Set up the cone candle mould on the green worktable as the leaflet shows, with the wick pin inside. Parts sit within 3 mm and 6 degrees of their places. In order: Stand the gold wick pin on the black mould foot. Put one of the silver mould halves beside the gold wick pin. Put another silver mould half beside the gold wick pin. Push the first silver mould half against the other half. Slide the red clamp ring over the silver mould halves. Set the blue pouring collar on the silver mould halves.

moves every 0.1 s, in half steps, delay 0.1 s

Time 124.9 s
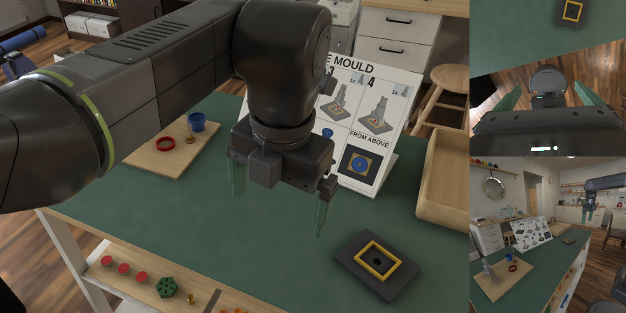C542 R510598329500600500582500442110e452520260

hold
B501503500
B503512500
B506525500
B509537500
B512547500
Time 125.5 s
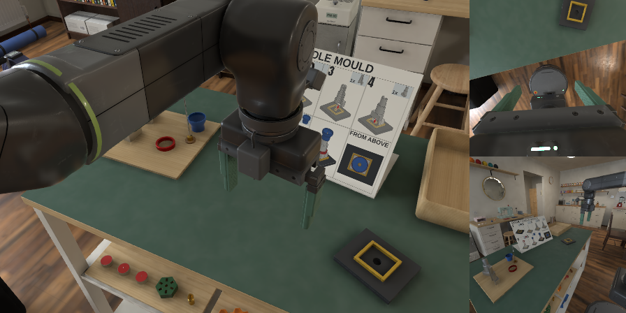C542 R504597336500600500582500442110e446520267

R498500502 B514554500
B515559500
B515561500
B515561500
B515558500
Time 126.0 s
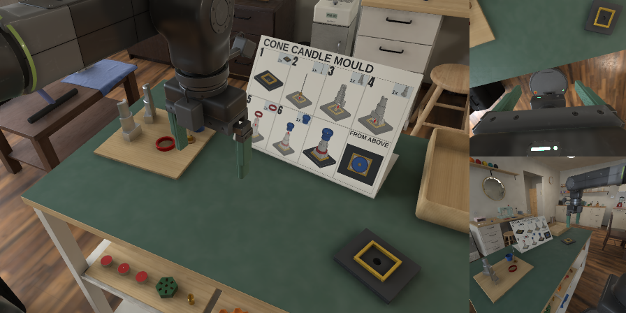C542 R482598362500600500582500442110e425520292

B513553500
B511544500
B508534500
B506523500
B503511500
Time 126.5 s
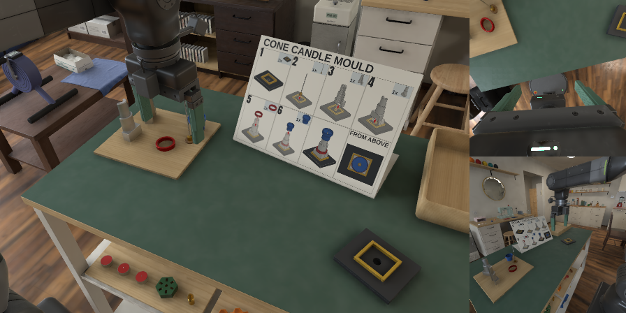C542 R468598378500600500582500442110e411520307

hold
hold
hold
hold
hold
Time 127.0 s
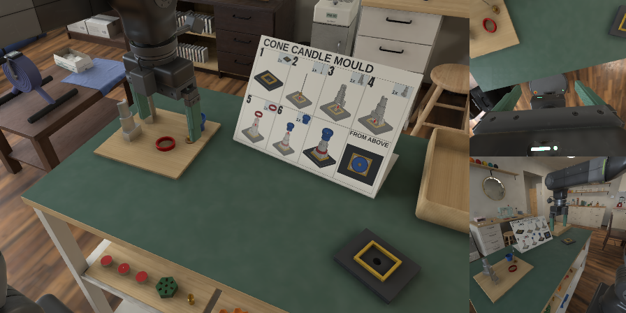C542 R467598379500600500582500442110e410520309

hold
R498504518500510500500
R496510543500522500500
R495520567500534500500
R493526584500542500460
R492530590500544500460
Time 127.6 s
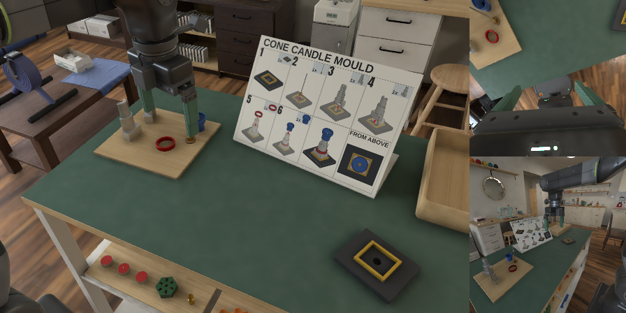C542 R466601390500600500569500427110e414521320

R492532592502546500460
R492532592502548500500
R492530592502546500460
R494530592502546500464
R494532590502546500500
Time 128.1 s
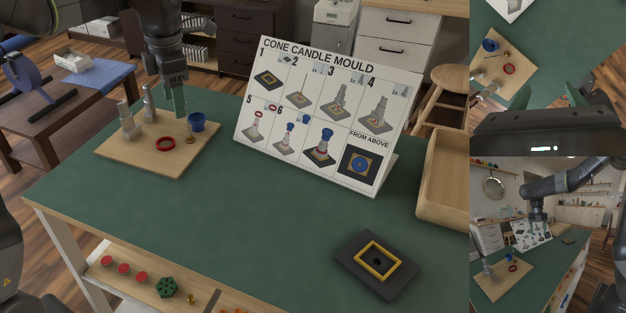C542 R464608413500600499536499407058e419525337

R492532590500546500500
R492530590502548500500
R492532590502548500500
R492530590502546500500
R494530588502544500500
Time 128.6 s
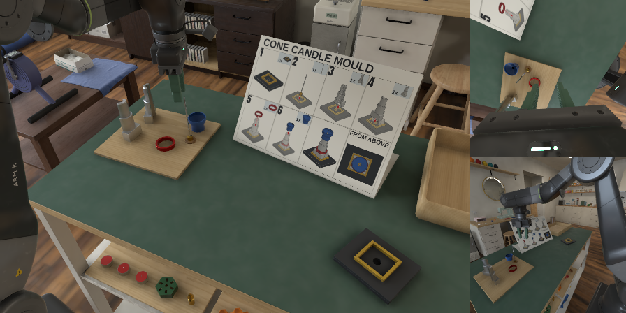C542 R462618441500600499487499401036e423537363

R493528582502542500500
R494522563502534500500
R497514541502522500500
R498504518502512500500
hold
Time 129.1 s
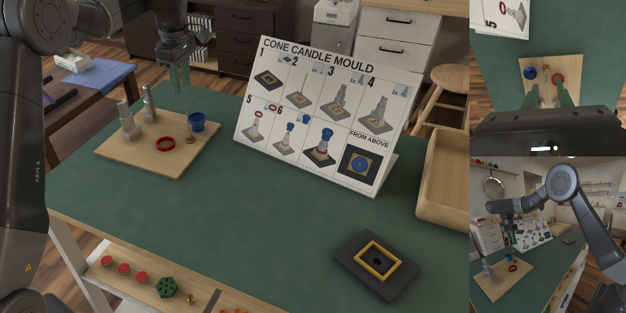C542 R461624458500600500458500409036e424547376

hold
hold
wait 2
R501498496
hold
R501496496
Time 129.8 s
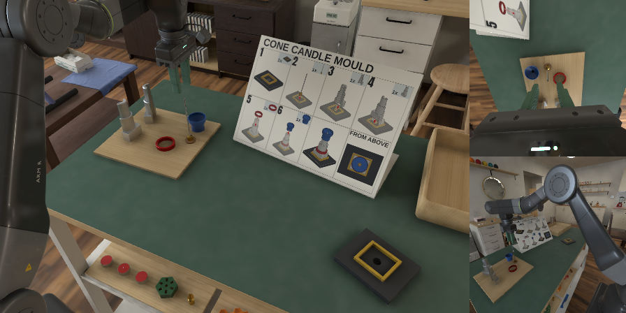C542 R461624458500600500457500410036e424547375

hold
hold
hold
R500514498
R500532498
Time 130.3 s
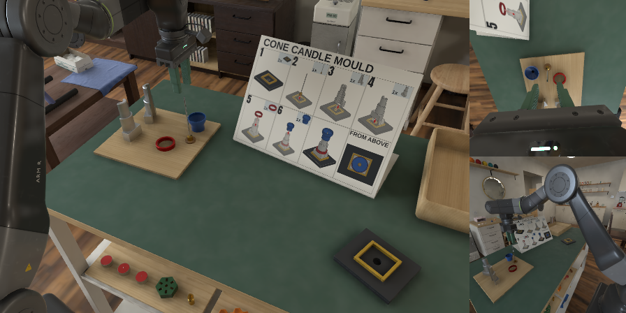C542 R461625458500600500457500410036e424547375

R500552500
R500562498500498502500
R500566498
R500562498500500500500
R500548498
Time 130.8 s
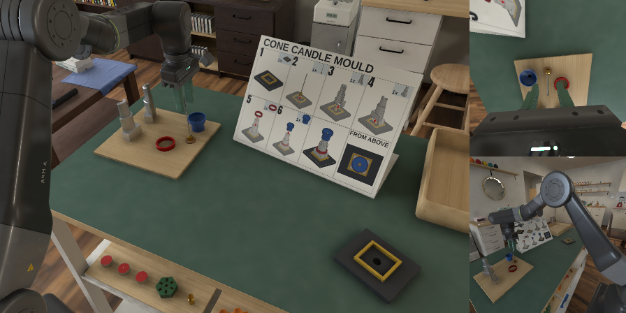C542 R461642459500600500458500409036e425551379

R499534496
R499516496
hold
hold
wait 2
R502498498500500500464
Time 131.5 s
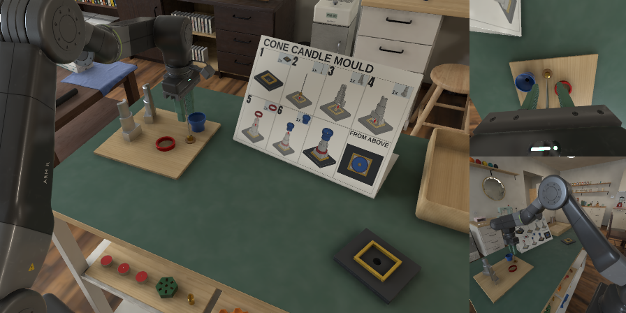C542 R461647458500600500458500409036e426552381

hold
hold
hold
hold
hold
R500490498
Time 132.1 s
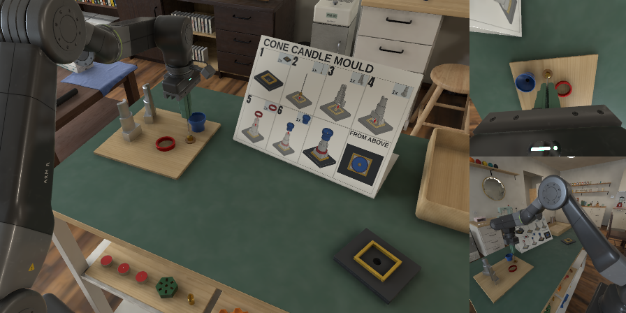C542 R461647458500600500458500409003e426552381

R500476498
R500454498
R500434498
R500440498
R499470496
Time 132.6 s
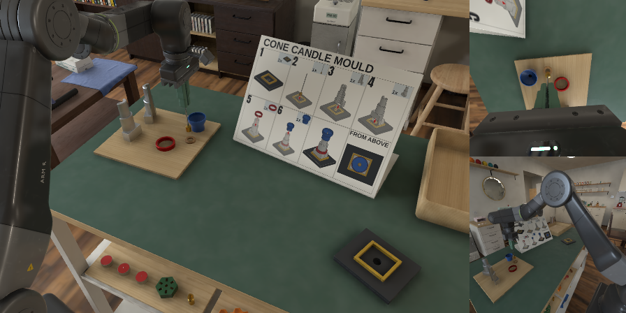C542 R461636459500600500458500409003e425549378

hold
hold
hold
R510484487
R527472472
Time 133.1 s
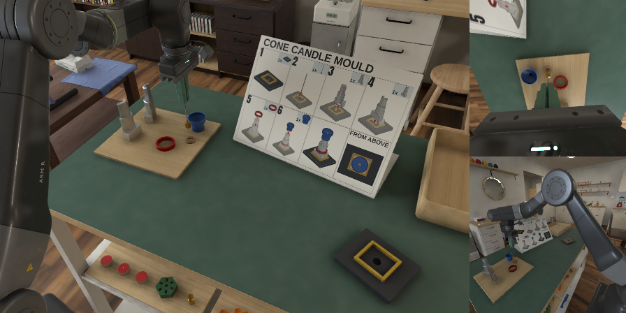C542 R461634458500600500458500409003e425549377

R548472451
R566482433
R576488421
R578492419
R578494419
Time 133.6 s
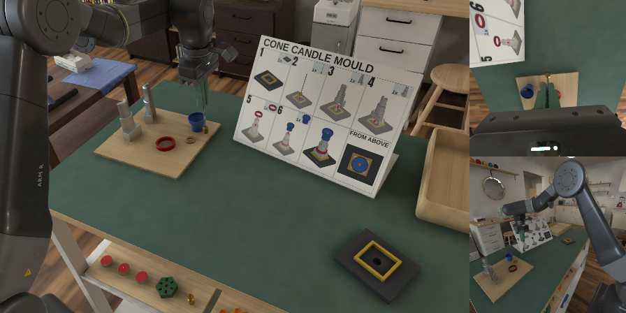C542 R479629440499600500458500409003e432541366

R576494421
R576494419
R578496419
R578496421
R576496421
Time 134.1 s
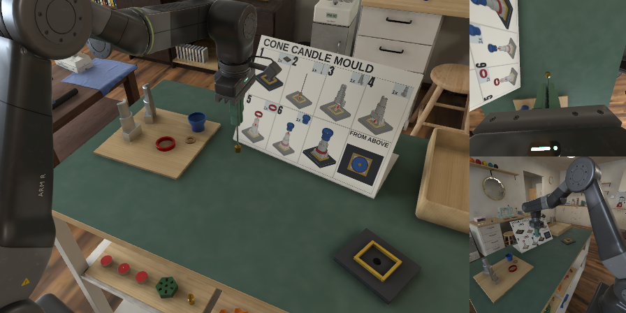C542 R501628419499600500458500409003e440538356

R576496421
R576494421
R576494421
R576496421
R576498421
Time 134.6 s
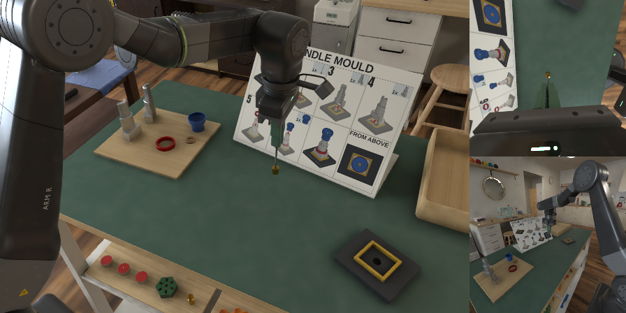C542 R520627400499600500458500409003e448537350

R576498421
R576496421
R576496419
R576496421
R576498421
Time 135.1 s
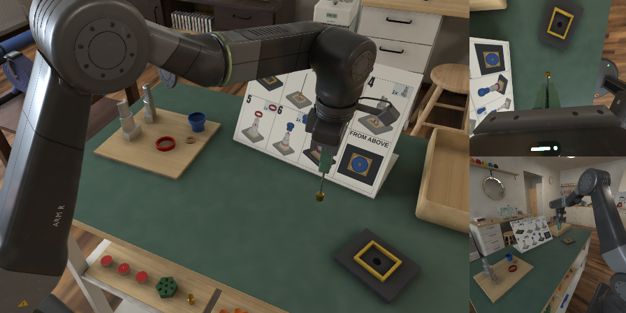C542 R543627376499600500458500409003e462541342

R574500422
R574504422
R569512428
R562524437
R539538459500500498500
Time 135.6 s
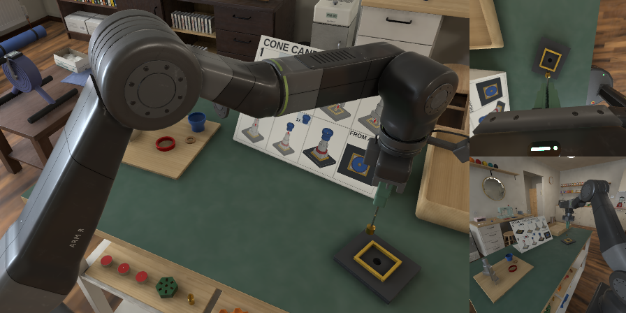C542 R562629358499600500458500409003e473547337

R517548480
R503546494
R498540498
R496522501
hold
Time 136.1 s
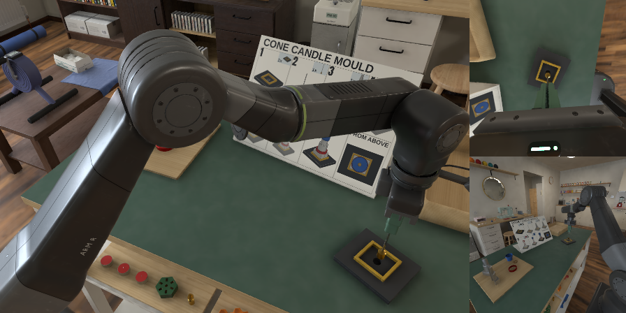C542 R566641354500600500457500409003e480553336

hold
hold
hold
R496498501
R494498501
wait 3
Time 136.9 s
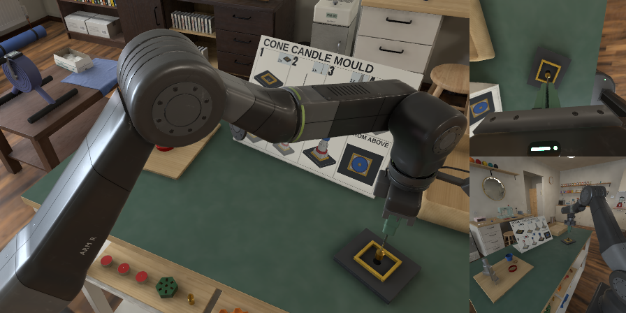C542 R565641354500600500458500409003e479553336

R498506498
R496514499
R496516499
R498514500
R498512500
R498510500
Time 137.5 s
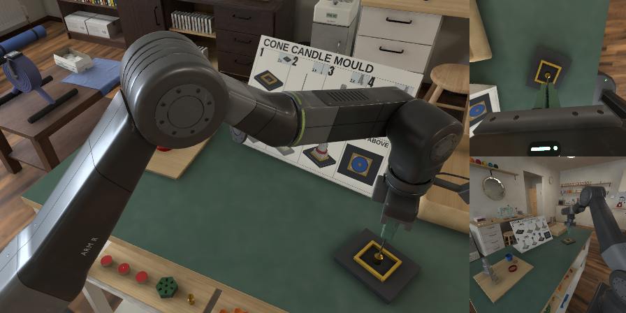C542 R565645354500600500457500409003e480554336

hold
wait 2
R498498498500500500540
R498498498500500500540
R498498500500500500540
R496498501500500500540
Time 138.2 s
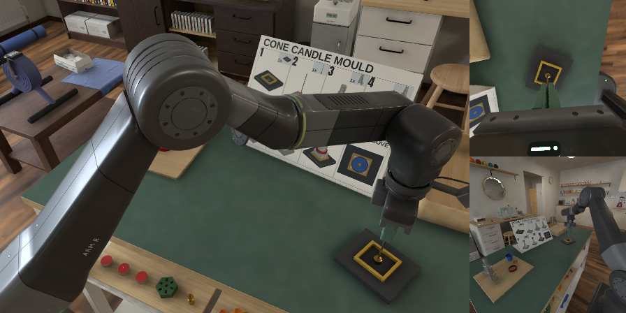C542 R565646354500600500457500409006e481554336

R496498501500500498539
hold
hold
hold
hold
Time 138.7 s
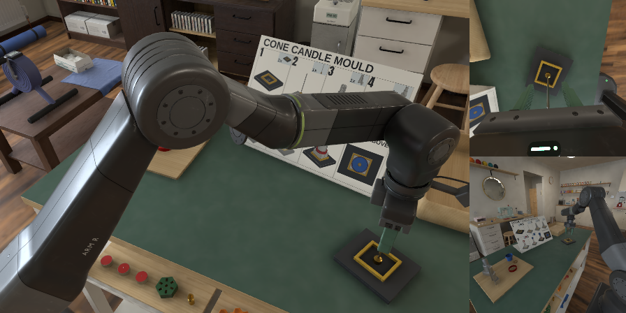C542 R565646354500600500457500409056e480554336

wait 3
R492476503
R483454510
R463446525
R441454542
R423466557
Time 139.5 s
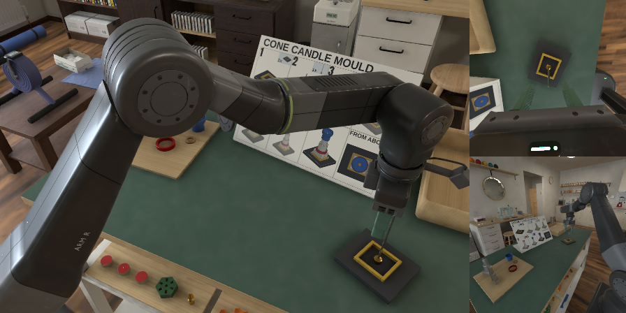C542 R560638358501600500457500409056e476550336

R415476562500502502500
R413484562
R413490562
R413492562
R414490564
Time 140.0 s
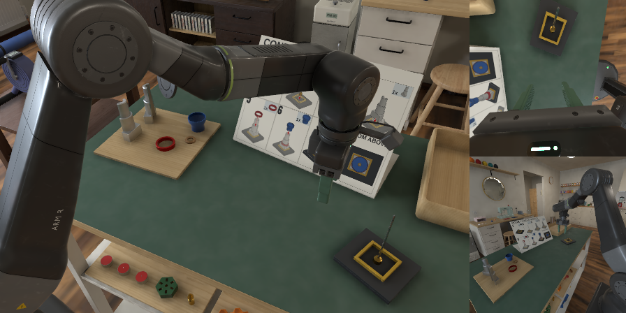C542 R535633376500600500457500410056e457539341

R414492564
R414494564
R413494562
R411494562
R414494564
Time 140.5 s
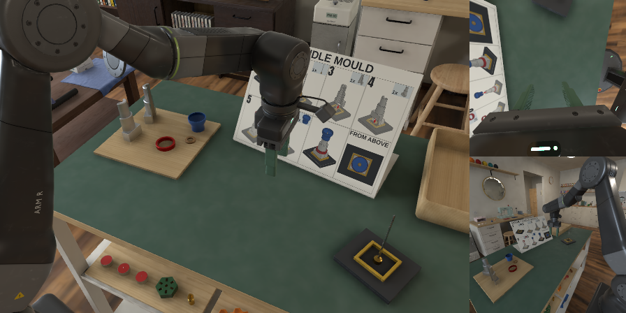C542 R512631394500600500457500410056e444534345

R414494564
R413494562
R413494562
R415494562
R415494562
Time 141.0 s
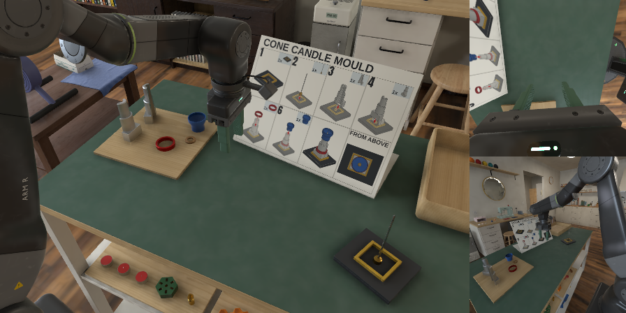C542 R489630412500600500457500410056e433532349

R413494562502502500500
R414494564
R416494564
R415496562
R415496562
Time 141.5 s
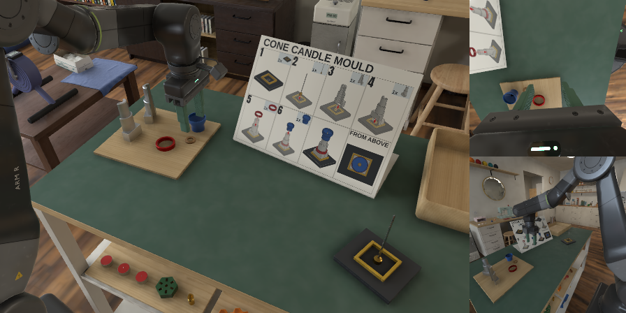C542 R466629429501600500456500410056e424533355

R415496562
R415496562
R415496562
R415496562
R415496562
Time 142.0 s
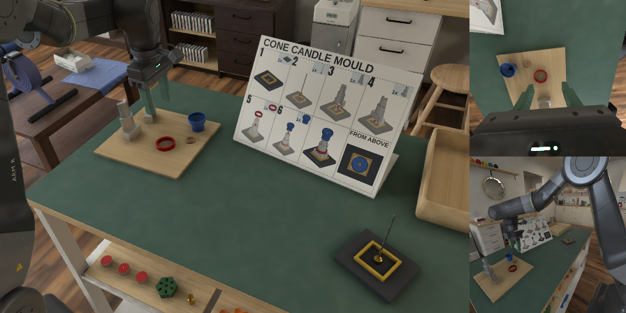C542 R442628447501600500456500410056e415537364

R415498562
R415500562
R417504559
R425510554
R446520537
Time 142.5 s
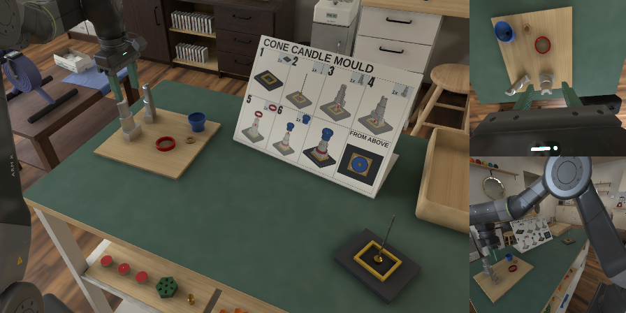C542 R422629462501600500456500410056e407543373

R468524520
R487514508
hold
hold
hold
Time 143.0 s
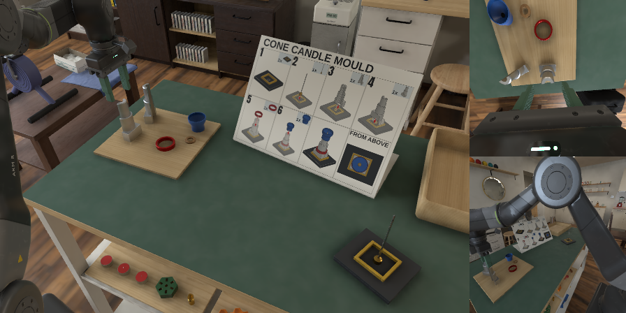C542 R415633467500600500456500410056e404548379

hold
hold
R503498496
hold
R503498496
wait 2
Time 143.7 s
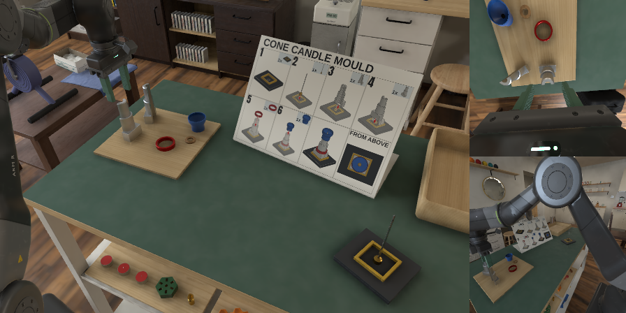C542 R416633467500600500456500410056e404548378

R500514498500502500500
R500532498
R502548498498500500500
R501556496
R502548498
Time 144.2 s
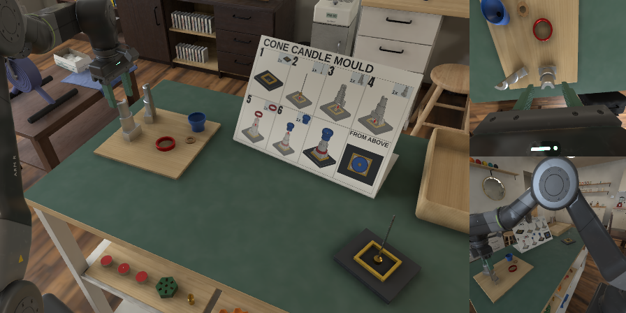C542 R416639467500600499455500411056e404550380

R499534496
R499516496
hold
hold
R500498498500500500460
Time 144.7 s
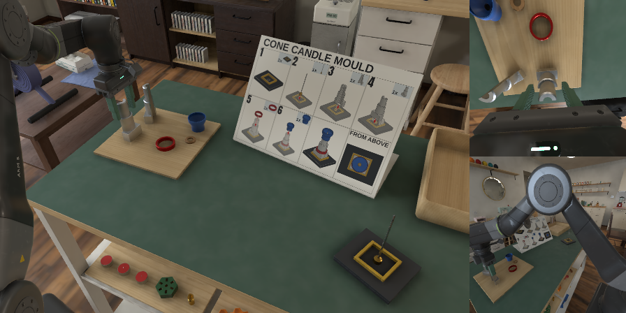C542 R416648467500600499455499411056e404552383

R500498498500500500460
R502498498502500500460
hold
hold
R500498498500500500464
R500496498
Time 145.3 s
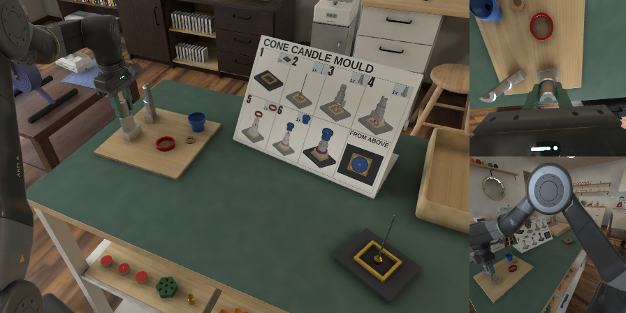C542 R416648467500600500455500411032e404552383

R500482498
R500464498
R500442498
R499432496
R501452496
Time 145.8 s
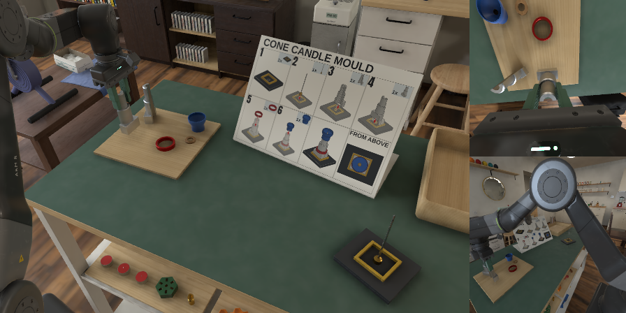C542 R416637467500600500455500411032e404549379

R502482498
hold
R500498498
R501494496
R515484488500498500500
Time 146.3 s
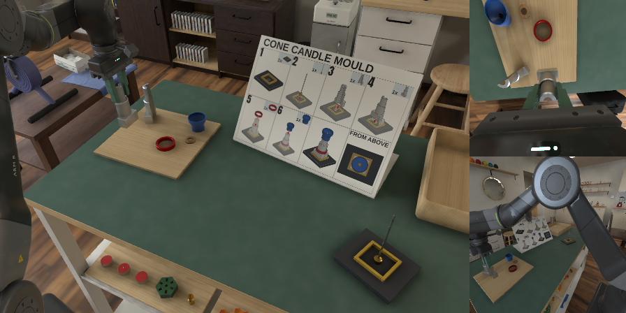C542 R416635467500600500455500411032e404548379

R531476478500494500500
R556476462500488500500
R578482449500484500500
R589490442500482500500
R591494439500482500500
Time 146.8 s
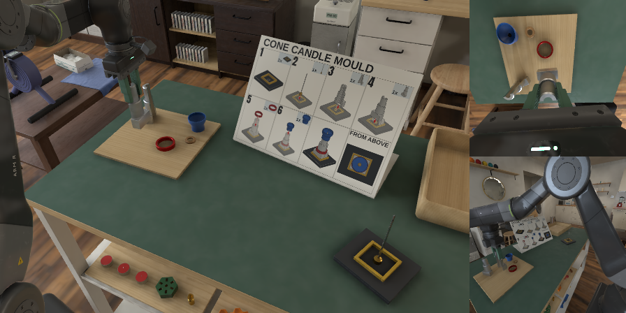C542 R430631458500600500464500407032e409543373

R591496439500482500500
R593496439500480500500
R593496439498480500500
R591496439498482498500
R591498439500482498500
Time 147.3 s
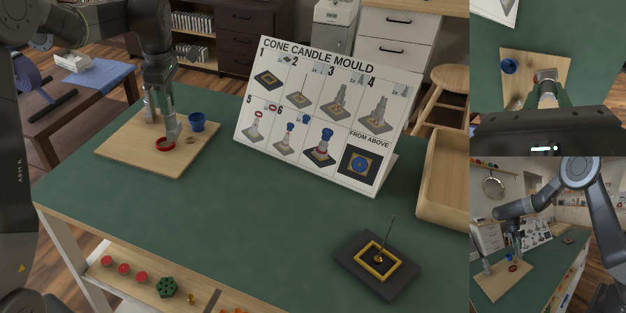C542 R458631440500600499483499401032e422537363

R591498439500482500500
R591498439500482500500
R591500439500480500500
R591498439500480498500
R591498439500482498500
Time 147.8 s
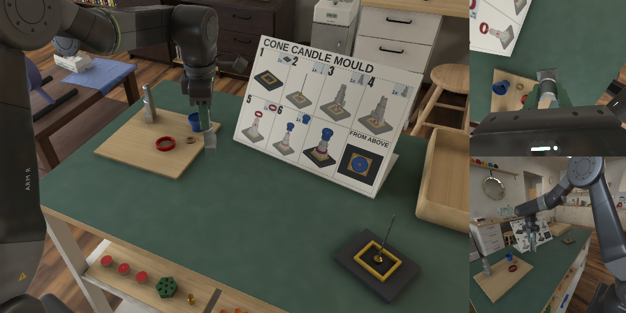C542 R480631426500600500500500400032e430535357

R591498439500482500500
R591498439500482500500
R591498441500482498500
R589498442500480498500
R589500440500480500500
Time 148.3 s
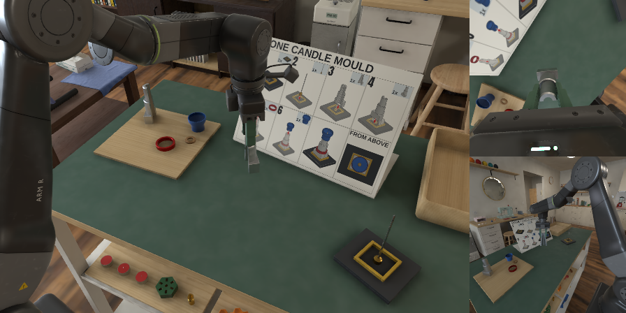C542 R508631408500600500520500402032e443537352

R591500439500482500500
R591500439500482498500
R589498442500482498500
R589498442500482500500
R589500440500480500500
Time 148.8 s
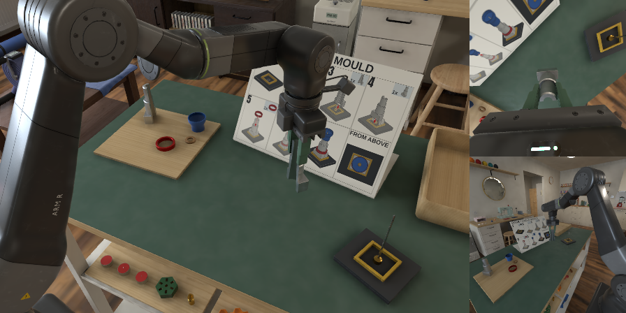C542 R530631394500600500535500406032e454540349

R589500440500480498500
R587498438500482498500
R586500436500482498500
R584502434500482500500
R580502433500482500500
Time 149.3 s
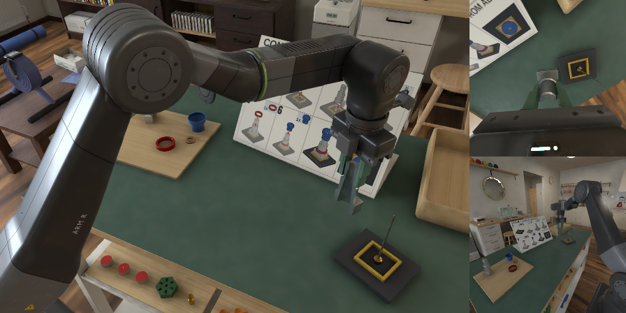C542 R555632377500600500551500414032e470548345

R575504429500482498500
R558506434500486498500
R537512443500490498500
R508522455500494498500
R485530462500496500500
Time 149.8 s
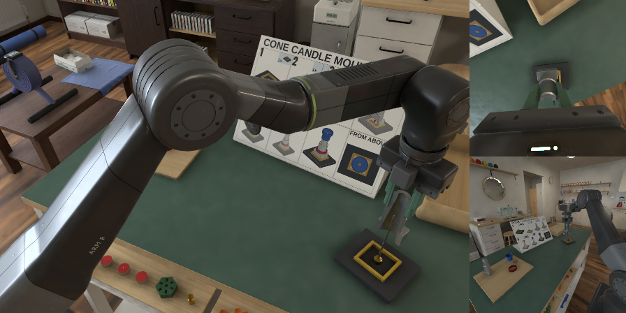C542 R571637359500600500563500422032e482557338

R474530471
R475526479
R484514488
R494502497
hold
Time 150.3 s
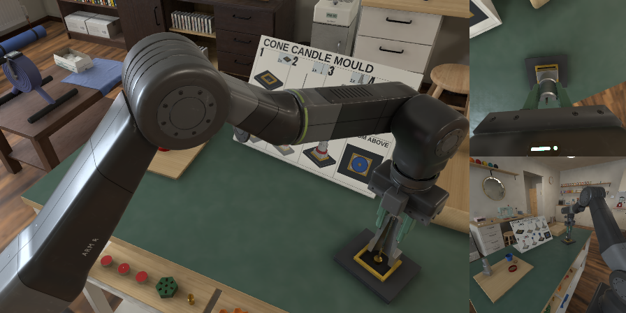C542 R566642354500600500563500422032e480554336

hold
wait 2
R496496501
R494496501
hold
hold
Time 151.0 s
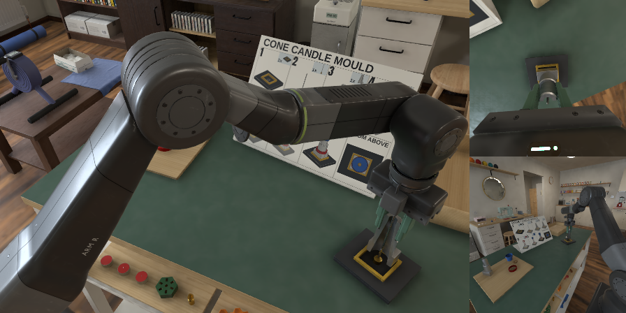C542 R566642354500600500563500422032e480554336

hold
R498504500500500498500
R496508501
R496510501
R498508500
R500508500
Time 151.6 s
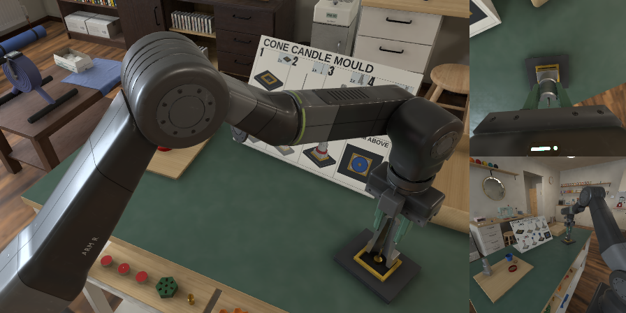C542 R566645355501600500563500422032e480554336

R500506502
hold
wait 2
R498500500500500500524
hold
hold
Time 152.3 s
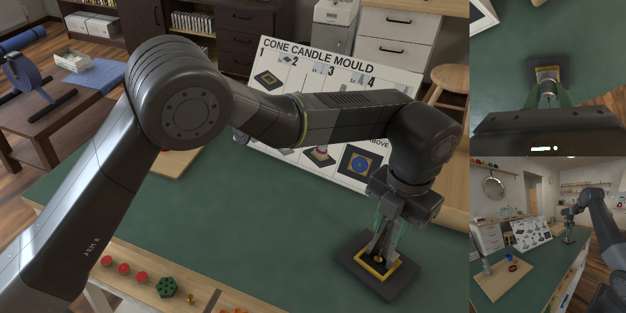C542 R566646355500600500563500423032e481555337

hold
hold
R498496498
hold
hold
hold
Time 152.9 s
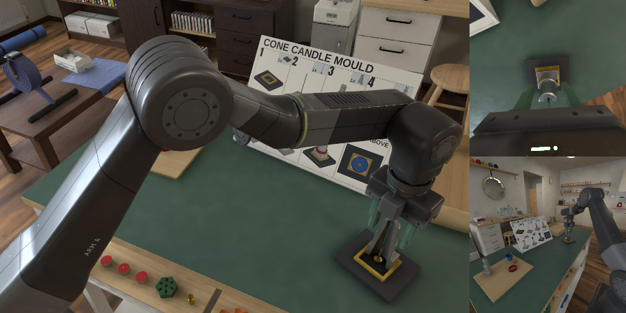C542 R567646355500600500563500422056e481555337

R492474497
R479452497500504500500
R449444497500512498500
R421454500500518500500
R406464519500520500500
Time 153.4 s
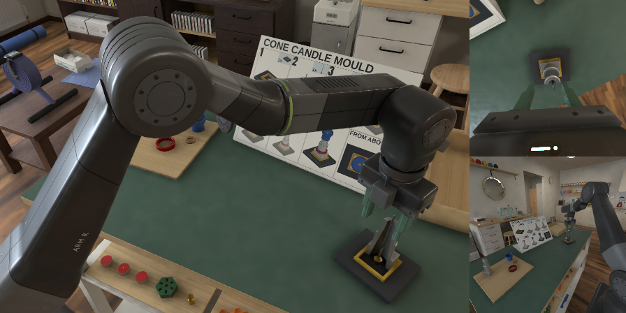C542 R559637354501600500558499419056e475549335

R405478541500518500500
R407488559500516500500
R412490568500514502500
R417492576500512502500
R420492579500512500500
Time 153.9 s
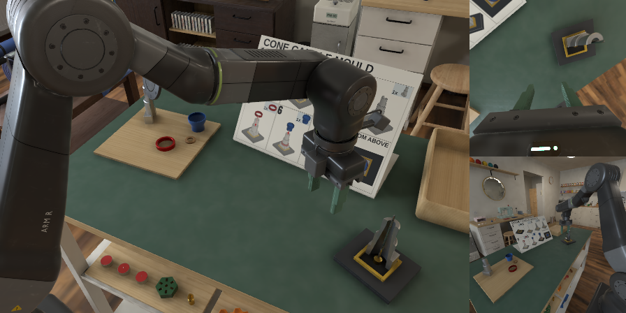C542 R535633368501600500545500411056e457537336

R422494579500512500500
R422494581502510500500
R424494581502510502500
R424494581500510502500
R424494581500510500500
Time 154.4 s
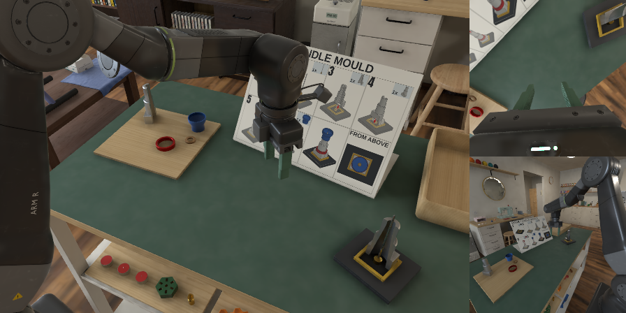C542 R514631390501600500535500406056e445533343

R424494583500510500500
R426494582502510500500
R426496582502510502500
R426496580502510502500
R426496580500510500500
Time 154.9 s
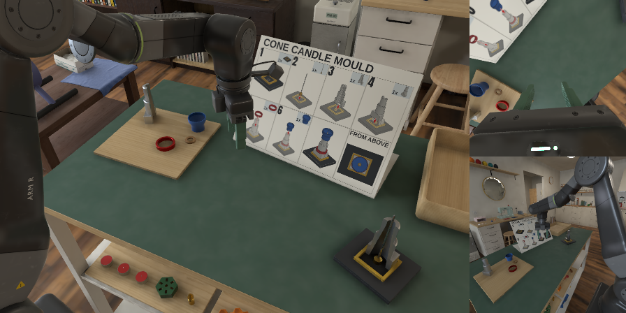C542 R494630413501600500526500403056e437534351

R424496581500510500500
R424496583500510500500
R426494582502510502500
R426494580502510502500
R428494580502510500500
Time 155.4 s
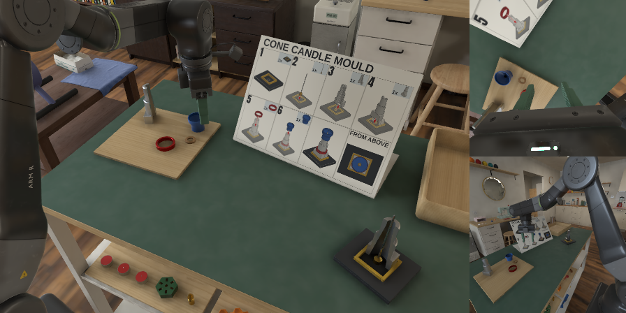C542 R472629438501600500516500401056e428538363

R426496580500510500500
R426496580500510500500
R426496580502510502500
R426496580502508502500
R428496580500510500500
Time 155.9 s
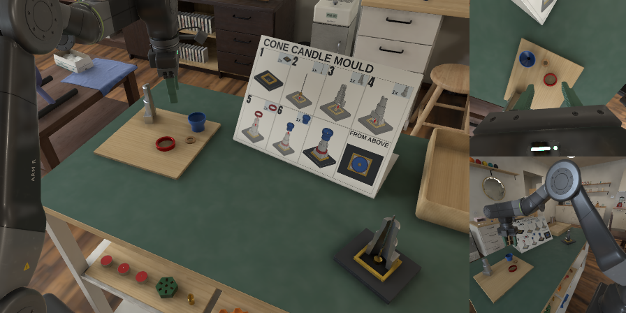C542 R452628461501600500506500400056e420547377

R428498580500510500500
R426500580502510500500
R428504580502510502500
R433510573502508502500
R453520553502506500500
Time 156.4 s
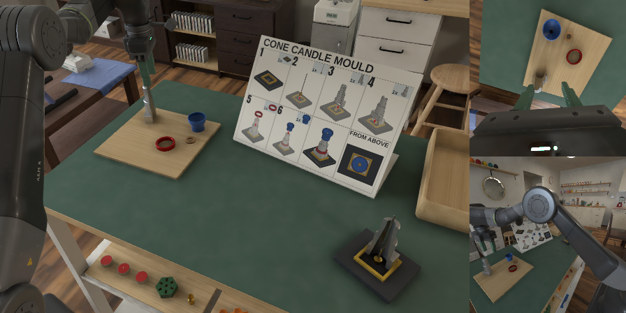C542 R432630483500600499497500400056e411564393

R472524530502504500500
R489514511
hold
R499498496
hold
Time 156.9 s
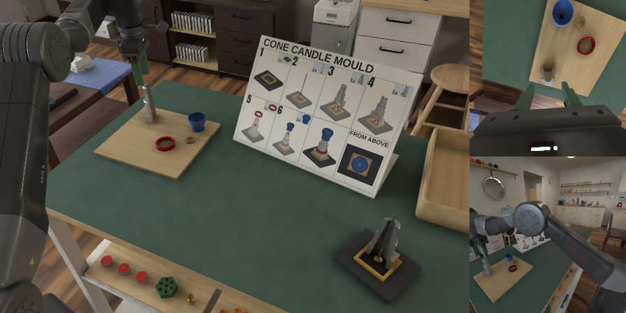C542 R428633488501600500495500400056e409569397

R502502498
R502514498
R503530496
R503546494498500502500
R503554496
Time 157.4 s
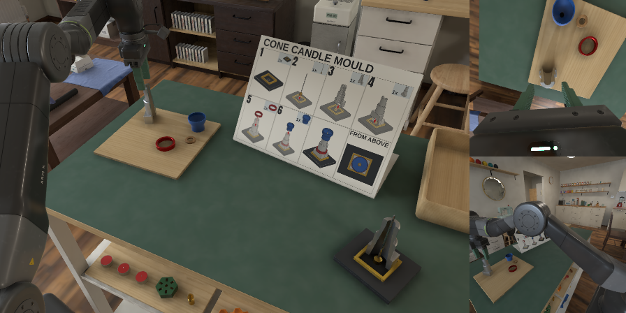C542 R429640487500600500495500400056e410570397

R501550496500502500500
R501534496
R500514498
hold
R500498498
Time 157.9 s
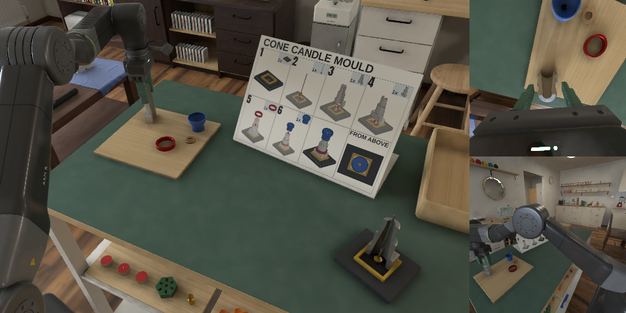C542 R429648487500600499494499400056e410572398

hold
hold
hold
R503498496
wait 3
R501496496500500500460
R501498496500500500460
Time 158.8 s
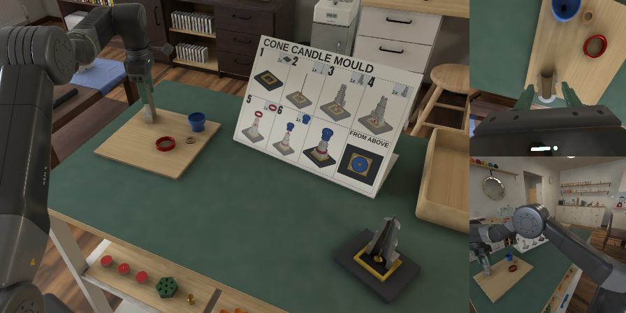C542 R429648487500600499494499400056e410571398

R500498498500500500460
R500498498
hold
R501498496500500500467
hold
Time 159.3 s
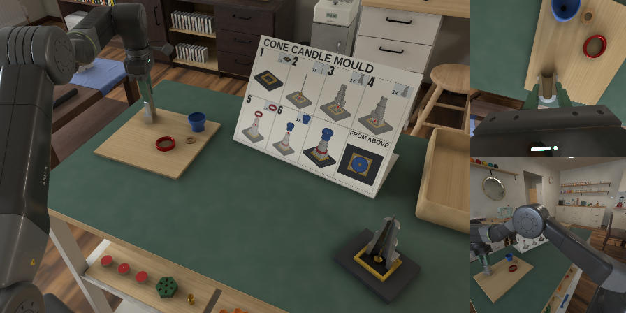C542 R429648487500600499494499400032e410571398

hold
R500490498
R500474498
R500452498
R499432496
R501438496
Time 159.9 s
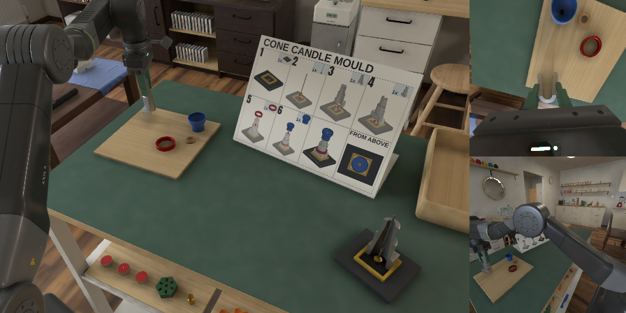C542 R429641487500600499494499400032e410570397

R502468498
hold
R500498498
hold
hold
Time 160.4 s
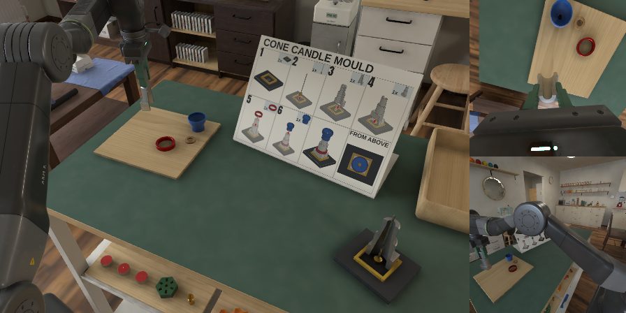C542 R429635487500600499494499400032e410569397

R510486485502498500500
R524476471502496500500
R545474448500492500500
R561482431500490500500
R570488420500488500500
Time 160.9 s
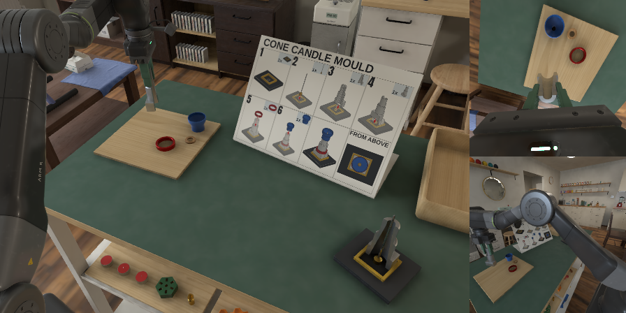C542 R438632477500600500500500400032e414558388

R572492418500488500500
R574496418500488500500
R574496418500488498500
R572496418500488498500
R572496418498488500500
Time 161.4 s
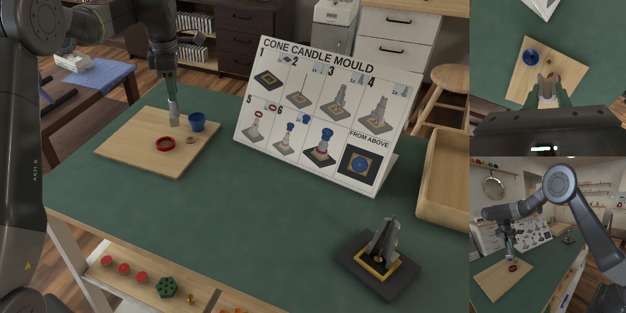C542 R458631455501600500511500401032e422545373

R572496418498488500500
R572498418500488500500
R572496418500488498500
R572496418500488498500
R572498420500488498500
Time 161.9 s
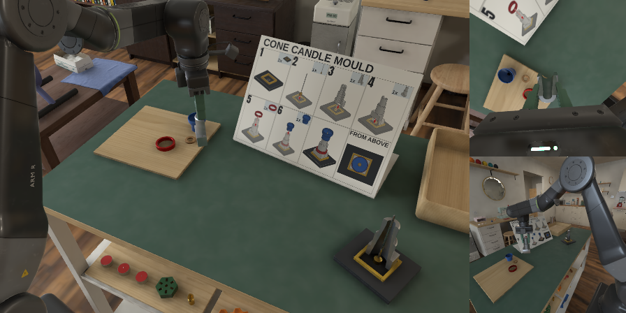C542 R476631436501600500522500402032e429539363

R572498418500488500500
R572498418500488500500
R572498418500488498500
R570498420500488498500
R570498420500488500500
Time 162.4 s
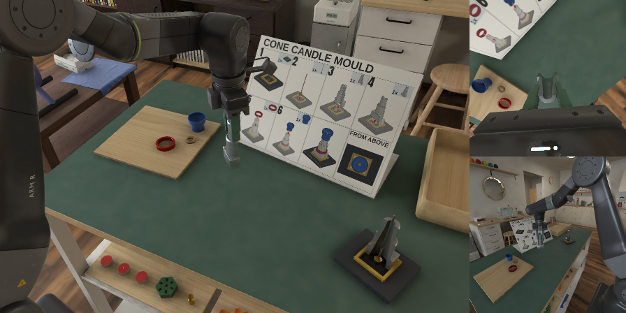C542 R496631414502600501533500406032e436534353

R572500420500488500500
R572500420500488498500
R570498418500488498500
R570498418500488498500
R570498420500488498500
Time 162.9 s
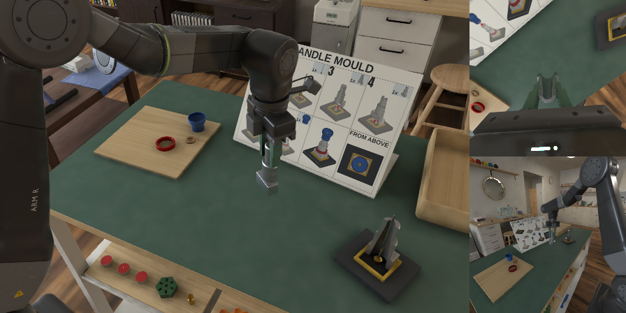C542 R517631390502600502545500411032e446534343

R572498422500488500500
R572498420500488500500
R570500420500490498500
R570500420500490498500
R570500420500488498500
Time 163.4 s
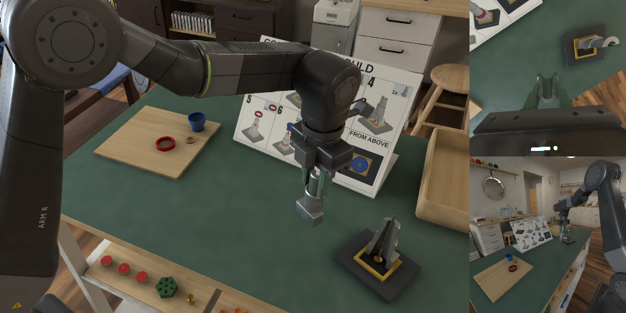C542 R537632368502600502554501416032e456536336

R570502422500488500500
R571502424500488498500
R566508435498490498500
R558512450500492498500
R547522476500494500500
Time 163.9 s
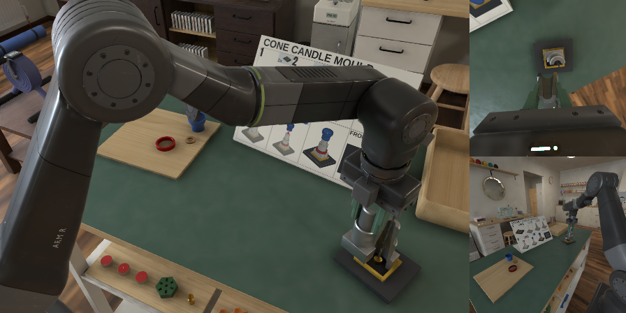C542 R556634350502600502563500422032e470543331

R536532497
R526536513
R518528516500500498500
R509514509
hold
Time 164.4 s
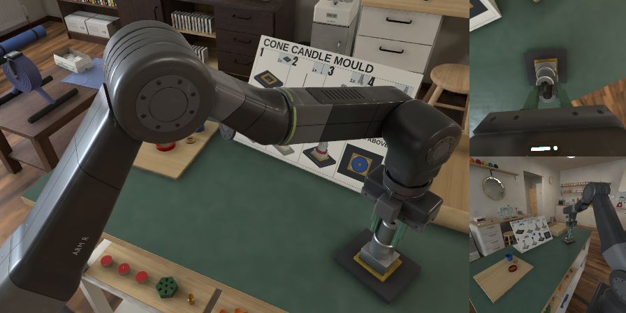C542 R563642351502600502564500423032e477549333

hold
R496496501
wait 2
R496496501
R494498503
hold
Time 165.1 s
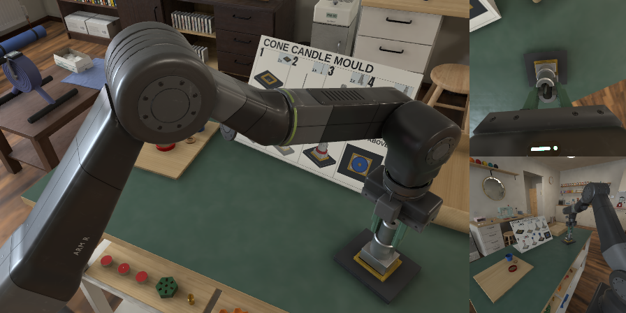C542 R563642351502600502564500423032e477550334

hold
hold
R500500502
R503504506500500498500
R503508506
R498508502
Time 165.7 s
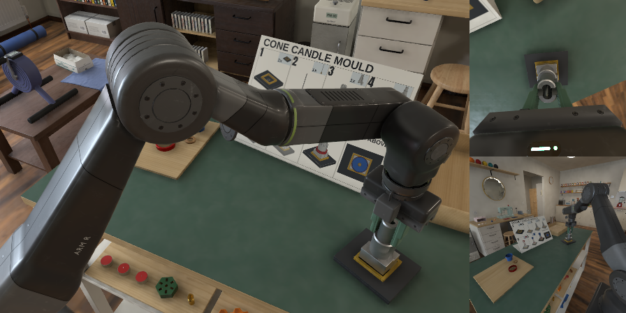C542 R564644352503600502564500423032e478551334

R498508500500500500500
R498508500
R498504500500500500500
hold
R498496500500500500500
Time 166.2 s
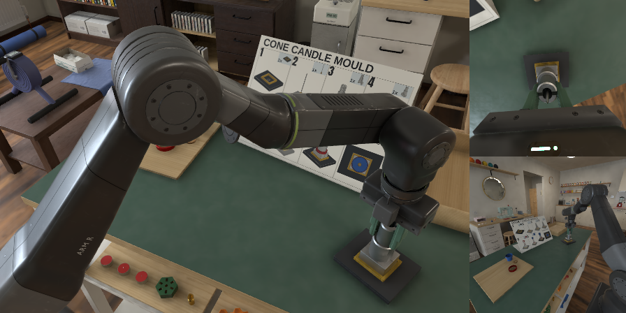C542 R564646353502600502564500423032e478551335

hold
R498498500500500500524
hold
hold
hold
hold
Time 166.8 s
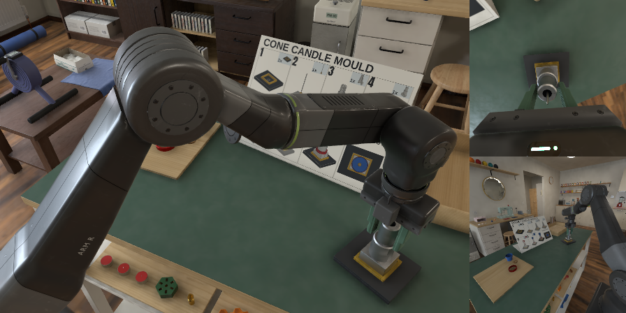C542 R564646353502600501564500423056e479552335

hold
hold
hold
R492474497500498500500
R479452497500496500522
R452444500496488503500
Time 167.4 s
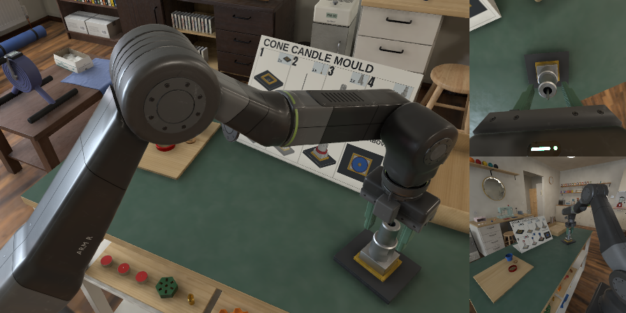C542 R563643352502600501565500424056e478551335

R426452506493478507500
R410468522493470507500
R404486537491466507500
R406498551489464508500
R413506560489466508500
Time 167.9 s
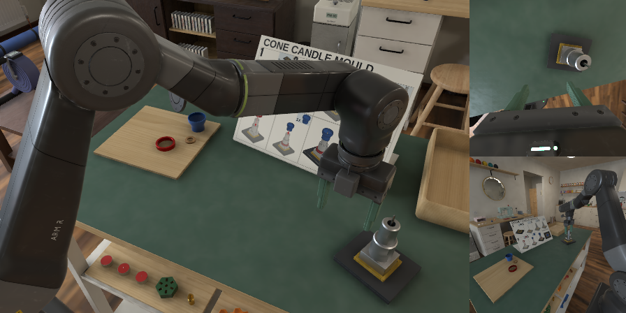C542 R540634360497600493583499445078e461539337

R418508565489466508500
R418508567489466508500
R420510569489466506500
R422512569488466504500
R422512569488466504500
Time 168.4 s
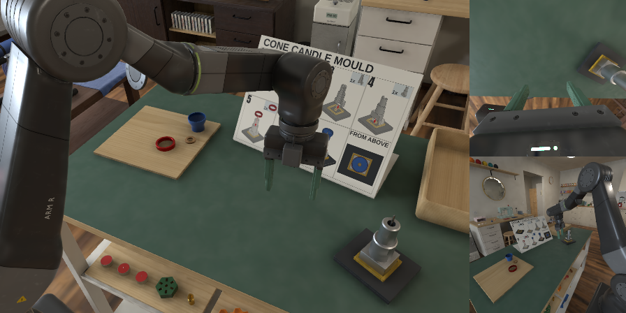C542 R518638379496598481597499474078e451537347

R422512569488466504500
R424512569488466502500
R426512568488466502500
R425512571488466502500
R427512570490466499500
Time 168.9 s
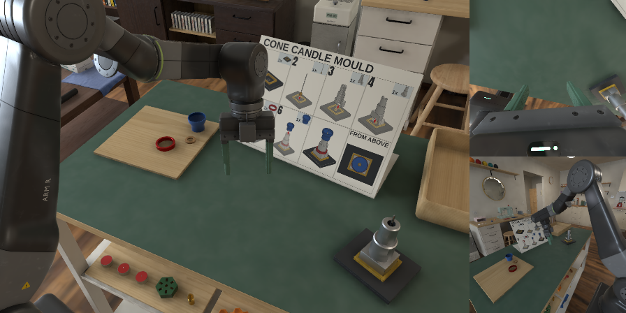C542 R498641398502595469600500507078e441539359

R427512570490468499500
R429512570488466498500
R429512570490466497500
R427510570490466497500
R429510570489466495500
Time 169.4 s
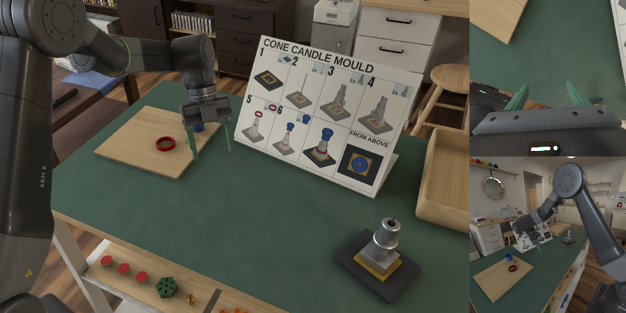C542 R478644418516591461592500538078e429544371

R429512572489466493500
R431512570491466493500
R431514572491466495500
R431514572491466493500
R431516572491468493500
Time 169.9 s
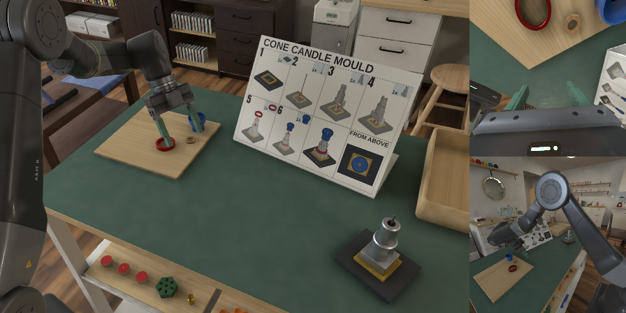C542 R461648436532586460577500563078e418551381

R433520570493468493500
R438526565495470493500
R456530546497478494500
R477530523497488496500
R493518507500494498500
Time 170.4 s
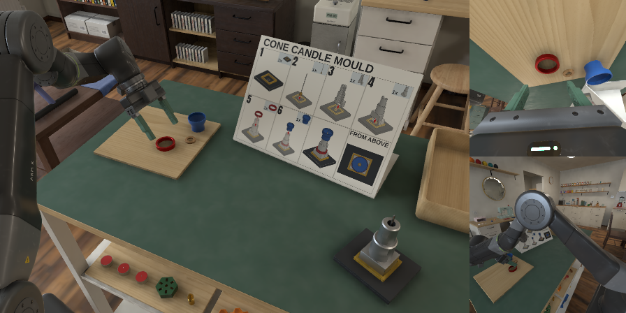C542 R445656453548581465558500581078e405564393

hold
hold
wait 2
R501498496
R503498496
hold
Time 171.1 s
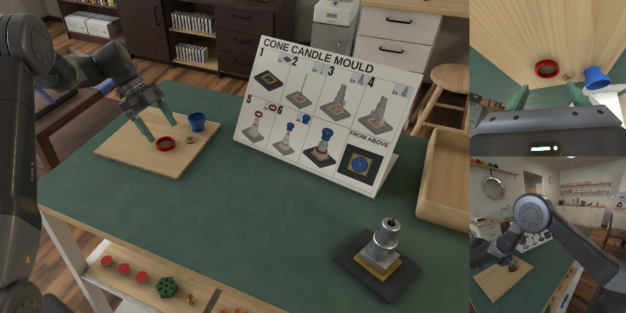C542 R445656453548581466557500582078e405564393

hold
hold
R502520498
R502540498
R502546498
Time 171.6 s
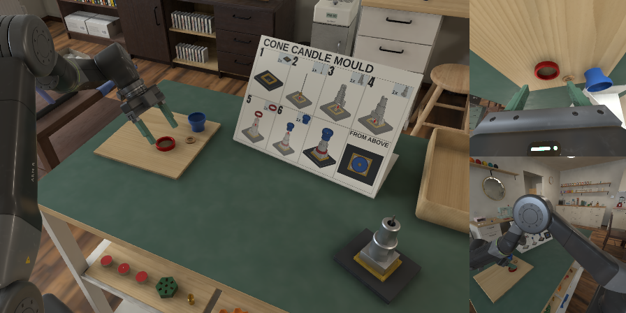C542 R445660453548581466558500582078e405565394

R500538498
R500522498500500502500
hold
hold
hold
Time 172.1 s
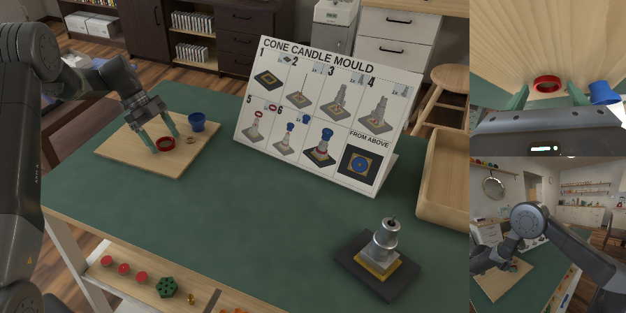C542 R445666453548581466558500582078e405569397

R500498498500500500460
R500498498500500500460
R500498498500500500460
R502498498500500500460
R502498498500500500490
R502498498502500500490
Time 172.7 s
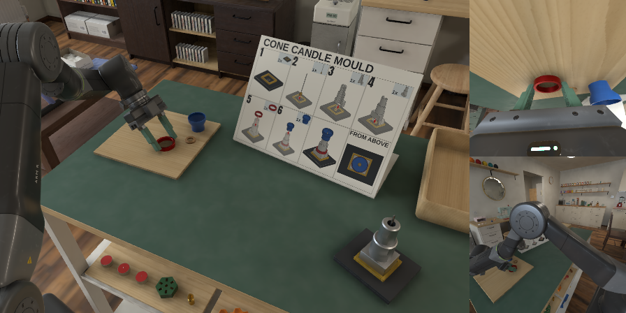C542 R445666453548581466558501582055e405569397

R500490498502500500490
R500476498
R500454498
R499434496
R499440496
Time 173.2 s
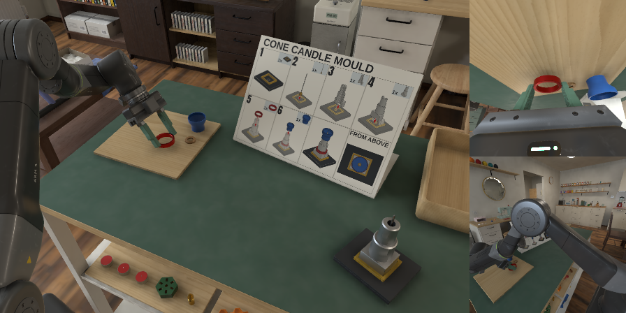C542 R445660453548581466558500582055e405565394

R500470498
hold
hold
hold
R514480486
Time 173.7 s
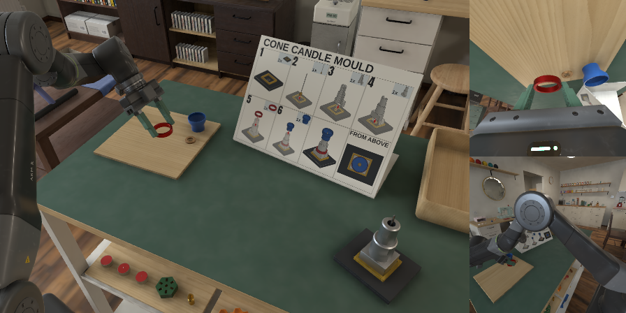C542 R445654453548581466558500582055e405563393

R531466474
R552460455
R569464440
R580468433
R584472430
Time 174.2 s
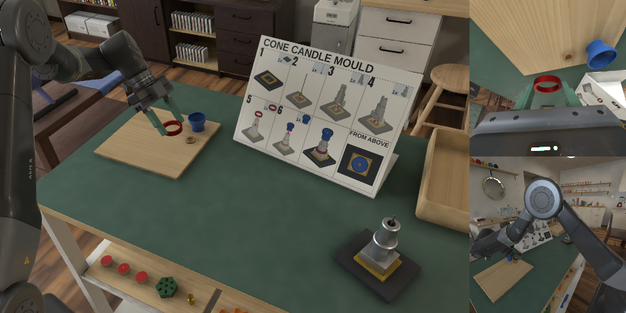C542 R458646442548581466558500582055e413552383

R584472430
R581474429
R581474429
R584474430
R584474430
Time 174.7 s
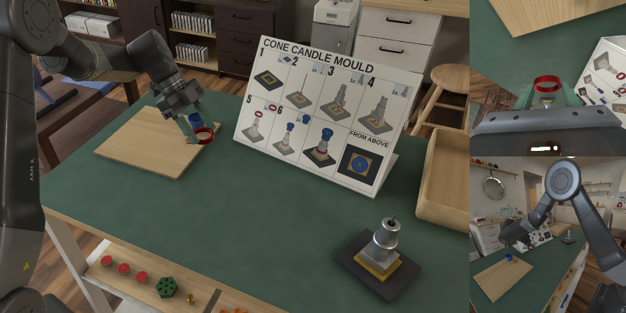C542 R481639424548581466558500582055e423543371

R584476430
R582476431
R582474431
R584474430
R584476430
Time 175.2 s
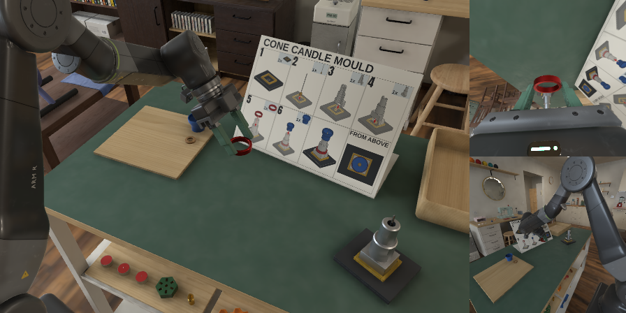C542 R501634407548581466558500582055e431538361

R581476429
R582474431
R582476431498500498500
R582476431
R582476431
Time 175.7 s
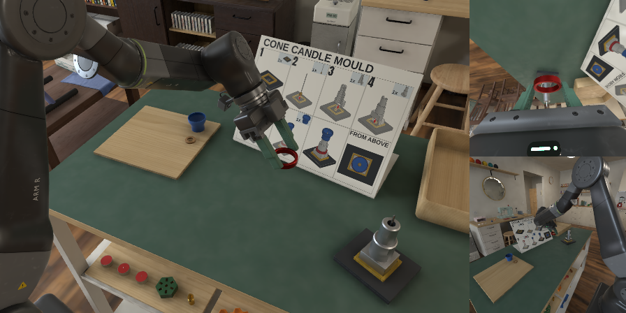C542 R526627386548581466558501582055e442535350

R582476431
R582476431
R582478431
R582480431
R582482431
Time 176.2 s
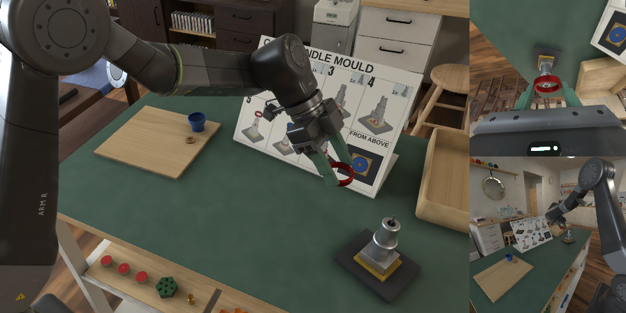C542 R549621368548581466558501582055e452536343

R578492435
R569502442
R545522460
R519538479
R503552494
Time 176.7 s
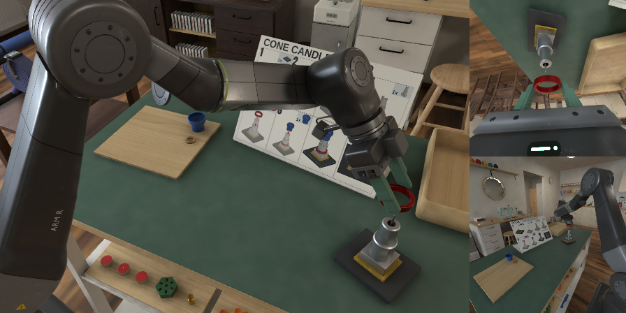C542 R567623353548581466558501582055e462541340

R500558498
R498560500
R498560498
R496552499
R496542499
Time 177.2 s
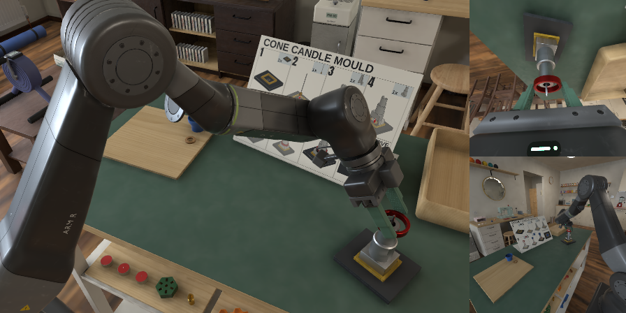C542 R567638353548581465558501582055e466545342

R498522500
R498506500
hold
hold
hold
hold
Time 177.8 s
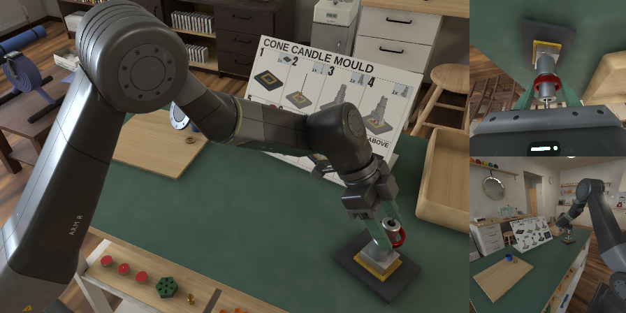C542 R567644353548581466558501582055e469547343

R494498501
hold
R496496501
hold
hold
R496506499502500500500
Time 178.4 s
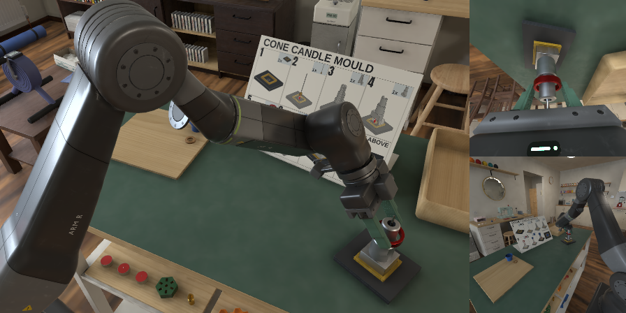C542 R567644353548581466558501582055e468547343

R496512499
R498514498
R498516500
R496524501
R496532501
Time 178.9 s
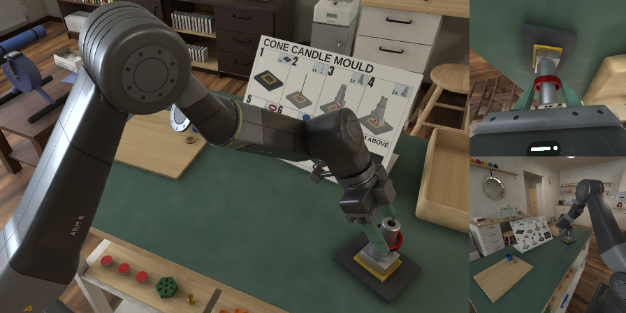C542 R567648353548581466558500582055e470548344

R498534498
R498532498
R498524500
R498516500
hold
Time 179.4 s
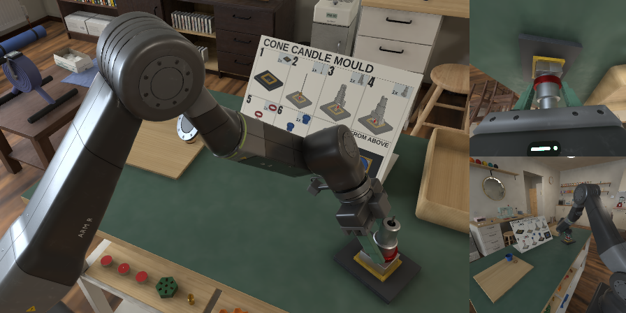C542 R567656353548581466558500582055e473552346

hold
hold
R498498500500500500523
hold
hold
hold
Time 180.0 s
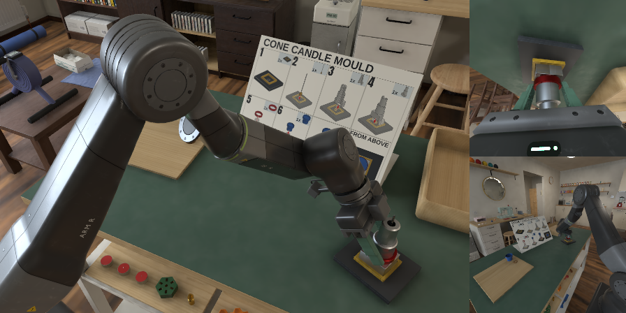C542 R567657353548581466558500582056e473552346

hold
hold
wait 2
R483480510
R467464525502502500500
R446458548503502504500
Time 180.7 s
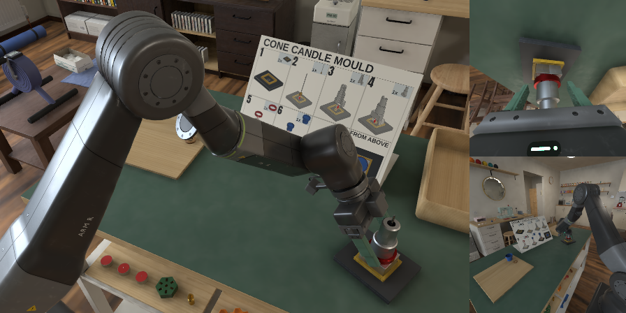C542 R564653356548581466558499581078e470549346

R432464568505502507500
R426474580507502509500
R425484585508504511500
R425492587508504511500
R425496589508504511500
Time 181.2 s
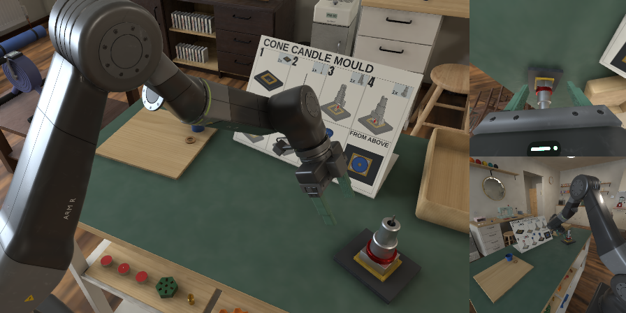C542 R545647377540587470560500580078e458545353

R425498589510504511500
R425498587510504513500
R425498587510504513500
R425498587508504511500
R425498589510504511500
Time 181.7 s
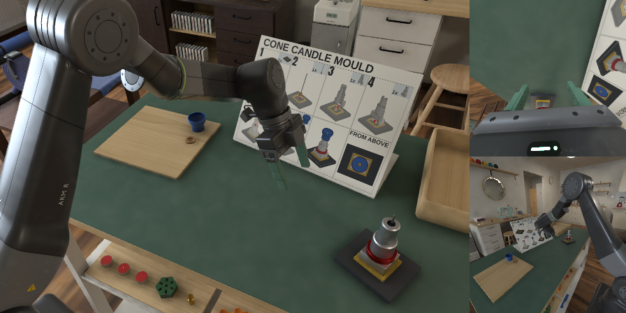C542 R524647401530592476563500578078e449545362

R427498588510504511500
R427500586510504511500
R425500587510504513500
R425498587510504513500
R427498586510504511500
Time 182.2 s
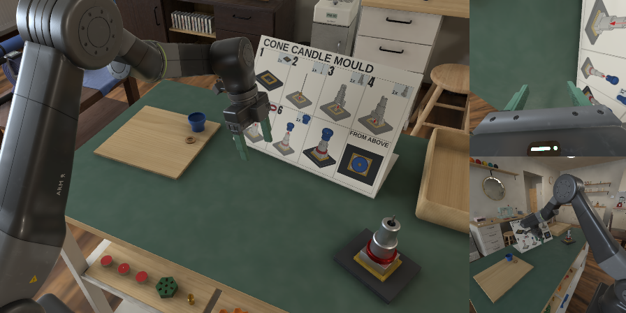C542 R504647426519597483566500575078e442549371

R427500586510504511500
R427500588511504511500
R427500588511504511500
R427498586510502511500
R427500586510502511500
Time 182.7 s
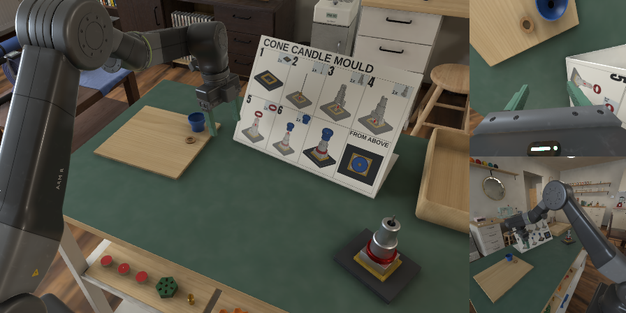C542 R486647448510599491569500573078e436553379

R427502586511504511500
R429508586511504511500
R434512579509504509500
R453522557507502507500
R474526532
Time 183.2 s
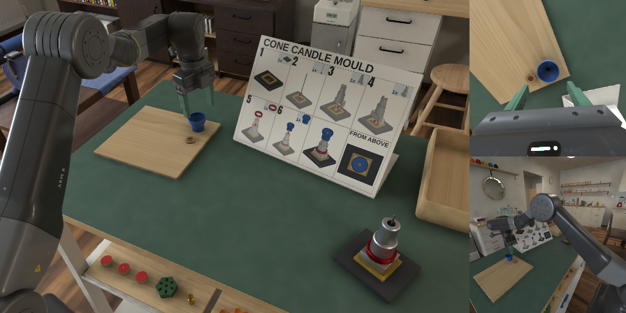C542 R466651472501600499571500571078e429565391

R491518511504500501500
hold
R499498496
hold
hold
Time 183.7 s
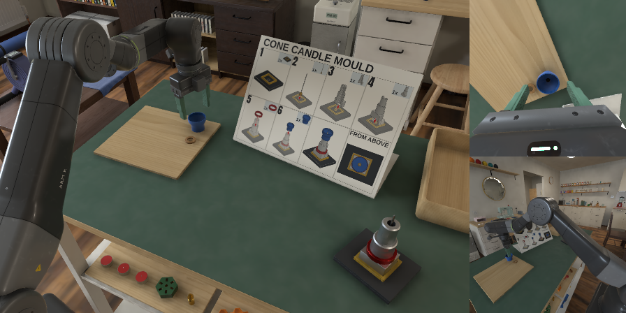C542 R465653473500600501571499571078e428566392

hold
R501498496
R503498496
hold
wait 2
R502518498498502500500
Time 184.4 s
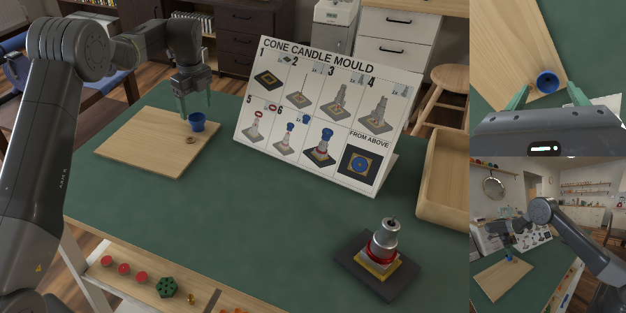C542 R466653473500600501571499571078e429566392

R501538496
R502546498
R502536498
R500522498
hold
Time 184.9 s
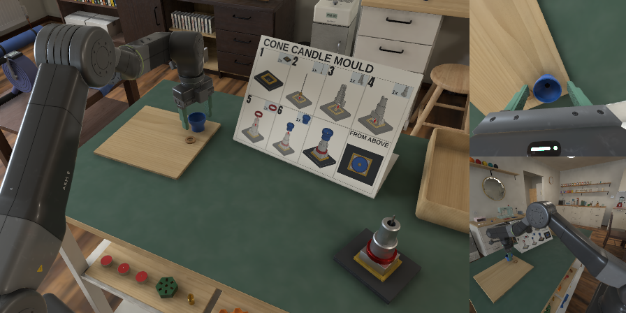C542 R466663473500600499572500570078e429570395

hold
hold
R502498498500500500460
R502498498500500500460
R500498498500500500460
R500498498500500500460
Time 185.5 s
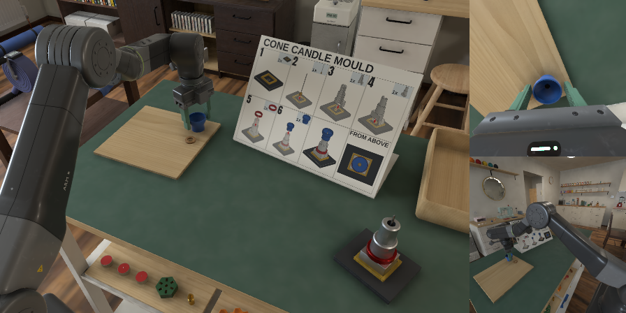C542 R466663473500600499572500570053e429570395

R500498498500500500490
R499498496500500500490
R499496496500500500490
R500482498
R500464498
R500442498
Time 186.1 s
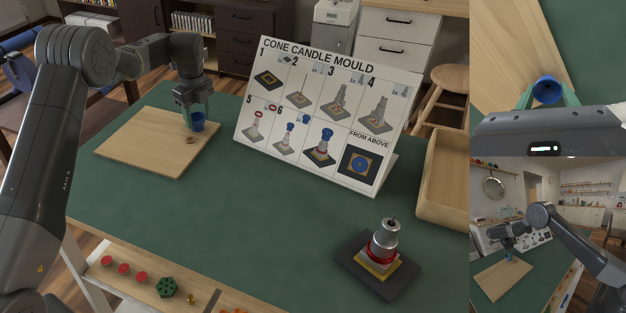C542 R466662473500600499572500570053e429570395

R502434498
R502454498
hold
hold
hold
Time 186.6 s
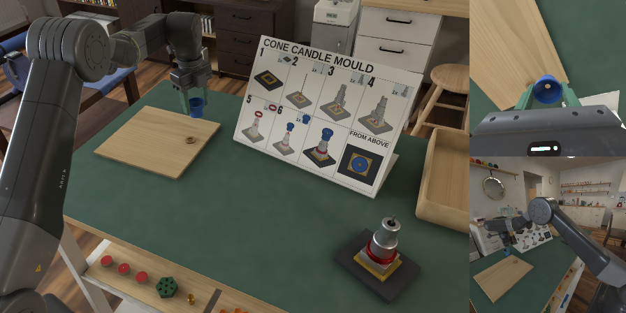C542 R466650473500600499572500570053e429566392

R510482485
R522466469
R543458444
R561464425
R568468418
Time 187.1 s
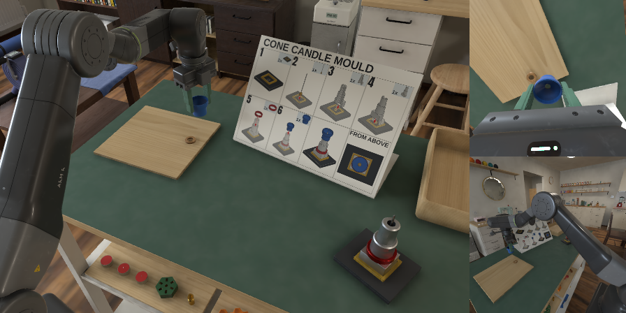C542 R473644465500600499572500570053e432558384

R568470416
R570472416500500500500
R570474416
R570474416
R567474414
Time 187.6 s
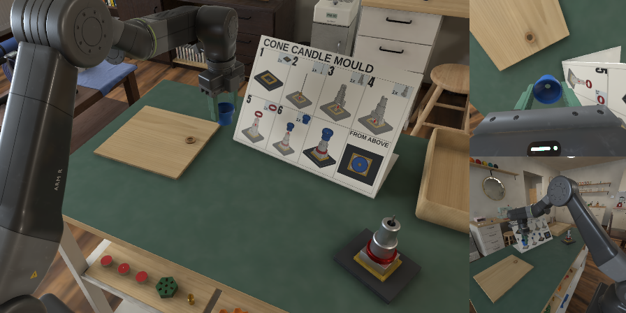C542 R492637442500600500571500570053e440547371

R567476414
R568476416
R570474416
R570474416500498500500
R568476416
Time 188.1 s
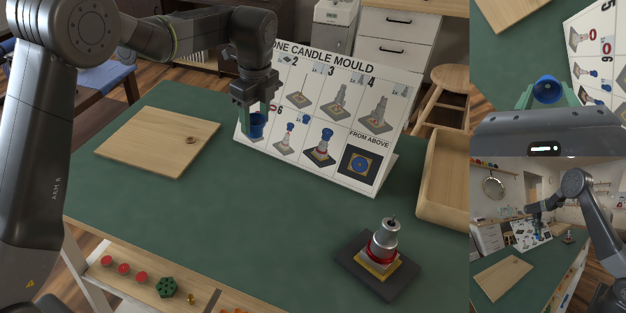C542 R511631420500600500571500570053e447542358

R568476416
R568476416
R568476416
R568476416
R568476416
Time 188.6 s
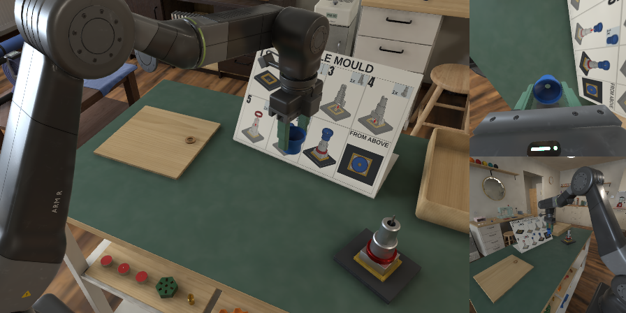C542 R529624397500600500571500571053e455540348

R568476416
R568476416
R568476416
R568478416
R568482416
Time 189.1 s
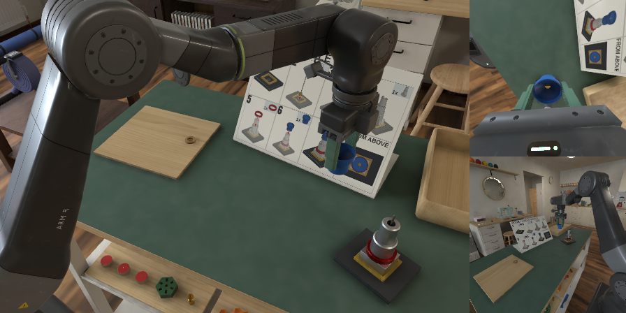C542 R549618374500600500571500571053e465543340

R566486419
R559496426
R548510437
R529530462
R512546482
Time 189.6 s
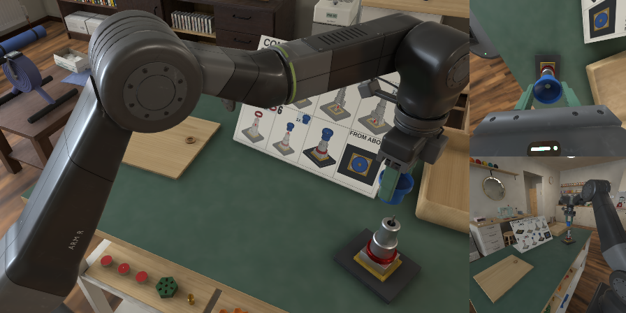C542 R565618355500600500571500571053e476549334

R501548494
R498540498
R496522501
hold
hold
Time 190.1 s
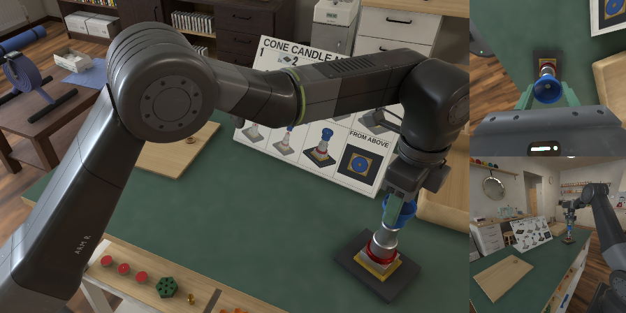C542 R566629354500600500571500571053e477550335

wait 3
R496498501
hold
R496498501
hold
hold
R496504501
R496510501500500498500
R496514501
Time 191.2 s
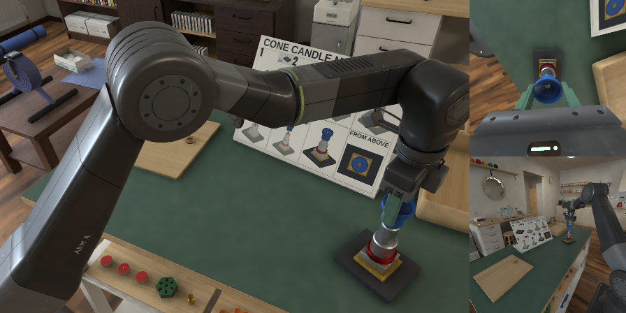C542 R565630354500600500571500571053e477550335

R496514499
R498514498
R498512498
R498512500
R498512500
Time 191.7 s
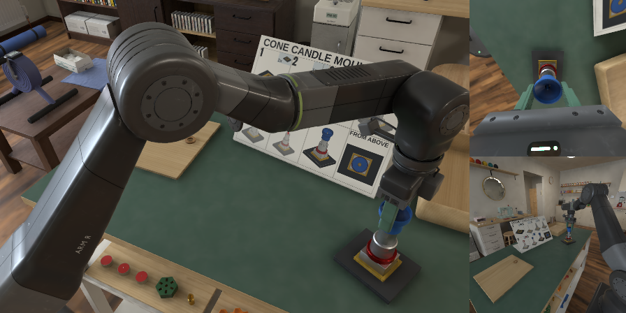C542 R565634354501600500571500571053e477551335

hold
hold
hold
R498498498500500500525
hold
hold
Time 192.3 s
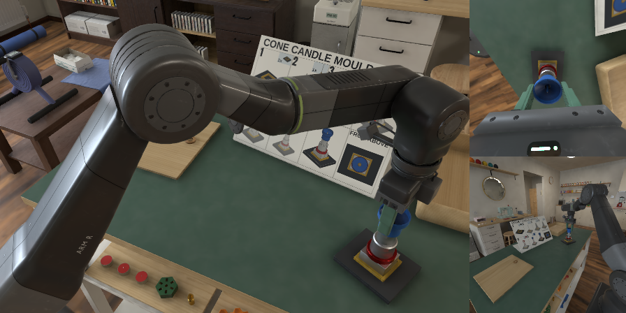C542 R565635354500600500571500571053e478551335

hold
hold
hold
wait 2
R496476501
R496448501
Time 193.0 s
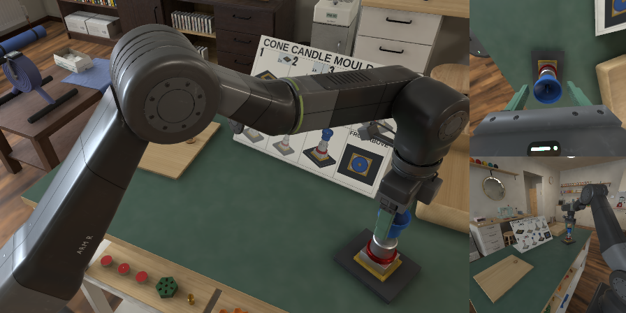C542 R565635354500600500571500571078e477551335

R490420497
R479406493
R460402489
R448414485
R450436485
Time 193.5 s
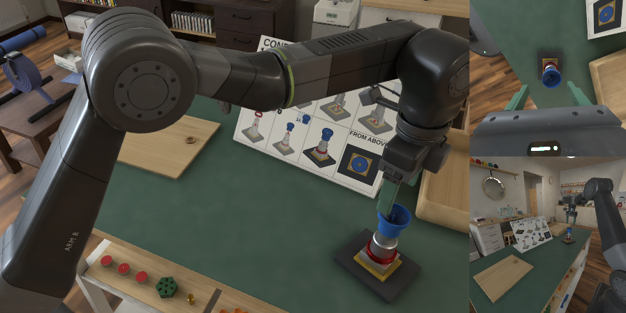C542 R560613352501600500571500571078e468542331

R462458487
R479480493
R492492499
hold
hold
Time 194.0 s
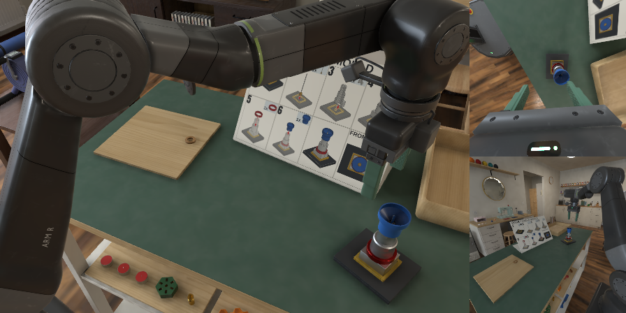C542 R553605350501600500571500571078e463538330

hold
hold
hold
hold
hold
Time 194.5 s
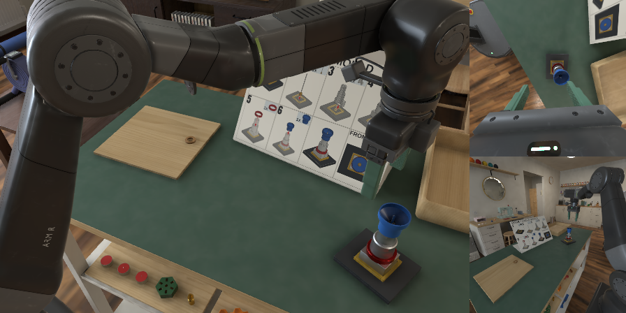C542 R553605350500600500571500571078e463538330

hold
hold
hold
hold
hold
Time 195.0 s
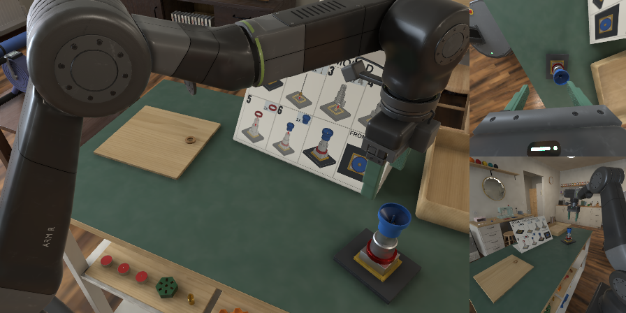C542 R553605350500600500571500571078e463538330

done
